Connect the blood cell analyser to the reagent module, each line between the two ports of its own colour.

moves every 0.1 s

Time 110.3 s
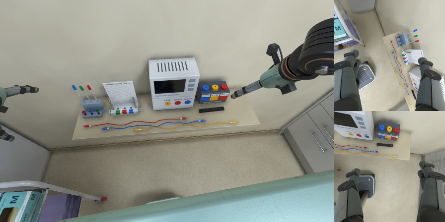C555 R571587337507590543596482521126t500425646i512574647m488574647e631524266 L392587314479590538531470590126t500575645i512426647m488426647e367510226

R500499499 L500499498
hold
hold
hold
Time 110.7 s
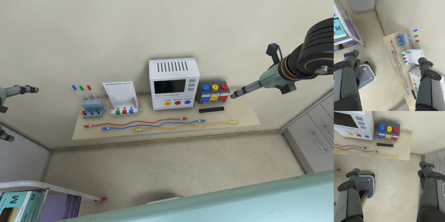C555 R571587337507590543596482521126t500425646i512574647m488574647e631521266 L392587314479590538531470590126t500575645i512426647m488426647e367510226

R501499498 L500499499
hold
hold
hold
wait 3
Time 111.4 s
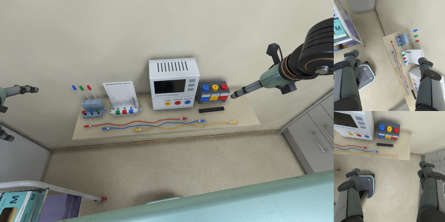C555 R571587336507590543596482521126t500425646i512574647m488574647e631523266 L392587314479590538531470590126t500575645i512426647m488426647e367510226

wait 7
R501500499t500501500i500499500m500499500 L500500499t500499500i500501500m500501500
R500502500499502503500t500509500i500491500m500491500 L500502501500498497500t500491500i500509500m500509500
R500504502498504506500t500512500i500488500m500488500 L499504504500495494500t500488500i500512500m500512500
R500506504497505507500t500511500i500489500m500489500 L499506506500494492500t500489500i500511500m500511500
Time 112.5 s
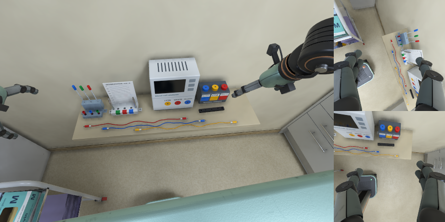C555 R571588337505591541597487518115t500433646i512565647m488565647e633529267 L392589315481591537527468591116t500567646i512434647m488434647e368509227

R500507505497506508500t500508499i500490499m500490499 L499507506499493490500t500492500i500511500m500511500
R499507505497507508500t500506500i500489500m500489500 L498509506499493489500t500493500i500511500m500511500
R498508505496507509500t500506500i500489500m500489500 L498510507499492489500t500494500i500511500m500511500
R498509505495508510500t500506500i500488500m500488500 L498511508499491488500t500494500i500511500m500511500
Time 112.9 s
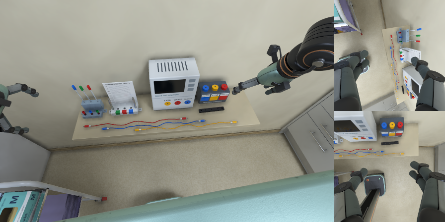C555 R570592340497593536600500509093t500442646i512552647m488552647e633531268 L391593318492594534511467594093t500557646i512447647m488447647e367510229

R499509506495509512500t500507500i500489496m500489496e503525503 L498511509500490487500t500494499i500511496m500511496
R499509506495509512500t500508500i500489491m500489491 L499511509500490487500t500493499i500511492m500511492
R499510506495508512500t500508500i500487485m500487485e502528502 L500511508500490487500t500492500i500513486m500513486
R500511506495509511500t500509497i500489488m500489488e501533502 L499512508500489487500t500491497i500512488m500512488
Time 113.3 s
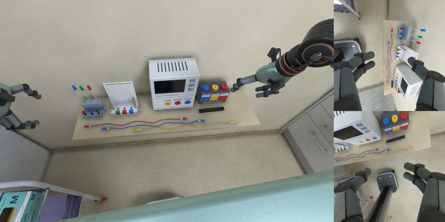C556 R569597343484594529598518495068t500451646i512536638m488536638e634541269 L391598323506594533490467594069t500549645i512463639m488463639e366511233

R499511506495509511500t500509493i500489493m500489493e501529501 L499513508500489486500t500491494i500511492m500511492
R498510506495509512500t500509489i500490497m500490497e500498500 L498513507500489486500t500491490i500510496m500510496e499503506
R499511507495509512500t500512487i500494499m500494499e500481500 L499514507500489487500t500487487i500507499m500507499e498505509
R499511506495510512500t500511490i500494499m500494499e500490501 L499514506500489487500t500489490i500506500m500506500
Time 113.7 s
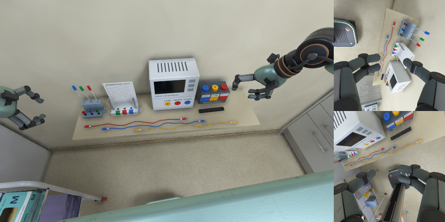C555 R568602346471592525592534480043t500464635i512524631m488524631e634544269 L391605327519592535468472591043t500536635i512476631m488476631e365514237

R498511505494510513500t500509495i500495500m500495500e501502500 L499513506501489487500t500492494i500505500m500505500
R499512505494510514500t500506498e501514499 L499512505501489487500t500495498
R499512505495511514500t500505500e501530498 L500513504501489487500t500495500
R499512505495511513500t500507500e499533496 L500513503501488488500t500494500e496511503
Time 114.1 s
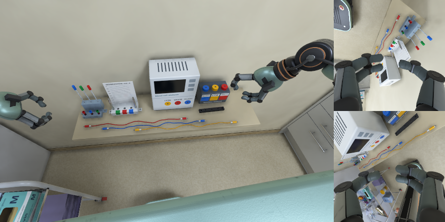C556 R566608350456587523578549462028t500474629i512520631m488520631e634551269 L391611330531586540448480583029t500527629i512480631m488480631e364519239

R499512505495510513500t500505499i500498499m500498499 L501514502501488488500i500501499m500501499
R498512505494510514500t500503500i500499500m500499500 L501514501502488487500t500493498i500504498m500504498
R498510504494510513500t500502499i500497499m500497499 L500512500502488488500t500499500i500501500m500501500
R498512504494511513500t500505497i500495498m500495498 L500514499502487488500t500496498i500504499m500504499
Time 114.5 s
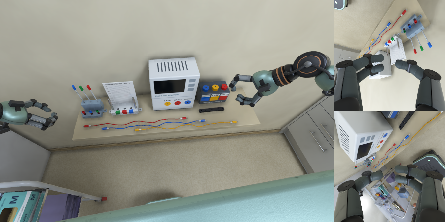C556 R565613352443579523560559446022t500479629i512518630m488518630e633562267 L391617331538579548431490572020t500520629i512482630m488482630e361526237

R500512504495511513500t500501500i500501500m500501500 L501513499502487489500t500500501i500499501m500499501
R500512504495510513500 L502513497502487489500
R500511503495510513500 L502513496503487489500
R499511502495511513500 L503513495503487490500
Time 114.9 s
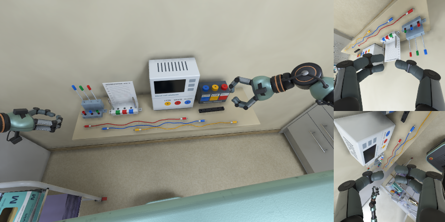C556 R564618355432568527538564433021t500480629i512518630m488518630e632569265 L391623331540570559417500556021t500520629i512482630m488482630e359536232

R499511502495511513500 L503513494503486490500i500499500m500499500
R499511501495511513500 L503513493503486490500
R499510501494512513500 L502513493502486491500e500526482
R500510500494511513500 L502512492502486492500e501523483
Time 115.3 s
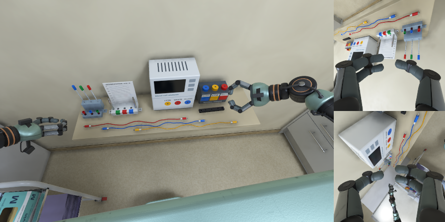C555 R564623357425556534512563423021t500480629i512519630m488519630e630574262 L392629330536562570408511538022t500520630i512481630m488481630e359547225

R500510500495511513500 L503512492503485491500e502518486
R500510499495512512500 L503510492502487493500e501511491
R500509498495512512500 L504508491501489495500e500503497
R500509497495511512500 L505505492501490495500
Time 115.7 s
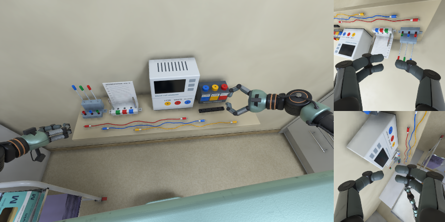C555 R563627357422545543487556418021t500480629i512519630m488519630e629579258 L393634327528557577404520520022t500520630i512481630m488481630e359553221

R500509497495512512500 L507504491502490494500e501507493
R499508497495512511500 L505504491501490494500e504516485
R499507496494512512500 L503504491501490494500e505520482
R499507496494512512500 L502504491501491495500e505517484
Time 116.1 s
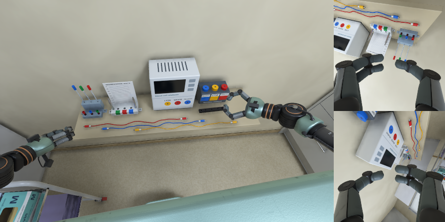C555 R563631356423535554463544419021t500480629i512519630m488519630e628583253 L395636324520553582404529505022t500520630i512481630m488481630e360558216

R499508496495513511500 L502505490500491495500e505514486
R499507496495513510500 L502504491500490495500e505512487
R499508496494513511500 L503503491500490495500e506513487
R498507496494513511500 L503503491500490495500e507513487
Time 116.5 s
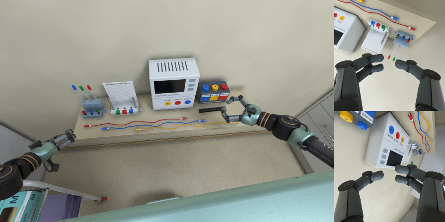C555 R563635355430528566441529425021t500480629i512519630m488519630e625587247 L396638320512551585407536491022t500520630i512481630m488481630e363564210

R498507495494513511500 L502503491500490494500e507513486
R497507495494513510500 L501502492500490494500e508513487
R497507495494513510500 L502502492499490494500e509514487
R496507495494514510500 L502502492499491494500e510515487
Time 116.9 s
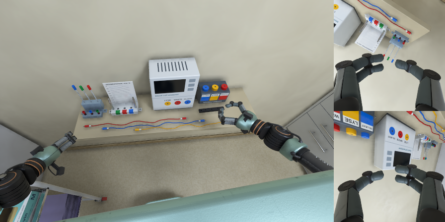C555 R562638354440524577424512437021t500480629i512519630m488519630e621593240 L397640317504551586413544477022t500520630i512481630m488481630e366570204

R496507495494514510500 L501502493499491494500e510515488
R496506495494514510500 L501502494499490495500e511516487
R497506495494513510500 L502502495499491495500e512517488
R497505495495512509500 L502501496499492495500
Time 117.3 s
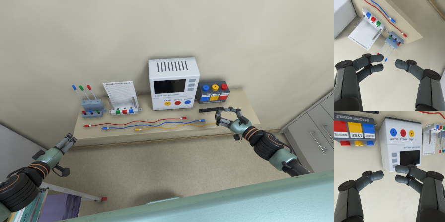C555 R561641353454523586411494454021t500480629i512519630m488519630e614600233 L397641315496553585421551465022t500520630i512481630m488481630e372577199

R498505496495510507500 L502501496499493495500
R498504496495510507500 L501501496499493495500
R499503495495512508500 L502502497499492495500
R499503494495513509500 L502502497499491495500
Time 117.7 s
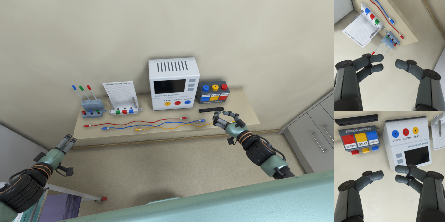C555 R560643351466526591406480471021t500480629i512519630m488519630e607605227 L397642313490555583430556455022t500520630i512481630m488481630e377583195

R499504493495513510500 L502502497499491494500
R498504493494514511500 L502502497498491494500
R498504494493514510500 L503502498498491494500
R498503495493513510500 L503503499498491494500
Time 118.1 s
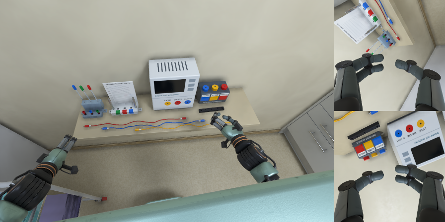C555 R560645349481530594407464493021t500480629i512519630m488519630e596610221 L398643312484558580443560445022t500520630i512481630m488481630e385592192

R499503495494513510500 L503503499498491494500
R499503495494513510500 L503503499498491494500
R498504495493513510500 L503503500498490494500
R497503495492512511500 L504503501498491494500
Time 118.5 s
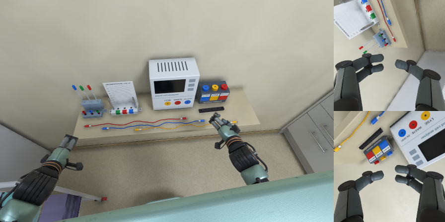C555 R559647347495538593414451516021t500480629i512519630m488519630e585614217 L399645312478562575457563435022t500520630i512481630m488481630e395601191

R497502496492511511500 L504503501498491494500
R496502496492512511500 L504503501497491493500
R496503496492512510500 L505503502497492494500
R495502497492512510500 L504504502497491494500
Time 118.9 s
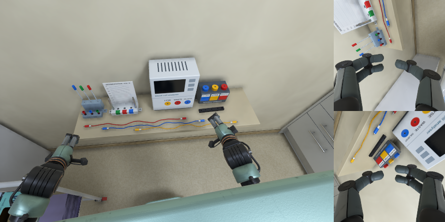C555 R558649345504548587428441536022t500480629i512519630m488519630e574617216 L401647313475567570472564428022t500520630i512481630m488481630e405609193

R495502496491512511500 L504504502497491494500
R495502496491511511500 L505503502498492495500
R495502496492511511500 L506503502497492495500
R495502497492511510500 L505503502497492495500
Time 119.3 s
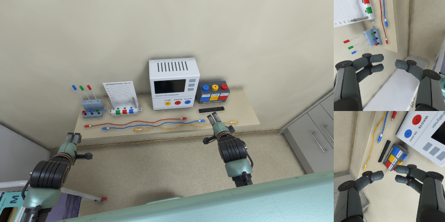C555 R555650343510560579446436555022t500480629i512519630m488519630e564620219 L403649313472572563487562423022t500520630i512481630m488481630e416616198

R494501496491511510500 L505503503497492495500
R493500497492510509500 L504502502498493495500
R496500498496506505500 L503501501499496497500
R499500499499502502500
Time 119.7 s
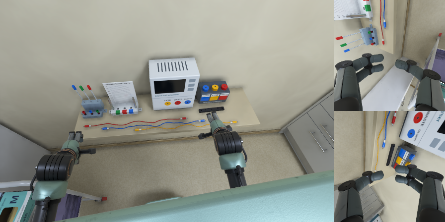C555 R553651341512570571463437568022t500480629i512519630m488519630e556622222 L405650314471576558499560420022t500520630i512481630m488481630e423620202

hold
hold
hold
L500499500
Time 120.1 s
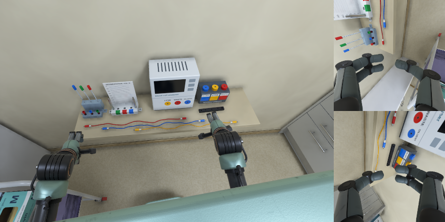C555 R553651342512570571463437568022t500480629i512519630m488519630e557622222 L405650314471576558499560420022t500520630i512481630m488481630e423620202

R501499499
L500498499
hold
L501499499
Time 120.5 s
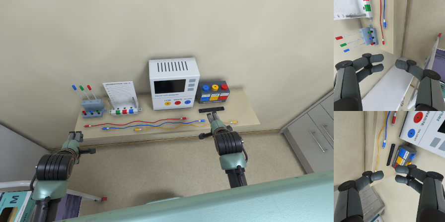C555 R553651341512570571463437568022t500480629i512519630m488519630e557622222 L405650314471576558499560420022t500520630i512481630m488481630e422620202

hold
hold
R499500499498503502500 L501500500499498499500
R496500497495507506500 L503501501498496497500
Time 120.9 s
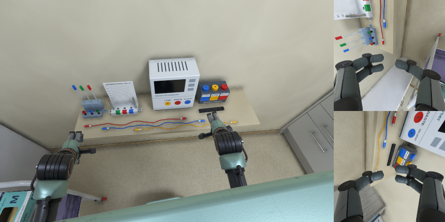C555 R553651341512571570465437570022t500480629i512519630m488519630e556622223 L405650314471577557500560420022t500520630i512481630m488481630e423620203

R493500497493509508500 L505502502498495496500
R493500497493509508500 L505502502498494496500
R494501497494507507500 L504502502498495497500
R495500497495506506500 L504501502498495497500
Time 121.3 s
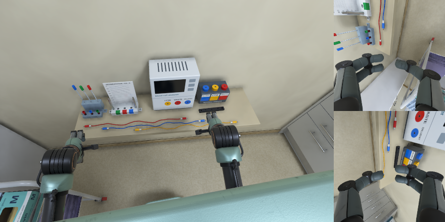C555 R550652340512579561481442579022t500480629i512519630m488519630e551623227 L407652315471580553510557419022t500520630i512481630m488481630e429623207

R497500497496505504500 L504500501
hold
hold
hold
hold
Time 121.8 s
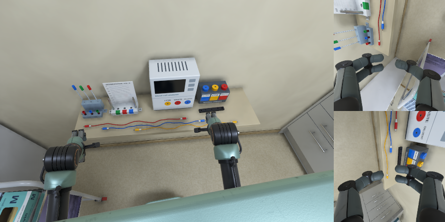C555 R549652339512581557487444582022t500480629i512519630m488519630e549624229 L408652316471581551513556418022t500520630i512481630m488481630e431624209

hold
B505500499
B517500495
B532500491
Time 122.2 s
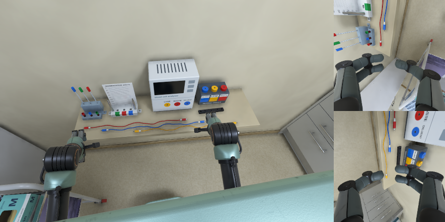C555 R549652340512581558487443581022t500480629i512519630m488519630e549624230 L407651317471580552513557419022t500520630i512481630m488481630e431624210

B545500487
B552500485
B555500484
B549500486
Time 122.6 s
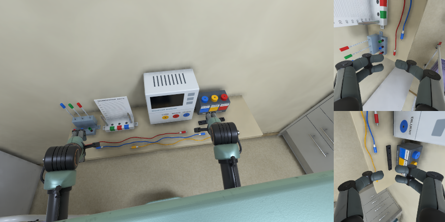C556 R549652339512581557487444582022t500480629i512519630m488519630e550624225 L408652315471581551513556418022t500520630i512481630m488481630e432624205

B537499490
B522499494
hold
hold
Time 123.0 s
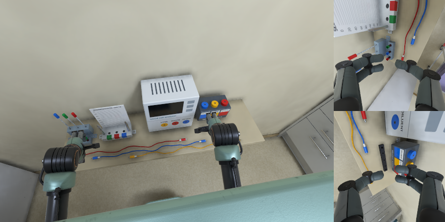C556 R549652337512581557487444582022t500480629i512519630m488519630e549623226 L408652314471581551513556418022t500520630i512481630m488481630e431623207

hold
hold
hold
hold
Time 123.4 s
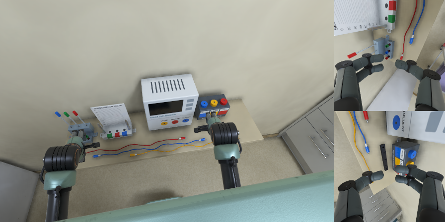C555 R549652339512581557487444582022t500480629i512519630m488519630e550624229 L408652316471581551513556418022t500520630i512481630m488481630e431624209

hold
hold
hold
hold
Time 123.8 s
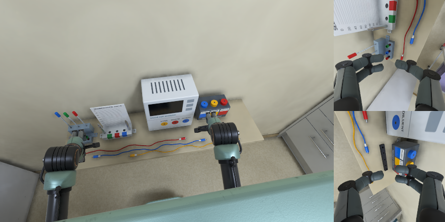C555 R549652339512581558487444582022t500480629i512519630m488519630e549624229 L408652316471581551513556418022t500520630i512481630m488481630e431624209

R500501500 L500501500
R500507501e500508501 L500507501e500508501
R501515500e500516500 L500515500e500516500
R501519499e500521500 L501519499e500521500
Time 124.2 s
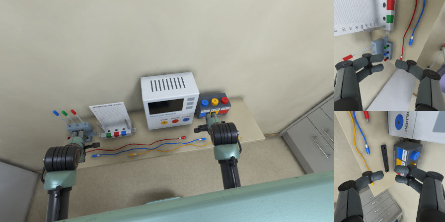C555 R549653339512581557487444582022t500480629i512519630m488519630e550623229 L407652316471581551513556418022t500520630i512481630m488481630e431622209

R500518499e499521500 L501518499e500521500
R500514499e499516500 L500514499e500516500
Re500507500 L500505499e499507500
hold
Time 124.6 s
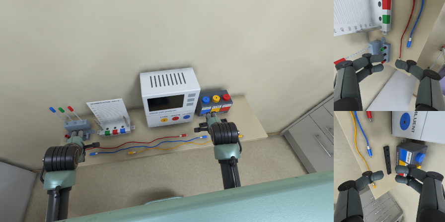C555 R549652339512581558487444582022t500480629i512519630m488519630e549624229 L408652316471581551513556418022t500520630i512481630m488481630e431624209

hold
hold
hold
R500503499497500500500 L501503499497500500500
R499506499494500499500 L501506500494500499500
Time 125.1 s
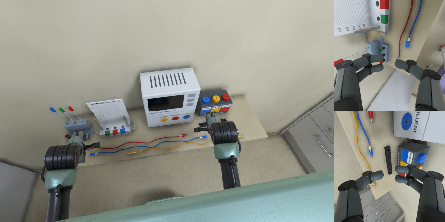C555 R549653339512583555486447583022t500480629i512519630m488519630e550624230 L408653316471583548513553416022t500520630i512481630m488481630e432624210

R498510500490500498500 L500510501490500498500
R497515500486500498500 L500514501486500498500
R497517501484500498500 L501517501484500498500
R497518501483500497500 L501518501483500497500
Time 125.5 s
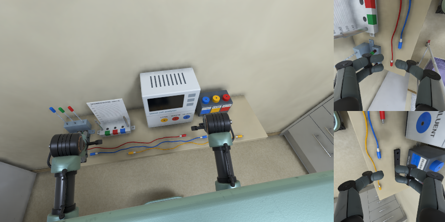C555 R548660339515592537485466593022t500480629i512519630m488519630e548626239 L408660316474592530514534407022t500520630i512481630m488481630e433626220

R497518500483500497500 L501518501483499497500
R496518499483500497500 L501518500483499497500
R497517499483500497500 L501517500483500497500
R498515499485500498500 L501515500485500498500
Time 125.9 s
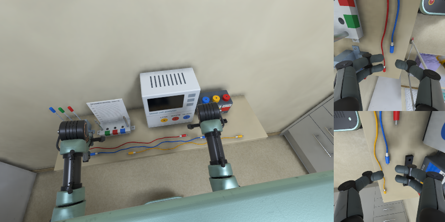C555 R546668338519597512484491598022t500480629i512519630m488519630e546626252 L408668316478597505516509402022t500520630i512481630m488481630e433626234

R499510499489500499500 L501511500489500498500
R499506499493500499500 L501506499493500499500
hold
L501500498
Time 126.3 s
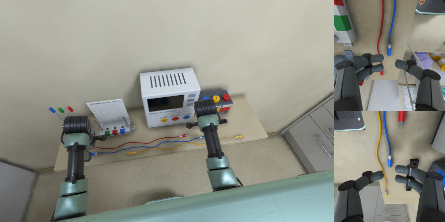C556 R546671338521598503484500599022t500480629i512519630m488519630e546625258 L408671315479598497516500401022t500520630i512481630m488481630e433626239

hold
hold
R500507500 L500506500
R500514501 L499512500
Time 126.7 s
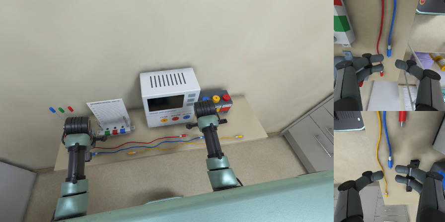C555 R546673338521598503484500599022t500480629i512519630m488519630e546625258 L408673315479598497516500401022t500520630i512481630m488481630e433626239

R500519501 L499519500
R500522500 L499523500
R499521499 L500520499500500499500
R499516499 L501515499
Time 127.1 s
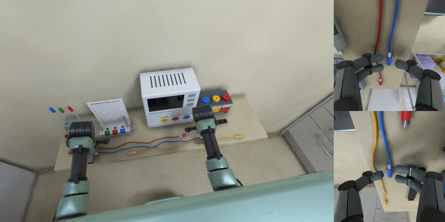C556 R545682338521598503484500599022t500480629i512519630m488519630e547626258 L408682316480598496516500401022t500520630i512481630m488481630e433626239

R500512499 L500512500
R501509500 L500508499
R500505499 L500504499
L501501499
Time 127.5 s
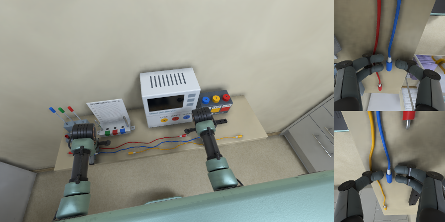C555 R546685339521598504484500599021t500480629i512518629m488519630e547626258 L408685316480598496516500401022t500520630i512481630m488481630e433626239

Ri500501502
hold
Ri500502502
R501501499i500502503
R503501499t500504500i500498502m500496500 Lt500495500i500503501m500504500
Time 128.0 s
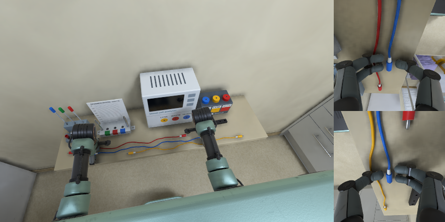C555 R546685339520598504484499599021t500480629i512517629m488519630e547626258 L408685316480598497516500401021t500520630i512481630m488481630e433626239

Rt500505500i500497501 Li500504501m500505500
Ri500496501m500495500 Lt500495500i500504501m500505500
Rt500504500i500496501m500495500 Lt500497500i500505500m500505500
Rm500496500 Lt500497500i500505500m500505500
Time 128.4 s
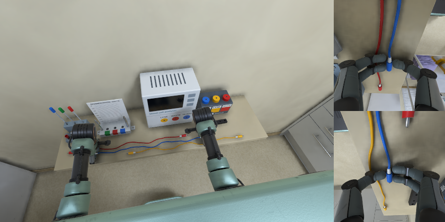C555 R546685339520598504484499599010t500486629i512513629m488513630e548626258 L408685316480598497516500401010t500514630i512486630m488487631e433626239

Rt500503500i500497501m500495500 Lt500497500i500505500m500505500
Rt500501500i500497501m500498500 Lt500497500i500505500m500505500
Rt500498500i500497501m500501500 Lt500502500i500505500m500499500
Rt500500499i500501501m500499499 L500500499t500500499i500501500m500501499
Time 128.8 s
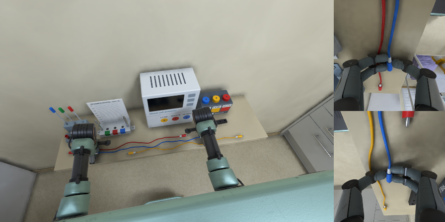C555 R546685339520598504484499599008t500485630i512510629m488512631e548626258 L408685316480598497516500401007t500514630i512490631m488489631e433626239

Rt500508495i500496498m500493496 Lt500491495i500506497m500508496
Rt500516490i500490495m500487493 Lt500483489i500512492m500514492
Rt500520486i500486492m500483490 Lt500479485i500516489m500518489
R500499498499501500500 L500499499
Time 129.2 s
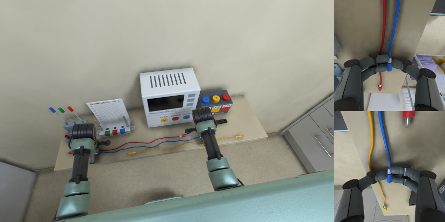C555 R546686339520598504484500599005t500488629i512509628m488511630e548626258 L408685316480598497516500401004t500512630i512492630m488489631e433626239

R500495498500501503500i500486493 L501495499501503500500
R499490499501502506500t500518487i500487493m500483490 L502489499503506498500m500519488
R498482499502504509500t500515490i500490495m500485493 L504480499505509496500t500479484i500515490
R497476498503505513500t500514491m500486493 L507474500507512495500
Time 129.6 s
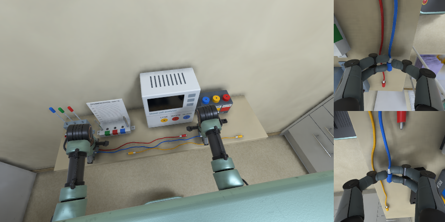C556 R545680339510599505489496599004t500488629i512509629m488511631e551626257 L410679316484599504505505400004t500512630i512492630m488489631e432626236

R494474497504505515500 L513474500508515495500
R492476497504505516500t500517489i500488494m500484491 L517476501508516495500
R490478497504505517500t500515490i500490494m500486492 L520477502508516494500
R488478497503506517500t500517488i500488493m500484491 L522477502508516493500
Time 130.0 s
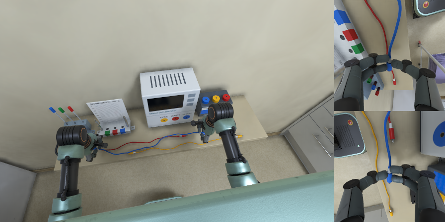C555 R540670338486598511498489599004t500489630i512509630m488511631e561626255 L417669317495598519483518403004t500512630i512492630m488489631e431626229

R487479497503506517500t500516489 L523478502508516494500
R488479497504505517500i500489493m500485491 L522479502508515494500
R488479496504505517500m500484491 L522478503508515493500
R488479496504506517500t500518487i500487492m500483490 L522478502508516494500
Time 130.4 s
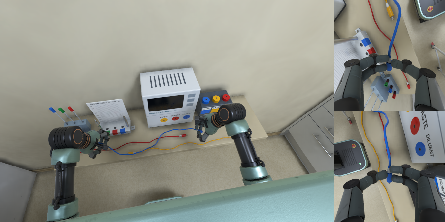C555 R534661337463591518510484598004t500489630i512509630m488511631e573625251 L427659319510595530463532413004t500512630i512492630m488489631e430626226

R487480496504506517500 L522479502509516494500
R487480497504505517500t500516489i500489494m500485491 L523480503509516494500
R486480498504505517500m500484491 L524482504508516494500
R485482498504506517500t500515490m500485492 L525486504508516493500
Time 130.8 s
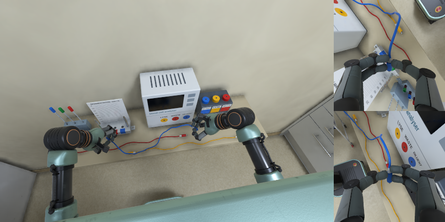C555 R528652336444578527523483596004t500489630i512509630m488511631e583622247 L438651321526589537447546428004t500512630i512492630m488489631e431626225

R483484498504506517500 L526489505508516493500
R482486499504505518500 L527492506508516494500
R481488500504505517500 L528495506508515494500
R480489500504506516500 L528497507508515494500
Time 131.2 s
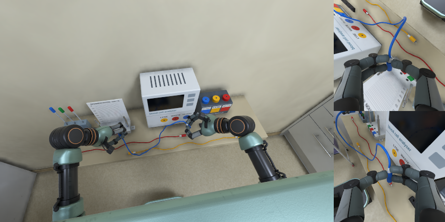C555 R519646337429560536535485593004t500488630i512509630m488511632e585621241 L451648324543581539437558449004t500512630i512492630m488489631e435626226

R478489500504506517500 L528498507509516494500
R477490500504505517500 L529498507509516493500
R478490501504505517500 L529498507508516493500
R478490501504506517500 L529498507508515494500
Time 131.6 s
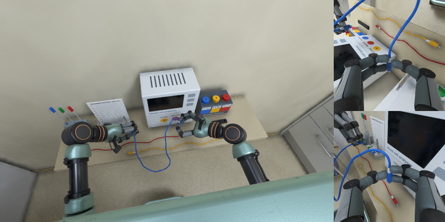C555 R510641338420538546546490588004t500488630i512509630m488511632e577623234 L464648328560571537434570473004t500512630i512492630m488489631e441627230

R479490501503506516500 L528498507508515494500
R482491500503505514500 L526498506507514495500
R487494499503503510500 L519498504505510496500
R491495499502502507500 L512499502504506497500
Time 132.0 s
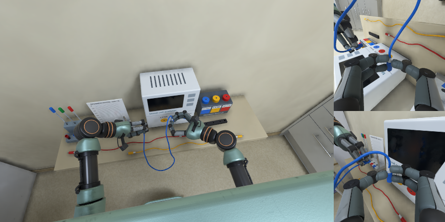C555 R502638338417521552553496585004t500488630i512509630m488511632e566624229 L474647330571563531436576491004t500512630i512492630m488489631e447626235

R495496499 L505499501502503499500
hold
hold
L500499499
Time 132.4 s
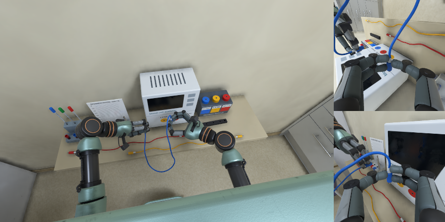C555 R502637338417519553553497585004t500488630i512509630m488511632e564624229 L475647330571563531436576493004t500512630i512492630m488489631e448626236

hold
hold
hold
R499499499
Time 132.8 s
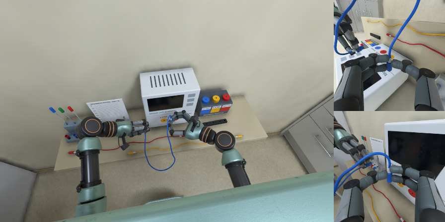C555 R502637338417520553553497585004t500488630i512509630m488511632e564624229 L475647330571563531436576493004t500512630i512492630m488489631e448626236

hold
hold
hold
B500499500
B500492500
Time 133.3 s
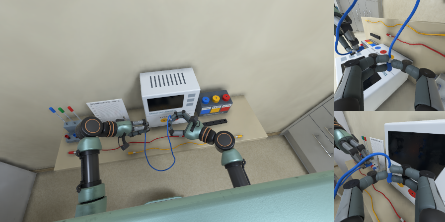C555 R502637338417520553553497585004t500488630i512509630m488511632e564624229 L475647330571563531436576493004t500512630i512492630m488489631e448626236

B500479500
B500464500
B500453500
B501444501
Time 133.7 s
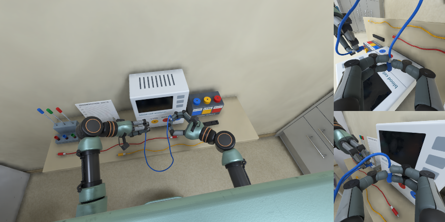C555 R502637338417520553553497585004t500488630i512509630m488511632e563624229 L476647331572563531436577493004t500512630i512492630m488489631e446626236

B501440501
B500440501
B500443500
B500450500
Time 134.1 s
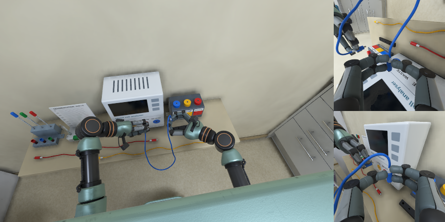C555 R501637338417519553553497585004t500488630i512509630m488511632e561624228 L474647330571563531436576493004t500512630i512492630m488489631e444626235

B500460500
B500470500
B500485500
hold
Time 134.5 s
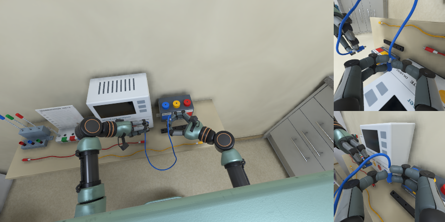C556 R500637338417519553553497585004t500488630i512509630m488511632e561624229 L474647330571563531435576493004t500512630i512492630m488489631e445626235

hold
hold
hold
R504500499
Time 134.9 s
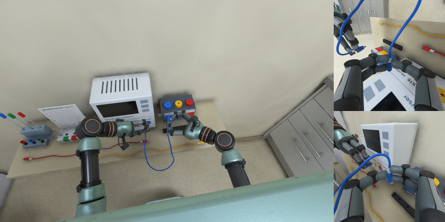C555 R502637338417520553553497585004t500488630i512509630m488511632e565624229 L475647330572563531436576493004t500512630i512492630m488489631e449626236

hold
hold
hold
hold
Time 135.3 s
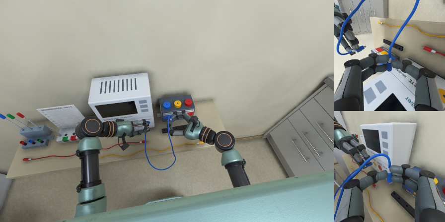C555 R501637338417520553553497585004t500488630i512509630m488511632e564624229 L475647330571563531436576493004t500512630i512492630m488489631e448626236

R499499500 L500500499
R500499507 L501504499
R499499515 L501509499
R496499526 L500517500
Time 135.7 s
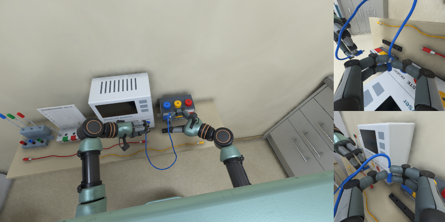C555 R501637343417519553553497585004t500488630i512509630m488511632e563625232 L475650331571563531436576493004t500512630i512492630m488489631e448626236

R494499537 L500524500500500499500
R493499545 L500530501
R493499547 L500532502
R494501543t500517487i500488492m500483490 L499527506501500499500
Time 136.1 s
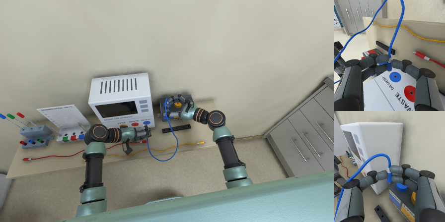C556 R498637362417519552553497585004t500488630i512509630m488511632e560627251 L475663331572562531437577493004t500512630i512492630m488489631e446626235

R495504537501500499500t500519486i500486491m500482489 L498520510
R496507527t500521484i500485490m500480487 L498513510
R497507516 L499507508
R499504506t500520485i500485491m500481488 L500502504
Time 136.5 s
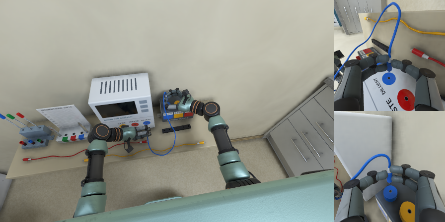C556 R496641373417519552553496585004t500489630i512509630m488511632e557625263 L475669336573561531437578494004t500512630i512492630m488489631e444626239

Rt500516488i500488493m500484491
Rt500515489i500489493m500485491
hold
hold
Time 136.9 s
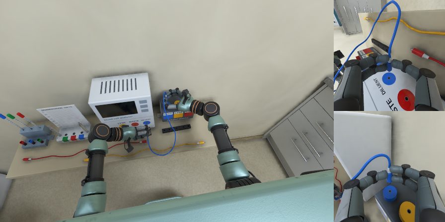C555 R496641373417520553553496585004t500489630i512509630m488511632e557625264 L475669336573561531437578494004t500512630i512492630m488489631e444626239

R500499499 L499500507499499500500
L499500514498498499500
L499499516498498499500
L499499513
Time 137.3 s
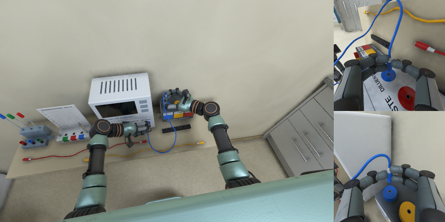C556 R496641373417520553553496585004t500489630i512509630m488511632e557625263 L474669342573561531438578490004t500512630i512492630m488489631e443625244

L499499510499499500500
L499499508
L498499508
L498499509
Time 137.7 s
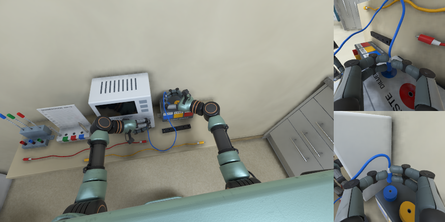C555 R496640373417519553553496585004t500489630i512509630m488511632e557625264 L474669346573561531438578489004t500512630i512492630m488489631e443624249

L497499511
L497499513
hold
L498499509
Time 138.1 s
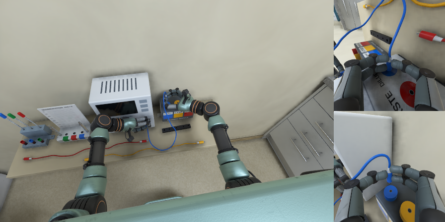C555 R496640374417519553553495585004t500489630i512509630m488511632e557625265 L474669348573562530438578489004t500512630i512492630m488489631e442624253

hold
hold
R501507501500500503500 L499499506
R502514500500500506500 L499499504
R502517500501500506500 L499499502
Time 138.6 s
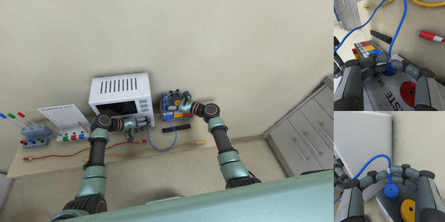C555 R497643373416516553553498585004t500489630i512509630m488511632e557625265 L474669347573562531438578489004t500512630i512492630m488489631e442624252

R502516501501500505500 L499499500
R501512501 L500499500
R500509499500500501500
R499508498
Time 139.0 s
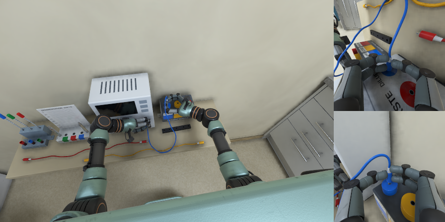C555 R497649373416511553553500585004t500489630i512509630m488511632e558625265 L474669346572562531438578489004t500512630i512492630m488489631e442624250

R500510499t500517489i500488493m500484491
R500512499t500518487i500487492m500482490
R500514498t500520485i500485490m500481488
R500511498t500521484i500484490
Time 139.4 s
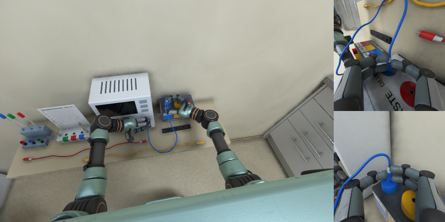C555 R497651374416510553553499585004t500489630i512509630m488511632e557625267 L474669347572562531438578490004t500512630i512492630m488489631e442624251

Rm500480488
hold
hold
R500507498 L500499499
R500503498 L500499498
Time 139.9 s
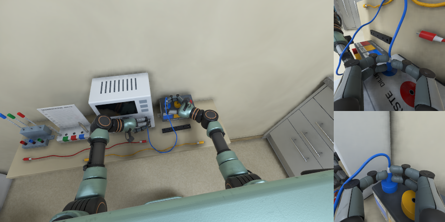C555 R497651374416510553553499585003t500489630i512509630m488511632e557625267 L474669347572562531438578489004t500512630i512492630m488489631e442624251

R500500498 L500499497
R500497498 L500499496
R500496498
Rt500520485i500485491m500481488
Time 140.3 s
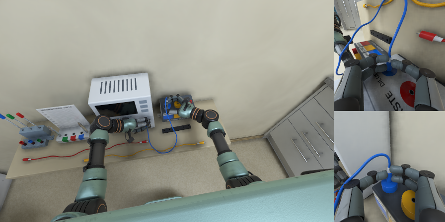C556 R497651372416512553553500585003t500489630i512508630m488511632e558625264 L474669346572561531438578489004t500512630i512492630m488489631e443624249

Rt500517488i500488493m500484490
Rt500519486i500486491m500482489
Rt500521483i500484489m500480487
R499498499 L500499498
R499499499t500521484i500484490 L500499499m500520488
Rt500515489i500490493m500486491 Lt500486489i500510494m500514492
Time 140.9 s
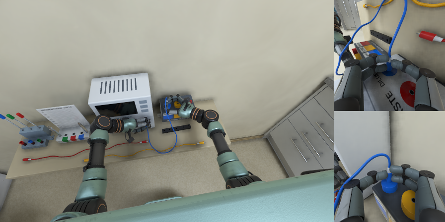C556 R497651373416511553553500585003t500489630i512508630m488511632e558625265 L474669346572562531438578489004t500512630i512492630m488489631e442624249

Rt500502497i500501498m500498496 Lt500498497i500498499m500502497
Rt500492500i500510500m500507498 Lt500508501i500490501m500493499
Rt500490501i500511501m500509499 Lt500509501i500488501m500491499
R500500499t500490501i500510501m500509500 Lt500509501m500491500
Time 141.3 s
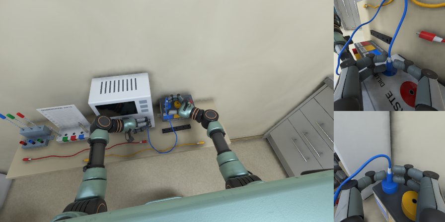C556 R497650373416511553553500585015t500483630i512515630m488516630e557625265 L474669346572561531438578489015t500517630i512485630m488485630e442624249

Rt500496500i500504501m500504501 Lt500503499i500496500m500496500
Ri500501500 Li500499500
R502499498t500501499m500499500 L499499499
R507497494 L495495496
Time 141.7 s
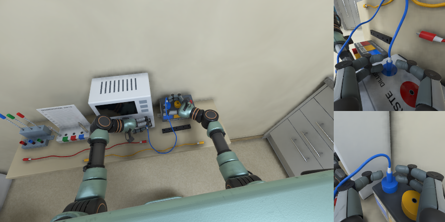C556 R497651373416511553553500585023t500479630i512520631m488520631e558625265 L474669346572562531438578489023t500521629i512481630m488480630e442624249

R513493490 L490490491
R519484487 L486484483
R523475484 L484480476
R523472481501500496500 L482478471500498501500
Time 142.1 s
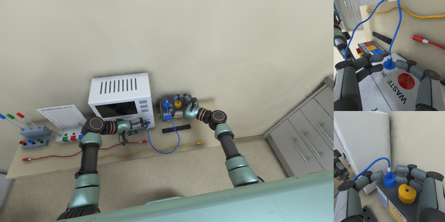C556 R505645368416512553553500585022t500480629i512520631m488519631e565625259 L468663340572562531438578489023t500520629i512481630m488480630e438625243

R521473479501500491500 L480480469499494501500
R516484479501500487500 L478487477498489502500
R512495480501500484500 L477493486498485503500
R510501481501499482500 L477497491498484503500
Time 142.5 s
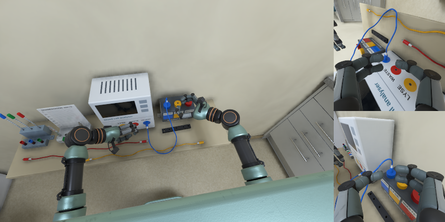C555 R513638359419527553552489585022t500480629i512520631m488519631e575624251 L458657331564565541438575478023t500520629i512481630m488480630e432626229

R509502482501499482500 L477498493498484503500
R509502481501500482500 L478497493497483503500
R510501480502500482500 L478497491497483503500
R510501481502499482500 L478497491498484503500
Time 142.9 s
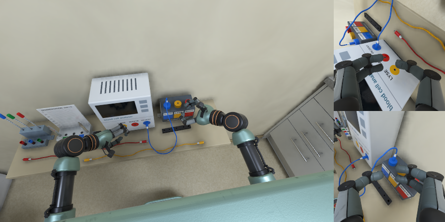C555 R517640351429546553546473585022t500480629i512520631m488519631e579623244 L448656327549570552443571459023t500520629i512481630m488480630e428625219

R509501482501499482500 L478497492498484504500
R510502482501500482500 L478497493498483504500
R511503484501500482500 L478497493498483503500
R512504487501500482500 L478497492498484503500
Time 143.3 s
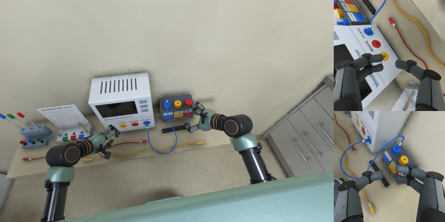C555 R522641344444563554537460584022t500480629i512520631m488519631e576623238 L438655325532574560451567444023t500520629i512481630m488480630e425623211

R514504490501500481500 L477497492498483504500
R517506493500500481500 L478498492497483504500
R518507496501500482500 L479497493497484503500
R518507498501500482500 L478497493498483503500
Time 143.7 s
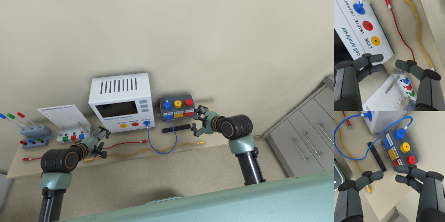C555 R530644341464575555524450583022t500480629i512520631m488519631e569624236 L428654322513577562464562430023t500520629i512481630m488480630e424622207

R518507498501499482500 L478498493498483504500
R518507498501499482500 L478497492498483504500
R518508497501500482500 L478497492497483504500
R518508497501500481500 L478498493497483503500
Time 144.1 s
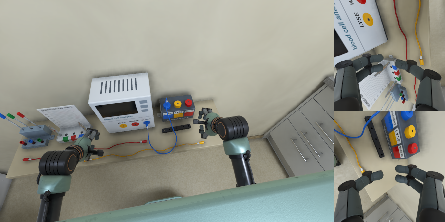C555 R538648341484581556509445583022t500480629i512520631m488519631e561625234 L417654319492580560480558421023t500520629i512481630m488480630e425622206

R518508498501500481500 L478497494498483503500
R517507498501500483500 L480497494498485504500
R516507497501500485500 L482498494498486503500
R512505498501500488500 L487498495498490502500
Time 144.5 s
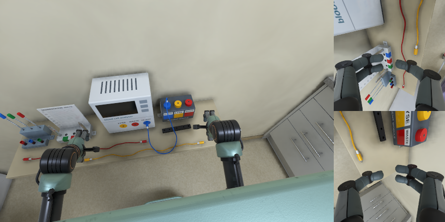C555 R546651340505582557494443582022t500480629i512520631m488519631e552624230 L408653316476581554496555416023t500520629i512481630m488480630e426622207

R508503499501500492500 L492498497499494502500
R504501499 L496499498499497501500
R501500499500501499500
hold
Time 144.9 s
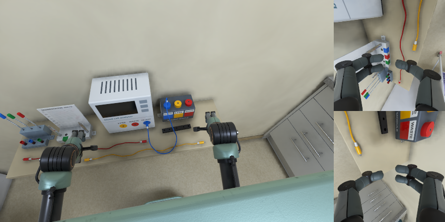C555 R548653340511581558490443582022t500480629i512520631m488519631e548624229 L405653316472581551501553415023t500520629i512481630m488480630e426623208

hold
hold
hold
R501499499
R502499500
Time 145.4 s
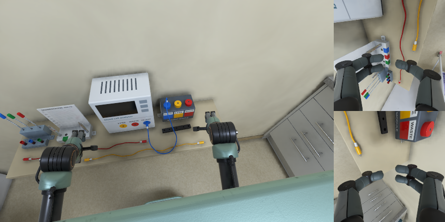C555 R548653340511581558490443582022t500480629i512520631m488519631e548624229 L405653316472581551501553415023t500520629i512481630m488480630e426623208

hold
hold
hold
B500503500
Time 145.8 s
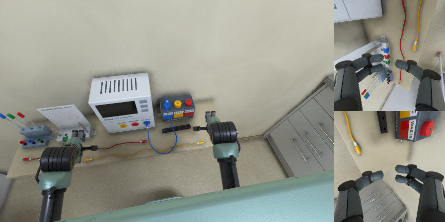C555 R548653340511581558490443582022t500480629i512520631m488519631e549624230 L405653316472581551500553415023t500520629i512481630m488480630e426623208

B500511500
B500522500
B500533500
R495498498 B500544500
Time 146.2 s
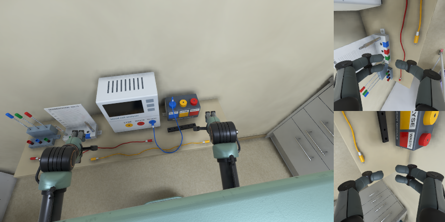C555 R547653340511581557491443582022t500480629i512520631m488519631e549624230 L405652315471581551500553415023t500520629i512481630m488480630e426623208

B500552500
B500559500
B500562500
B500565500
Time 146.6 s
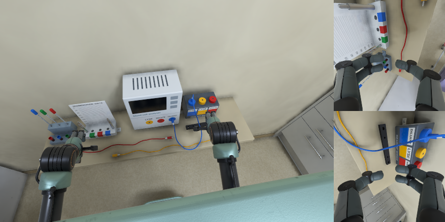C555 R548653340511581558490443582022t500480629i512520631m488519631e552624230 L405653316472581551500553415023t500520629i512481630m488480630e429623209

B500566500
B500562500
B500560501
B499551501
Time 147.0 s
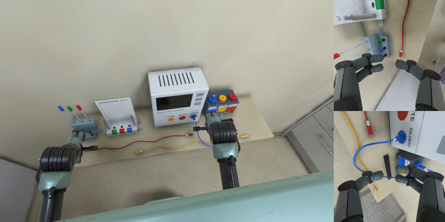C555 R549652340512581558490443582022t500480629i512520631m488519631e553624230 L406653316472581551501553415023t500520629i512481630m488480630e430623209

B499545500
B500535500
B500524500
B500512500
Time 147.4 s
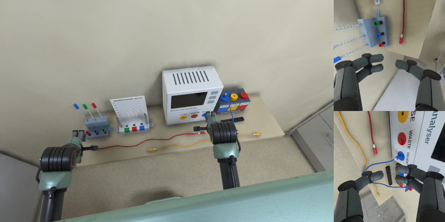C555 R549652340512581558490443582022t500480629i512520631m488519631e551624230 L406653316472581551501553415023t500520629i512481630m488480630e429623209

hold
hold
hold
hold
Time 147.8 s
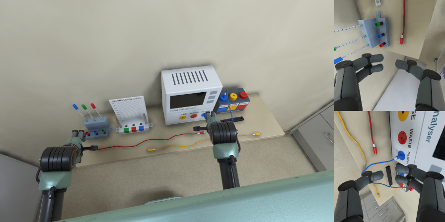C555 R548653340511581557491443582022t500480629i512520631m488519631e548624229 L405652316472581551500553415023t500520629i512481630m488480630e425623208

hold
hold
hold
hold
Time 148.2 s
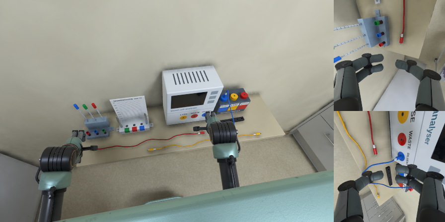C555 R548653340511581558490443582022t500480629i512520631m488519631e549624230 L406653316472581551501553415023t500520629i512481630m488480630e426623208

hold
R500502500497500500500 L501502500498500500500
R498506502494500499500 L500505502495500499500
R497511504490500498500 L500510504492500499500
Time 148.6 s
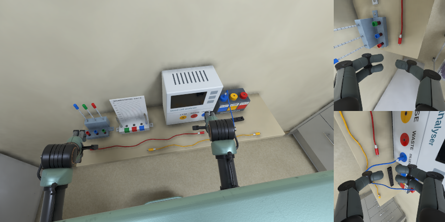C555 R548655341512584552490449585022t500480629i512520631m488519631e548625233 L405655316472584547501549413023t500520629i512481630m488480630e426623211

R497515505486500498500 L500514506489499498500
R496517506484500498500 L501517507487499498500
R496518506483500497500 L501518507485499498500
R496518506482500497500 L501519507484499497500
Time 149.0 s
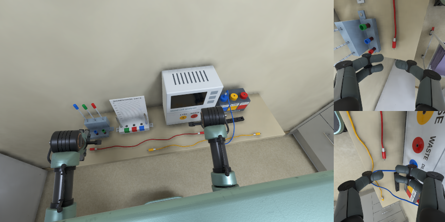C555 R546663343516594530488471595022t500480629i512520631m488519631e546626246 L405663319475593528503530405023t500520629i512481630m488480630e429626223

R496518506482500497500 L501519507485499497500
R496516505483500497500 L501517506487500498500
R496515504485500498500 L501514505488500498500
R498511503489500499500 L501509503491499498500
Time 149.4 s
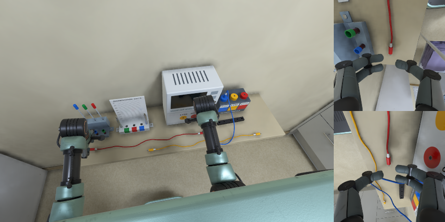C556 R544670344520598507488496599022t500480629i512520631m488519631e545625261 L406670321478597509505510401023t500520629i512481630m488480630e431626236

R499506501493500499500 L501506501495500499500
R500502500 L500502500498500500500
hold
R500499499500500500500
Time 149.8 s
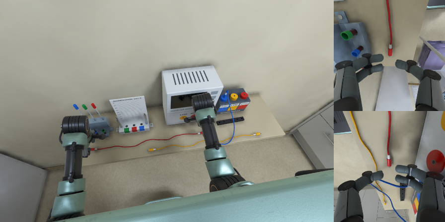C555 R544672345521598503488500599022t500480629i512520631m488519631e545624265 L406672321479598506505507400023t500520629i512481630m488480630e431625240

hold
R500500499 L500500499
R500505499 L500506499501500500500
R500512499 L500512499
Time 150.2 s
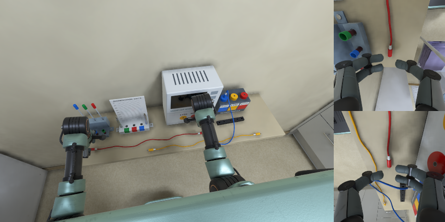C556 R544673345521598503487500599022t500480629i512520631m488519631e545624265 L406674321479597506505508400023t500520629i512481630m488480630e431626239

R500519498 L500519498502500500500
R500522499 L500523498503500500500
R500520499 L500521499
R500516499 L500516500
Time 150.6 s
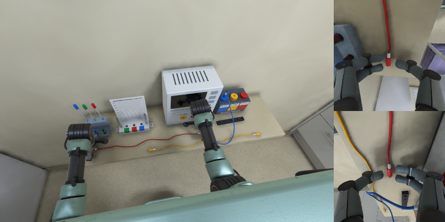C555 R544682345521598502488500599022t500480629i512520631m488519631e546624265 L406683321479597509505510401022t500520629i512481630m488480630e431626238

R500512499 L500511500501500500500
R500508499 L500508499
R500504499 L501505498
Ri500500501 L501502499
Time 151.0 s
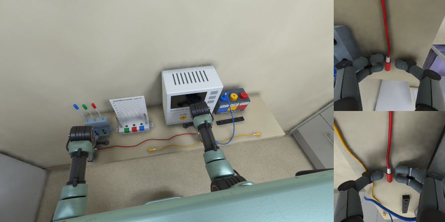C555 R544685345520598503488499599022t500480629i512519629m488519631e546624265 L405686321478597509505511401022t500519628i512481630m488480630e431626238

hold
Ri500500502 Lt500501502
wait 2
Rt500504500i500497502m500496500 L500501500t500497502i500504501m500504501
Rt500505500i500496501m500495500 Lt500496501i500505500m500505500
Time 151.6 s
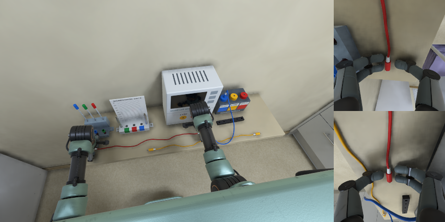C555 R544685346520598503488499599018t500482629i512517629m488517631e546624266 L406686322479597509505510401018t500518629i512482631m488482631e431626238

Rm500495500 Li500505500m500505500
Rt500503500i500496501m500495500 L501501499t500497501i500505500m500505500
Rt500503500m500495500 Li500505500m500505500
Rt500503500i500497501m500495500 Lt500498501i500505501m500505500
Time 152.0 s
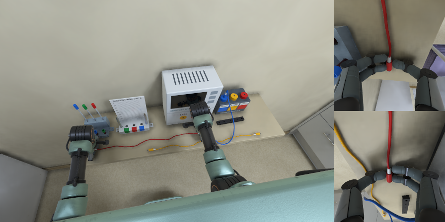C555 R544685345520598503488499599009t500486629i512512629m488512631e546624265 L406686321479597509505511401009t500514629i512488630m488488631e431626238

Rt500503500i500497501m500498500 Lt500497501i500504501m500505500
Rt500498500i500497502m500501500 L500501499t500502500i500505500m500499499
Ri500499502 Lt500497498i500502499m500503498
Rt500507495i500496498m500493496 Lt500488493i500509495m500511494
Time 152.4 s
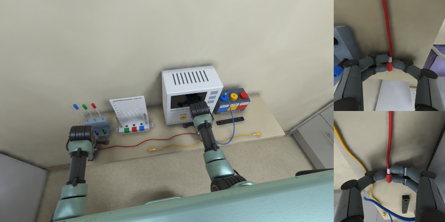C555 R544685345520598503488499599009t500485629i512510630m488512631e546624265 L406686322479597510505511401006t500514629i512491630m488489630e431626238

Rt500516490i500491494m500486492 Lt500481488i500514491m500517491
Rt500520486i500486491m500483489 Lt500481486i500516490m500517489
Rt500519487m500483490 L501499498t500481486m500518489
R500495498500501503500i500487493 L501495499501502499500
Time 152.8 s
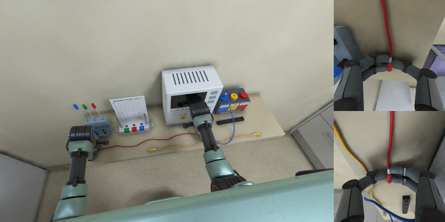C555 R544685345520598503488500599004t500488629i512508628m488511630e546624265 L406685321479597509505511401004t500512629i512492629m488490630e431626237

R499489498501502506500t500517488i500489494m500484491 L502488499503506498500t500482487i500514492m500517490
R498481499503504511500t500515490i500490495m500485492 L505479499505510496500t500484490i500512494m500515492
R498475498504505515500t500514491i500491496m500486493 L509473499506513495500t500485490i500511494m500514492
R500475497504505517500 L515471499507515495500
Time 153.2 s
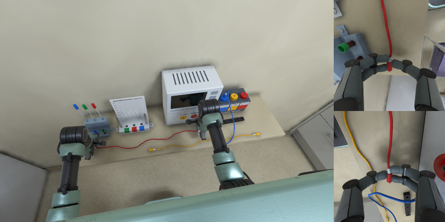C555 R542677344502600507495494600004t500488629i512509629m488511631e553625263 L409676322487597520490519402004t500512629i512492630m488490631e428626232

R502478497504505517500t500517489i500488494m500484491 L520474499507516494500i500512493m500515492
R503480498504506518500t500519487i500487492m500482489 L523475500507516494500
R504482498504506518500t500520485i500485491m500481488 L525476501508516494500
R504482497504505518500t500519486i500486492m500482489 L526476501508516494500
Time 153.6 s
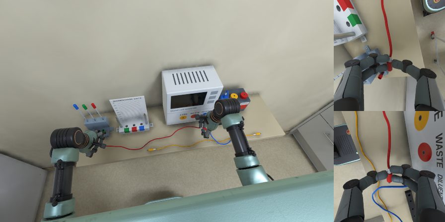C556 R543669344477596514505487599004t500488630i512509629m488511631e569625259 L419666322502595532469531410004t500513630i512492630m488490631e427626226

R503482497504505518500t500520485i500485491m500480488 L525476500508516494500
R503482497504506519500t500519486i500487492m500482489 L525476500507516493500
R503482496504506519500t500521484i500485490m500480487 L524478501507516494500
R503482496504506518500 L524480502508516494500
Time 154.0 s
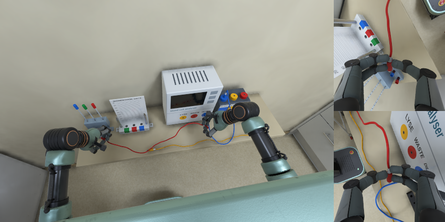C555 R544661343454586522518485597004t500488630i512508629m488511632e590619254 L431656323519590540452544424004t500513630i512492630m488490631e426625224

R503482497505506518500 L526482502508516493500
R502483497505505519500i500485491 L528485502507516493500
R502483497505505519500 L529488503507516494500
R502483498505506518500t500519486i500486492m500481489 L530492505508516494500
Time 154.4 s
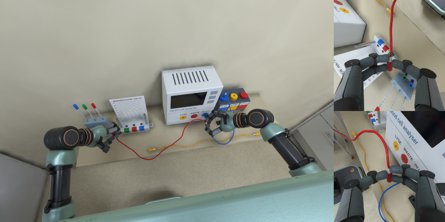C555 R544653342435569532530485594004t500488630i512508630m488511632e606609249 L443649325538582543440557444004t500513630i512492630m488490631e428626225

R501483499504506518500t500521484i500485490m500480487 L531495505508516494500
R501483500504505518500t500518487i500487492m500482489 L532496506508517494500
R500484501505505518500t500516489i500489494m500484491 L532497506507517494500
R500484503505506519500 L533498506507516493500
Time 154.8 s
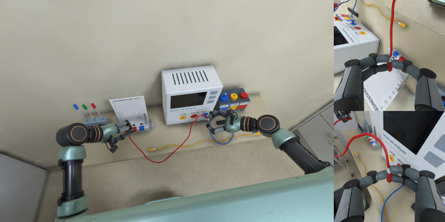C555 R544646343422547542542489590004t500488630i512509630m488511632e614602245 L458648328555573540434568466004t500513630i512492630m488490631e436627228

R499483504504506519500 L532498506508516493500
R499484503504506517500 L531498505508515494500
R498485503504505516500 L528498505507514495500
R499489502503504512500 L521498504505511496500
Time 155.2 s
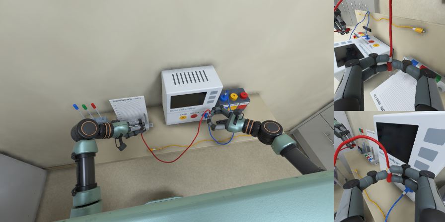C555 R544639346417524551551495586004t500488630i512509630m488510632e614602243 L472647331569564534436576489004t500513630i512492630m488490631e445626234

R499492501502503508500 L513498502503507497500
R499495500501501504500 L505498500
hold
hold
hold
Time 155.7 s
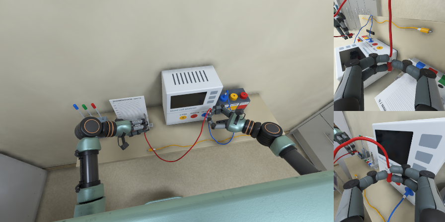C555 R544638346417520552553497585004t500488630i512509630m488510632e613603242 L474647331572562532437577493004t500513630i512492630m488490631e447626236

hold
hold
R498499498 L499500498
R497499498 L498500498
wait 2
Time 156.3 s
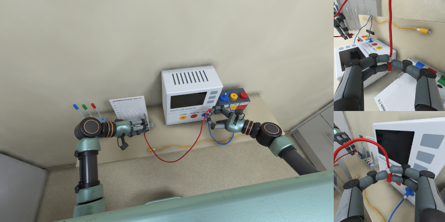C555 R544638346417520552553497585004t500488630i512509630m488510632e612603242 L474647331572562532437577493004t500513630i512492630m488490631e446626235

hold
B500499500
B500493500
B500482500
B500469500
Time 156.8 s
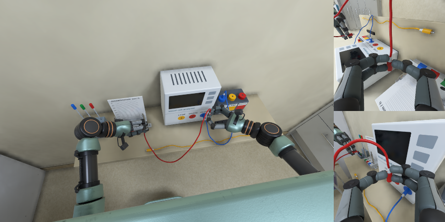C555 R545637346417520552553496585004t500488630i512509630m488510632e613603242 L475647331572562532437577493004t500513630i512492630m488490631e447626236

B501458500
B501448500
B500442500
B500438499
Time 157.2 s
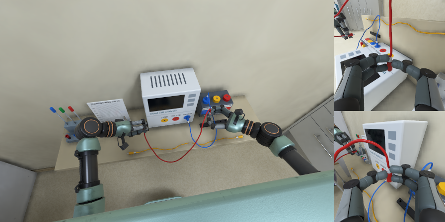C556 R544638346417520552553497585004t500488630i512509630m488510632e609603241 L474647331572562532437577492004t500513630i512492630m488490631e443626235

B501436499
B501440500
B500445500
B500450500
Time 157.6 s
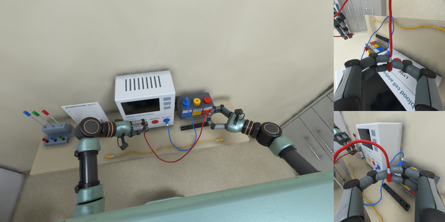C556 R544638346417519552553497585004t500488630i512509630m488510632e609603241 L473647331571562532437577492004t500513630i512492630m488490631e443626235

B500460500
B500471500
B500483500
hold
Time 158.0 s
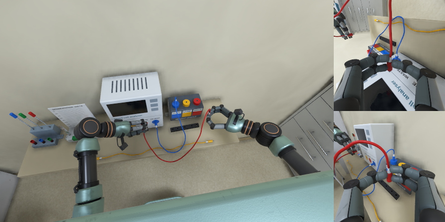C556 R543638346417519552552497585004t500488630i512509630m488510632e610603241 L473647331571562532436577492004t500513630i512492630m488490631e443626235

hold
hold
hold
hold
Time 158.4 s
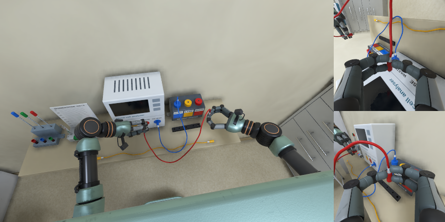C555 R544638346417520552553497585004t500488630i512509630m488510632e613603242 L474647331572562532437577493004t500513630i512492630m488490631e447626236

hold
hold
hold
hold
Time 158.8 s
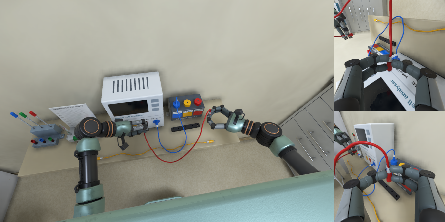C555 R544638346417520552553497585004t500488630i512509630m488510632e612603242 L474647331572562532437577493004t500513630i512492630m488490631e446626235

R497498506 L498504499
R496499515 L498510499500500501500
R494499528 L497518500
R491498537 L496524502500500501500
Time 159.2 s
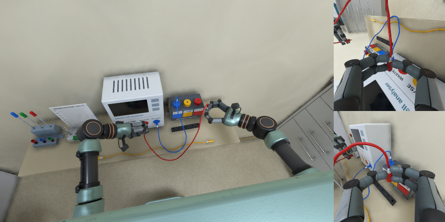C555 R542638355417519552553497585004t500488630i512509630m488510632e607608247 L473653331571563532436576492004t500513630i512492630m488490631e445626235

R489497543t500517488i500488493m500484490 L496527504500500502500
R488498546501500500500 L496527506
R489500544t500519487i500487492m500482489 L497525507500500501500
R491504538t500520485i500485491m500481488 L497521507500500502500
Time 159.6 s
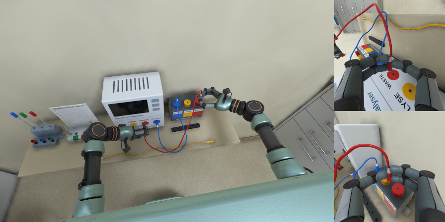C556 R538638374416518552552496585004t500488630i512509630m488511632e593616263 L472665334570564532434575492004t500513630i512492630m488490631e444626237

R494506527t500521484i500484490m500480487 L498515506
R497506514t500520485i500485491m500481488 L499509504
R499503505t500518486i500487492m500482489 L499504501
Rt500516489i500489494m500484491
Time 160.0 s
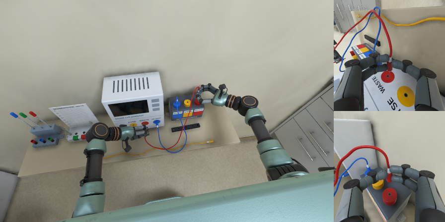C556 R536640381417519552552496585004t500488630i512508630m488511632e587617271 L471669336569565532433574492004t500513630i512492630m488490631e443626239

hold
hold
hold
L501499507499500500500
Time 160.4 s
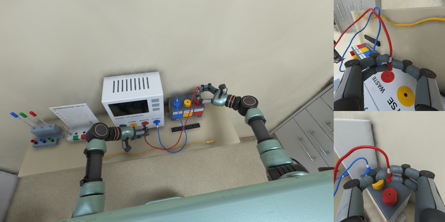C556 R536640381417519552552496585004t500488630i512509630m488510632e587617271 L471669336569565531433574492004t500513630i512492630m488490631e443626239

L503499513498500500500
L502499515
L501500513499500500500
L500499510
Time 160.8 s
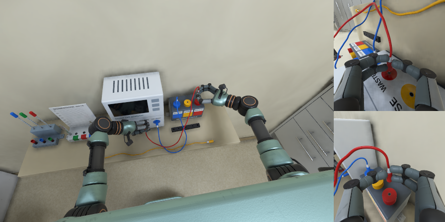C556 R536640381417519552552496585004t500488630i512509630m488510632e587617271 L472669343569566530433574491004t500513630i512492630m488490631e443625246

L498499508
L498499508
L497499509t500483489i500513492m500515491
L497499511t500482487i500514491m500517490
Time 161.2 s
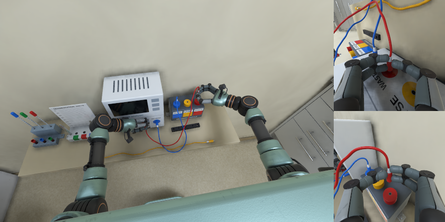C555 R536640381417519552552496585004t500488630i512509630m488510632e587617272 L472669346569566529433574490004t500512630i512492630m488490631e442624250

L497498513t500480485i500516489m500519488
L497498510t500479484i500517489
L497498509
hold
hold
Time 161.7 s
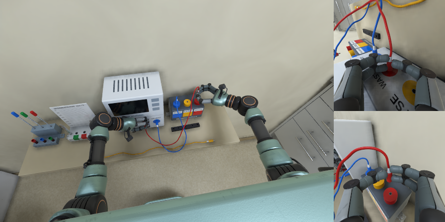C555 R536640381417519552552496585004t500488630i512509630m488510632e586617273 L472669348569566529433574490004t500512629i512493630m488490631e442624253

R502507500 L498498507
R504514498499500501500 L499499504
R504517498499500502500 L499499502
R503517498 L500499500
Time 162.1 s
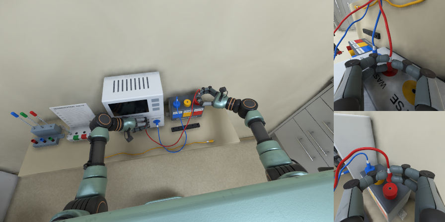C555 R538645380416518552553498585004t500488630i512509630m488510632e586617272 L472669347569566530433574490004t500512630i512493630m488490632e442624251

R502513499
R501508499
R500508499
R500510499t500517488i500488493m500484490
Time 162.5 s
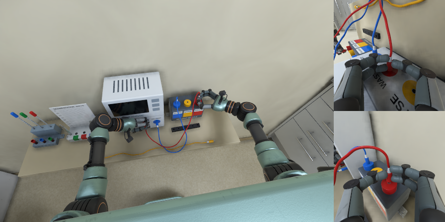C555 R539649380416517552552498585004t500488630i512509630m488510632e585617273 L472669346569566530433574491004t500512630i512493630m488490632e443624251

R500513499t500519486i500486491m500482489
R500514498t500521484i500485490m500481487 Lt500482487i500514491m500517489
Rt500521483i500484489m500480487 Lt500484489i500512493m500515491
R501510499
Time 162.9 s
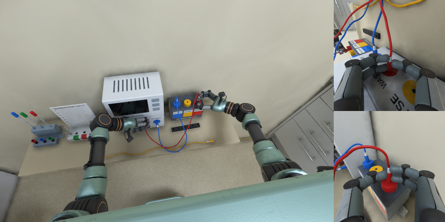C555 R539651381416516552552497585003t500488630i512508630m488510632e584617275 L472669347569566530433574491004t500512630i512493630m488490632e443624252

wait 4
L501500502
hold
Li500513492m500516490
Lt500481487i500514491m500517489
Lt500480485i500516490m500519488
Lt500479484i500517489m500519487
R500507499 L501500501
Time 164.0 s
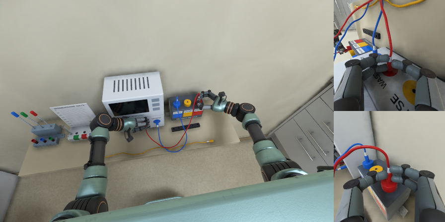C555 R539651381416517552552497585003t500488630i512508630m488510632e584617275 L472669347569566530433574491004t500512630i512493630m488490632e443624252

R500504499 L501500500
R500500499
R500497499499500500500 L501499499
L501499498
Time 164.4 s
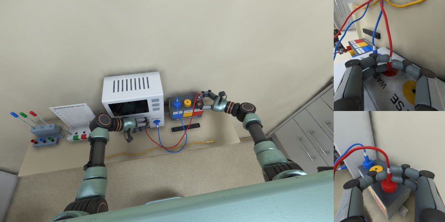C556 R539651380416518552552498585003t500488630i512508630m488510632e585617273 L472669346569566530433574491004t500512630i512493630m488490632e443624250

R499497499t500519486i500487492m500482489
Rt500518487m500483489
Rt500520485i500486491m500481488
Rt500521483i500485490m500480487
R499498499 L501499499
R500499499t500521484 Li500516489
Rt500516488i500490493m500485490 Lt500484489i500511493m500514491
Rt500503496i500501498m500498496 Lt500496496i500499497m500502496
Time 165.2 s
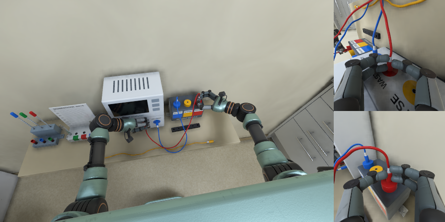C556 R539651379416518552552498585003t500488630i512508630m488510632e585617273 L472669346569566530433574490004t500512630i512493630m488490632e443624249

Rt500493500i500509500m500507498 Lt500506501i500490500m500492499
Rt500491501i500511501m500509499 L500500499t500508501i500489500m500490499
Rt500491501i500510501m500509500 Lt500509501i500489501m500490500
Rt500495500i500505501m500505501 Lt500505500i500495501m500495501
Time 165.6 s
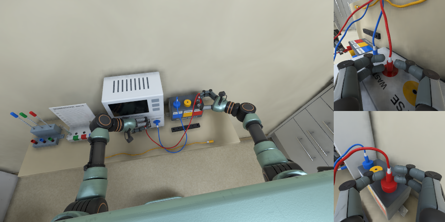C556 R539651380416517552552498585020t500480630i512518630m488518630e585617273 L472669346569566530433574491020t500519630i512482630m488482630e443624250

Rt500499499i500501500m500501500 Lt500501499m500499500
R500499498 L499499499
R505497495 L495494496i500501500m500501500
R511494491 L490489491
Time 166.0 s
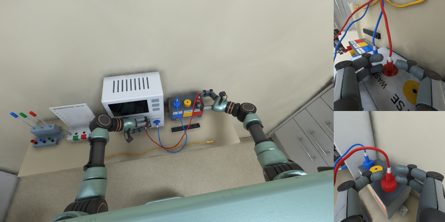C556 R539650379416518552552498585023t500479629i512519630m488519630e586617272 L472668345569566530433574490023t500521629i512480631m488481630e443624249

R518485487 L486483482
R521475485 L484478474
R521470482500499497500 L482477469498497501500
R518471479499498493500 L480480469496493502500
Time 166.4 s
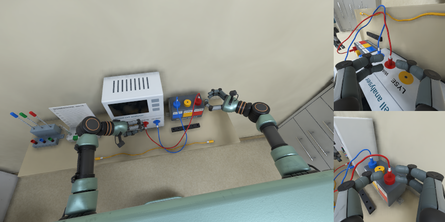C556 R548642373416520551552497585022t500479629i512519630m488519630e598613265 L465660336567567531433573488022t500521629i512481631m488481631e438626239

R511481478498496489500 L478488476495489503500
R504494478497495486500 L478495484494486504500
R502501480497494484500 L479499488492485505500
R502503480497494484500 L479500489492485506500
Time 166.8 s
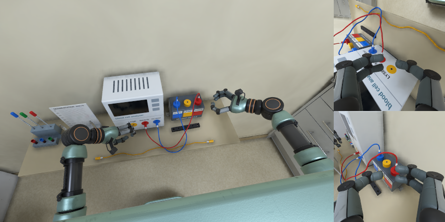C555 R552638364419538545545491589022t500479629i512519630m488519630e610605260 L455657328556574536433567468022t500521629i512481631m488481631e433626229

R502502478496494484500 L478499489492485506500
R502502477497494483500 L478499488492485505500
R502502478497494483500 L478499487493485505500
R501502478496494484500 L479499488493485506500
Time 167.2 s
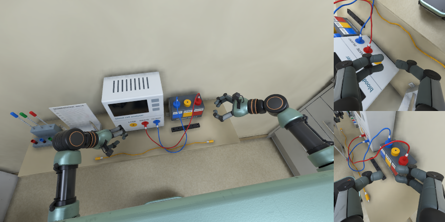C555 R553640354428560535534486593022t500479629i512519630m488519630e616599257 L445657323541583538437556446022t500521629i512481631m488481631e430626224

R501504479496494484500 L478499488492484506500
R501506480497494484500 L479499489492484506500
R500509481497494483500 L478499489492484506500
R499511483497494483500 L479499489493485505500
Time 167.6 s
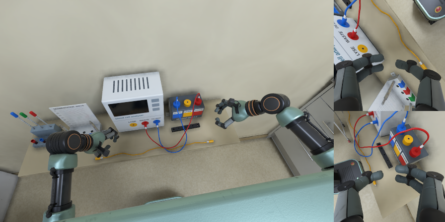C555 R554644346442577526521483596022t500479629i512519630m488519630e617598256 L436657319524590536449543426022t500521629i512481631m488481631e429626221

R498512484497494483500 L478499488493485506500
R498513484496495484500 L478499488492485506500
R499514484496495483500 L478499489492485506500
R499513485497494483500 L479500490492485505500
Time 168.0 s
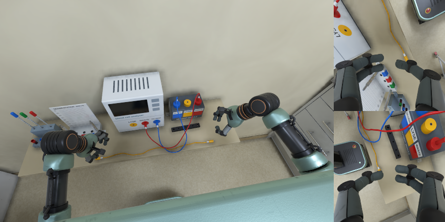C555 R554650339462591518509485598022t500479629i512519630m488519630e607608256 L426657314509595529464530412022t500521629i512481631m488481631e427625221

R498514486497494483500 L480500489492485505500
R498515487497494483500 L481501490492485506500
R499517490496494483500 L484506492492485506500
R499519494496495483500 L489511494492484506500
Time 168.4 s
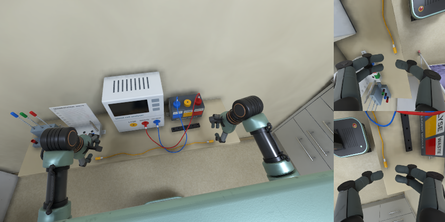C555 R554657334485598511497489599022t500479629i512519630m488519630e587620254 L417658310495598517485517403022t500521629i512481631m488481631e427626224

R498520497497495483500 L494516497493484506500
R499521499497495483500 L498520500493485506500
R499520499497495484500 L500522500493486506500
R499517499497495486500 L501520500494487505500
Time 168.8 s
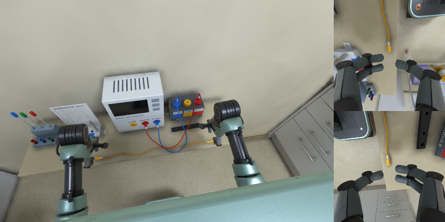C555 R554667333508600505487496599022t500479629i512519630m488519630e564626253 L416667309484599504507505400022t500521629i512481631m488481631e437627230

R499513499498496489500 L502515499495490504500
R500509499499497492500 L501509499497494503500
R500504499500499495500 L500504499499497501500
hold
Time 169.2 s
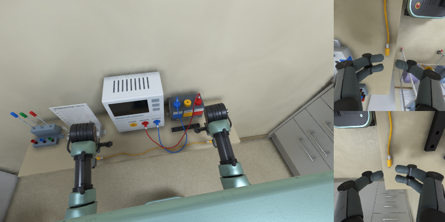C556 R554671332520598503483500598022t500479629i512519630m488519630e555627253 L416672309480598497517500402022t500521629i512481631m488481631e441627233

L500500499500500500500
hold
hold
hold
R501499499
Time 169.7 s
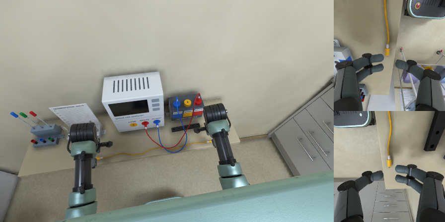C555 R554671333521598504483500598022t500479629i512519630m488519630e554627253 L416672309480598497517500402022t500521629i512481631m488481631e441627233

R502499499 L500498498
hold
hold
hold
R500506500 L500506500
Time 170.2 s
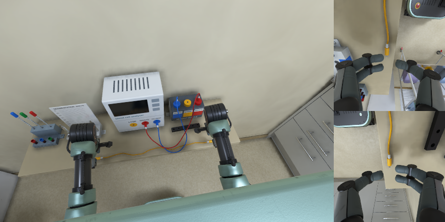C555 R554671333521598504483500599022t500479629i512519630m488519630e555627253 L416672308480598497517500402022t500521629i512481631m488481631e441627233

R499513500 L500512501
R499519499500501500500 L501518503500501500500
R499523499 L501522504500501501500
R500521499500501501500 L500520502
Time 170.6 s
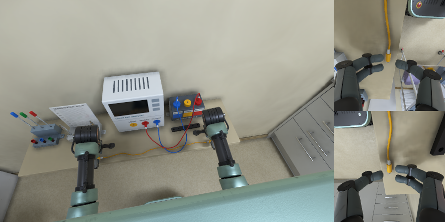C555 R554679333521598503484500599022t500479629i512519630m488519630e555627252 L416680310479598496516500401022t500521629i512481631m488481631e441627234

R500516499 L500515501
R500512499 L500511500
R500509499 L500509499
R500504499
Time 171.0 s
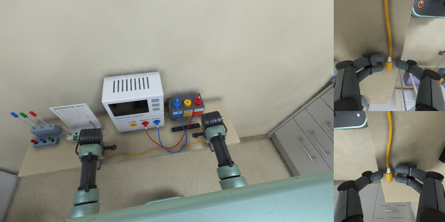C555 R554685333520598503484500599022t500479629i512519629m488519630e555627253 L416685310479598497516500401022t500521629i512481630m488481631e441627234

hold
Ri500501502 Li500499501
hold
R500501498t500505500i500498502m500496500 Lt500496500i500503501m500504500
Ri500497502m500495500 Lt500495500i500504501m500505500
Rt500505500i500497501m500495500 Lm500505500
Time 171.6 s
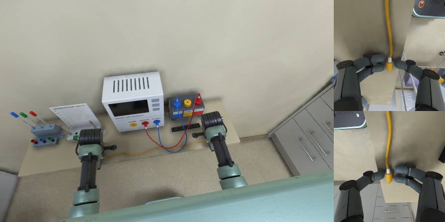C555 R554685333520598503484500599016t500483629i512517629m488516630e555627253 L416686310479598497516500401017t500518629i512484630m488484631e441627234

Rt500503500i500496501m500495500 Lt500496500i500504501m500505500
Rt500503500m500495500 Lt500497500i500504501m500505500
R501501498500500499500t500503500i500497501m500495500 Lt500497500i500504501m500505500
Rt500498500i500497502m500499500 Lt500499500i500504501m500502500
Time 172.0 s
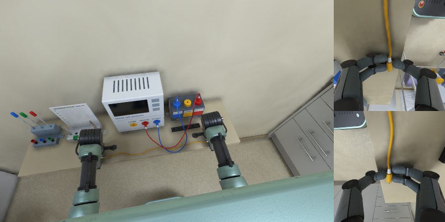C555 R554685333520598504484500599009t500486630i512513629m488512631e555627252 L416686310479598497516500401008t500514630i512489630m488489631e441627234

Rt500498500i500497502m500501500 Lt500502500i500504501m500499500
R500501498i500497502 Lt500500499i500499500m500501499
Ri500496501 Lt500492495i500504498m500507496
Lt500484489i500509494m500513492
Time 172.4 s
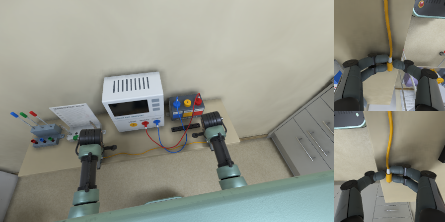C555 R554685333520598504484499599009t500484630i512509629m488512631e555627252 L416686310479598497516500401007t500514629i512490629m488490630e441627234

Ri500496501 Lt500480486i500515491m500517490
Rt500505498i500499500m500496498
Rt500513493i500494497m500490495 Lt500482488i500513493
Rt500519487i500489493m500485491 Lt500485490i500510494m500514492
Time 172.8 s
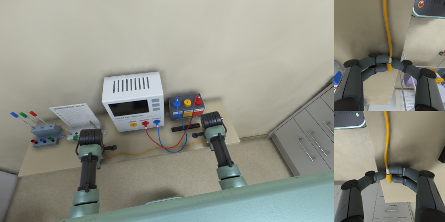C555 R554685333520598504484499599006t500486629i512507629m488511630e555627252 L416686310479598497516500401004t500512629i512492629m488489630e441627234

Rt500520486i500486491m500483490 Lt500486491i500510495m500514493
R500500498 L501499499500501500500
R499494498501502502500i500485492 L501496499501503499500t500485490i500511494m500515492
R498487498503503505500t500519486m500482489 L502491499502505498500
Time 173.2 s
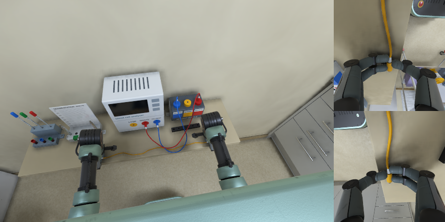C556 R554685333519598504486499599004t500488629i512508629m488511631e555627252 L416685310480598497514500401004t500512629i512492629m488490631e441627233

R497476497505505509500t500517489i500487493m500484491 L503483499503508498500t500485490i500511494m500514492
R495468496506508512500t500515490i500489494m500486492 L505479499505511497500
R493464497508509513500t500516489i500487493 L508479501506514496500
R491464497508509514500t500518488i500486492m500484490 L512482503506515496500
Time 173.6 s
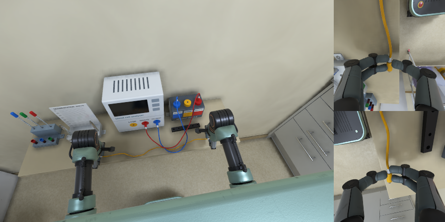C555 R551672332504599512497488599004t500488629i512508630m488511631e563626248 L418677311485599507499507400004t500512629i512492630m488490631e440627228

R489463497508510514500t500519486i500484490m500482489 L515486505506515495500
R490463497508510514500t500520485i500483490m500481488 L518490506506515495500
R490464496508509514500 L519491507506515495500
R490464496508509514500 L520491506506514495500
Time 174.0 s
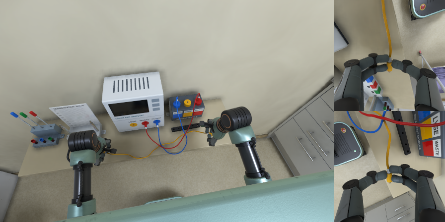C555 R546656331486596525515477596004t500488629i512507630m488511631e575624244 L426672314495598518476517404004t500512629i512492630m488490631e443626226

R489464496508509515500 L519491506507514495500
R489464497508509515500 L519492506507515495500
R489467500508509514500 L519491506506515496500
R489471504508510514500 L518491506506515496500
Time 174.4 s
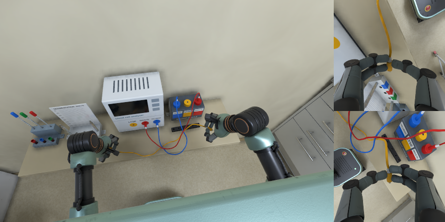C555 R541641331471587540534471589004t500488630i512507630m488511631e590619241 L435669317507596527457528414004t500512629i512492630m488490631e446626224

R489477511508510515500t500518487i500486491m500483490 L518491507507515495500
R488481517509509515500t500516490i500488493m500486492 L518492507507515495500
R489487523509509514500 L518492506506515495500
R489493528508509514500 L518491506506515495500
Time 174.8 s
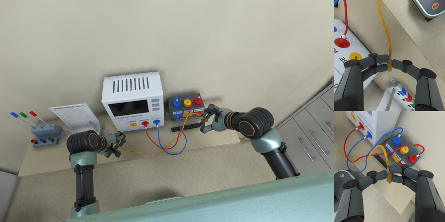C555 R536632339460573555553470579004t500488630i512507631m488511632e594616241 L444665321521592534441539429004t500512629i512492630m488490631e446626224

R489496532508510514500 L518491507506515495500
R489497534509510514500 L519492507506514495500
R489497535509510514500t500517488i500486491m500484490 L519491507506515495500
R489497535509509514500t500518486i500485490m500483489 L519492507507515495500
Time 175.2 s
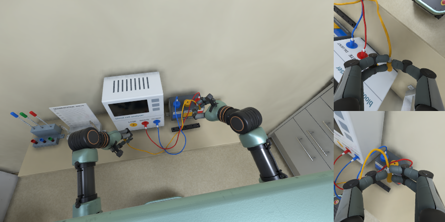C555 R531631355455556569570475567004t500488630i512507631m488511632e583622243 L452661324535587536430549448004t500512629i512492630m488490631e447626227

R489497534509509514500t500520485i500483489m500481488 L516495507507515495500
R489498533509510514500t500521484i500483488m500481487 L513499507506515495500
R490503531509510514500 L507507508506515495500
R491510527508510514500 L503514509506515495500
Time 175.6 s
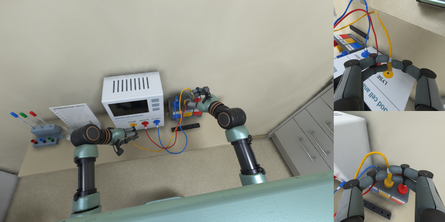C555 R526630370455537582583484553003t500488630i512507631m488511632e569625246 L459662328549580534425559470004t500512629i512492630m488490631e443626231

R493519519508509513500 L500516509506514496500
R496524512507508511500t500518487i500485491m500483490 L499516508506512497500
R499521507506506509500t500516489i500487492m500485491 L499512505504509497500
R500513504504504506500 L499506503502505498500
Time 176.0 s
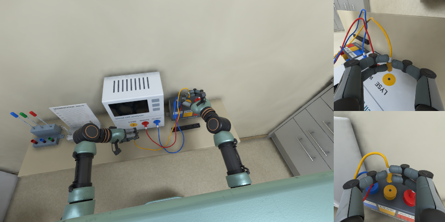C556 R524639377460521589591494542004t500488630i512507631m488511632e561626246 L459668332559575530424565488004t500512629i512492630m488490631e437626235

R501507501 L500503501501502499500
hold
R500499499
hold
hold
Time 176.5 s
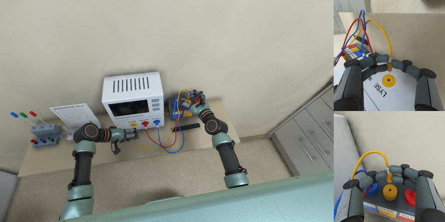C555 R524641378462519590592495540004t500488630i512507631m488511632e560626246 L459669332560574530425565490004t500512629i512492630m488490631e436626236

hold
L499498507499501500500
L498498515498502500500
L498498518498502500500
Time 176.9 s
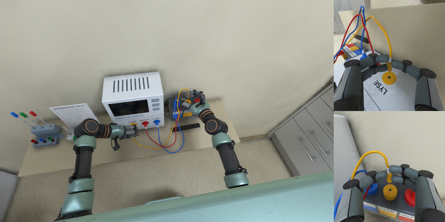C555 R524641378461519590592495540004t500488630i512507631m488511632e560626246 L458669337561574527425565490004t500512629i512492630m488490631e436626241

L498499516499502500500
L498499512
L498499508
L498498508
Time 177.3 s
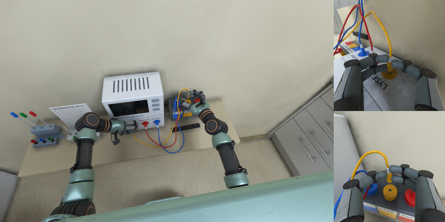C555 R524641377461519590592495540004t500488630i512507631m488511632e560626246 L457669342562575525425565491004t500512629i512492630m488490631e435624248

L498498509
L498498512t500483489i500512493m500516491
L497498513t500481487i500514492m500518490
L498498512t500480485i500515490m500519488
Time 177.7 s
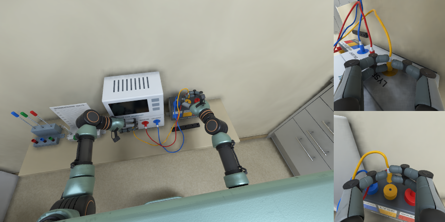C555 R524641378461518590592495540004t500488630i512507631m488511632e560627247 L457669345562575525425565491004t500512629i512492630m488490631e434624252

Lt500479484
L499498508
hold
R500501501500500501500
R500506501501500503500 L499498506
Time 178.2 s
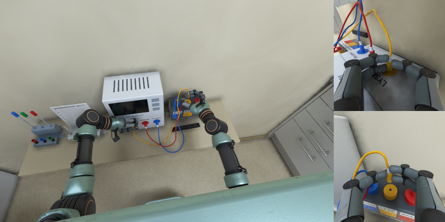C555 R524641378461518590592496540004t500488630i512507631m488511632e560627248 L457669345562575525425565491004t500512629i512492630m488489631e434623253

R501511501502500505500 L499499504
R502514502502500506500 L500499502
R502515502502501506500 L500499500
R501513501501501504500 L500499500500500500500
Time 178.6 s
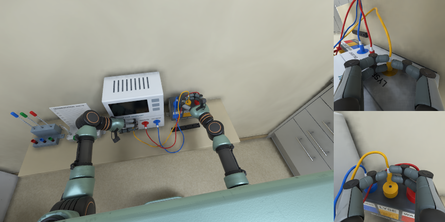C555 R525646378460512591592502540004t500488630i512507631m488511632e561627247 L457669344561575526425565491004t500512630i512492630m488489631e434624251

R500510499
R500508499
R500509499
R500512499t500518486i500485490m500483489 Lt500480485
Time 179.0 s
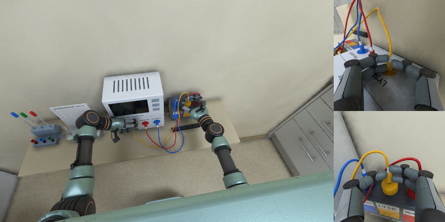C555 R525650378461511591592503539003t500488630i512507631m488510631e560627248 L457669344561575526425565491004t500512630i512492630m488490631e434624251

R500514498t500520485i500484489m500482489 Lt500483488i500513493m500517490
R500514498t500521484i500483488m500481488 Lt500484489i500512493m500516491
Lt500483488
Lt500483488
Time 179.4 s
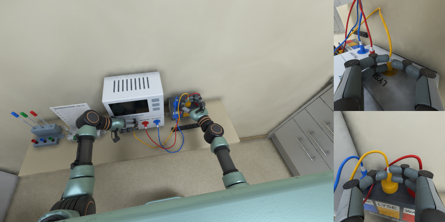C555 R525651379461510591592503539003t500488630i512507631m488510631e560627250 L457669345561575526425565491004t500512630i512492630m488490632e434624252

Lt500481487i500514492m500518489
hold
R500507499 Lt500484489i500512493m500516491
R500504499 L501499499
R500501499 L501499498
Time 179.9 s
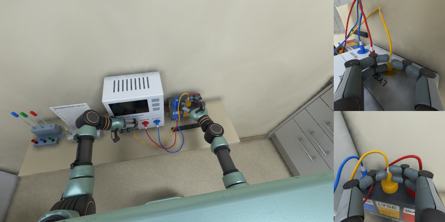C555 R525651379461511591592503539003t500488630i512507630m488510631e560627249 L457669344561575526425565491004t500512630i512492630m488490632e434624251

R500497500 L501499497t500482487i500513492m500517489
R500496500 Lt500480485i500515491m500519488
Lt500478483i500516489m500520486
hold
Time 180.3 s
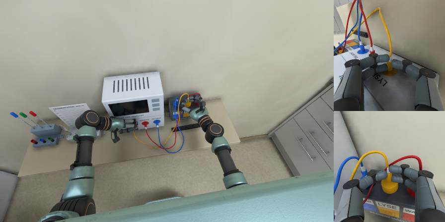C556 R525651378461512591592503539003t500488630i512507630m488510631e561626247 L457669343561575526425565491004t500512630i512492630m488490632e434624250

hold
R500497499 L500499498
R500498499i500483489 L500500499m500520487
Rt500515489i500490492m500487491 Lt500485488i500510493m500514490
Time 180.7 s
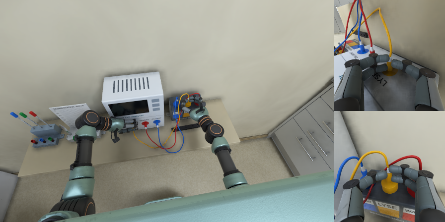C556 R525651378461512591592503539003t500488630i512507630m488510631e560626247 L457669343562575525425565491004t500512630i512492630m488490632e434624250

Rt500502496i500502498m500499497 Lt500497496i500498498m500501496
Rt500493500i500511500m500508499 Lt500507499i500490500m500492498
Rt500491500i500512500m500509499 Lt500509500i500489501m500491499
Rt500491501i500511501m500509500 Lt500509501i500490501m500491500
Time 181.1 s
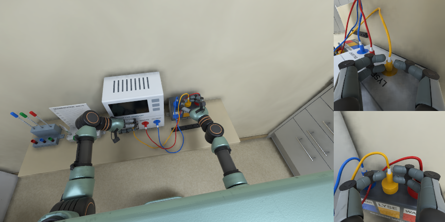C555 R525650378461512591592503539017t500482629i512517630m488515629e560627248 L457669343561575525425565491018t500519629i512483630m488483630e434624250

Rt500493501i500505501m500508501 Lt500504500i500496500m500496500
Rm500507501 L501499500i500499500m500499500
R502500499i500499500 L500498500t500499500
R504498492t500499500i500499500m500506502 L498495498
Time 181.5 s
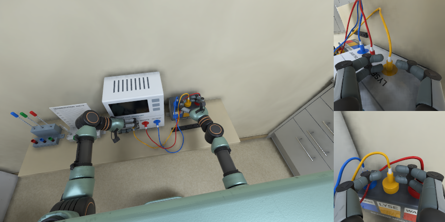C555 R525650377461512591592504539025t500477630i512519631m488519629e560627247 L457669344562575525425565491023t500521629i512481630m488481630e434624250

R508494485t500501500 L495492495
R510484478t500502500m500502501 L492488491
R511475474t500497500i500506500m500503500 L490485487
R510476476498499499500t500491500i500512500m500508500 L491484486
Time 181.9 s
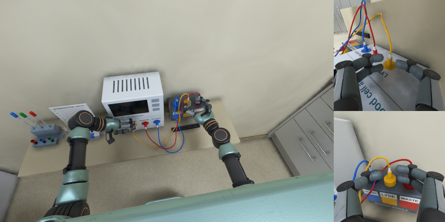C556 R529643368460512591592503539029t500476630i512522631m488524631e565625238 L453663340561575526425565491022t500520629i512481630m488481630e431624247

R509481482496499498500 L494487486
R509485486495500498500 L496489487
R510488486493500498500 L496488486t500505500i500495500m500495500
R513493484489500496500 L494485479t500512501i500489500m500489500
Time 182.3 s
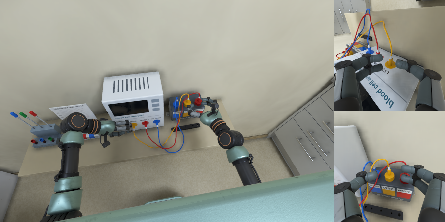C556 R533638362460523589592503540045t500469629i512531631m488531631e573623232 L451658334561575526425565491027t500523630i512479631m488478630e428625241

R516497482485500494500 L493481472
R518499481483501493500 L494481467i500493500
R518500482483501492500 L495483467
R517501484484500493500 L495487472t500501499
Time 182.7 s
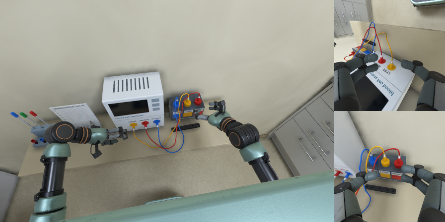C555 R541638354465548580592503539045t500468630i512531631m488531631e587619232 L448651321561575526424565491045t500532630i512470631m488470630e420624230

R515501486486500494500 L496489477t500500499
R511500489489500495500 L498492483500500499500
R506500493493501497500 L499495490
R502499496 L499497495
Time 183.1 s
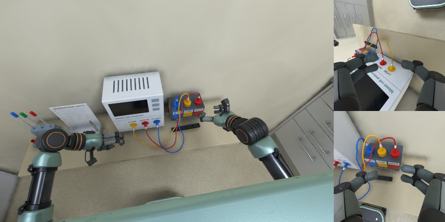C555 R545639350469561573593503538045t500468630i512531631m488531631e596614236 L447648314562574526425565491045t500532629i512470631m488470630e414622222

hold
hold
hold
hold
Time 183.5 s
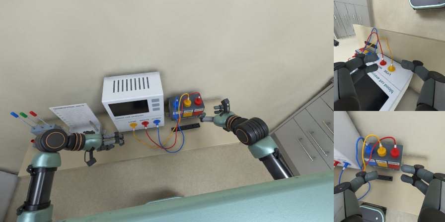C555 R545639350469561573593503538045t500468630i512531631m488531631e597614236 L447648314562574526425565491045t500532629i512470631m488470630e413622222

hold
hold
hold
hold
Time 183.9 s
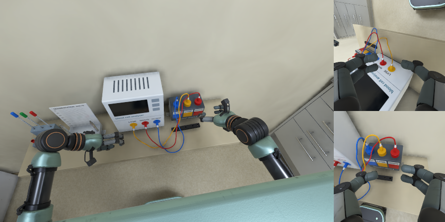C555 R545639350469561573593503538045t500468630i512531631m488531631e597614236 L447648314562574526425565491045t500532629i512470631m488470630e413622222

done
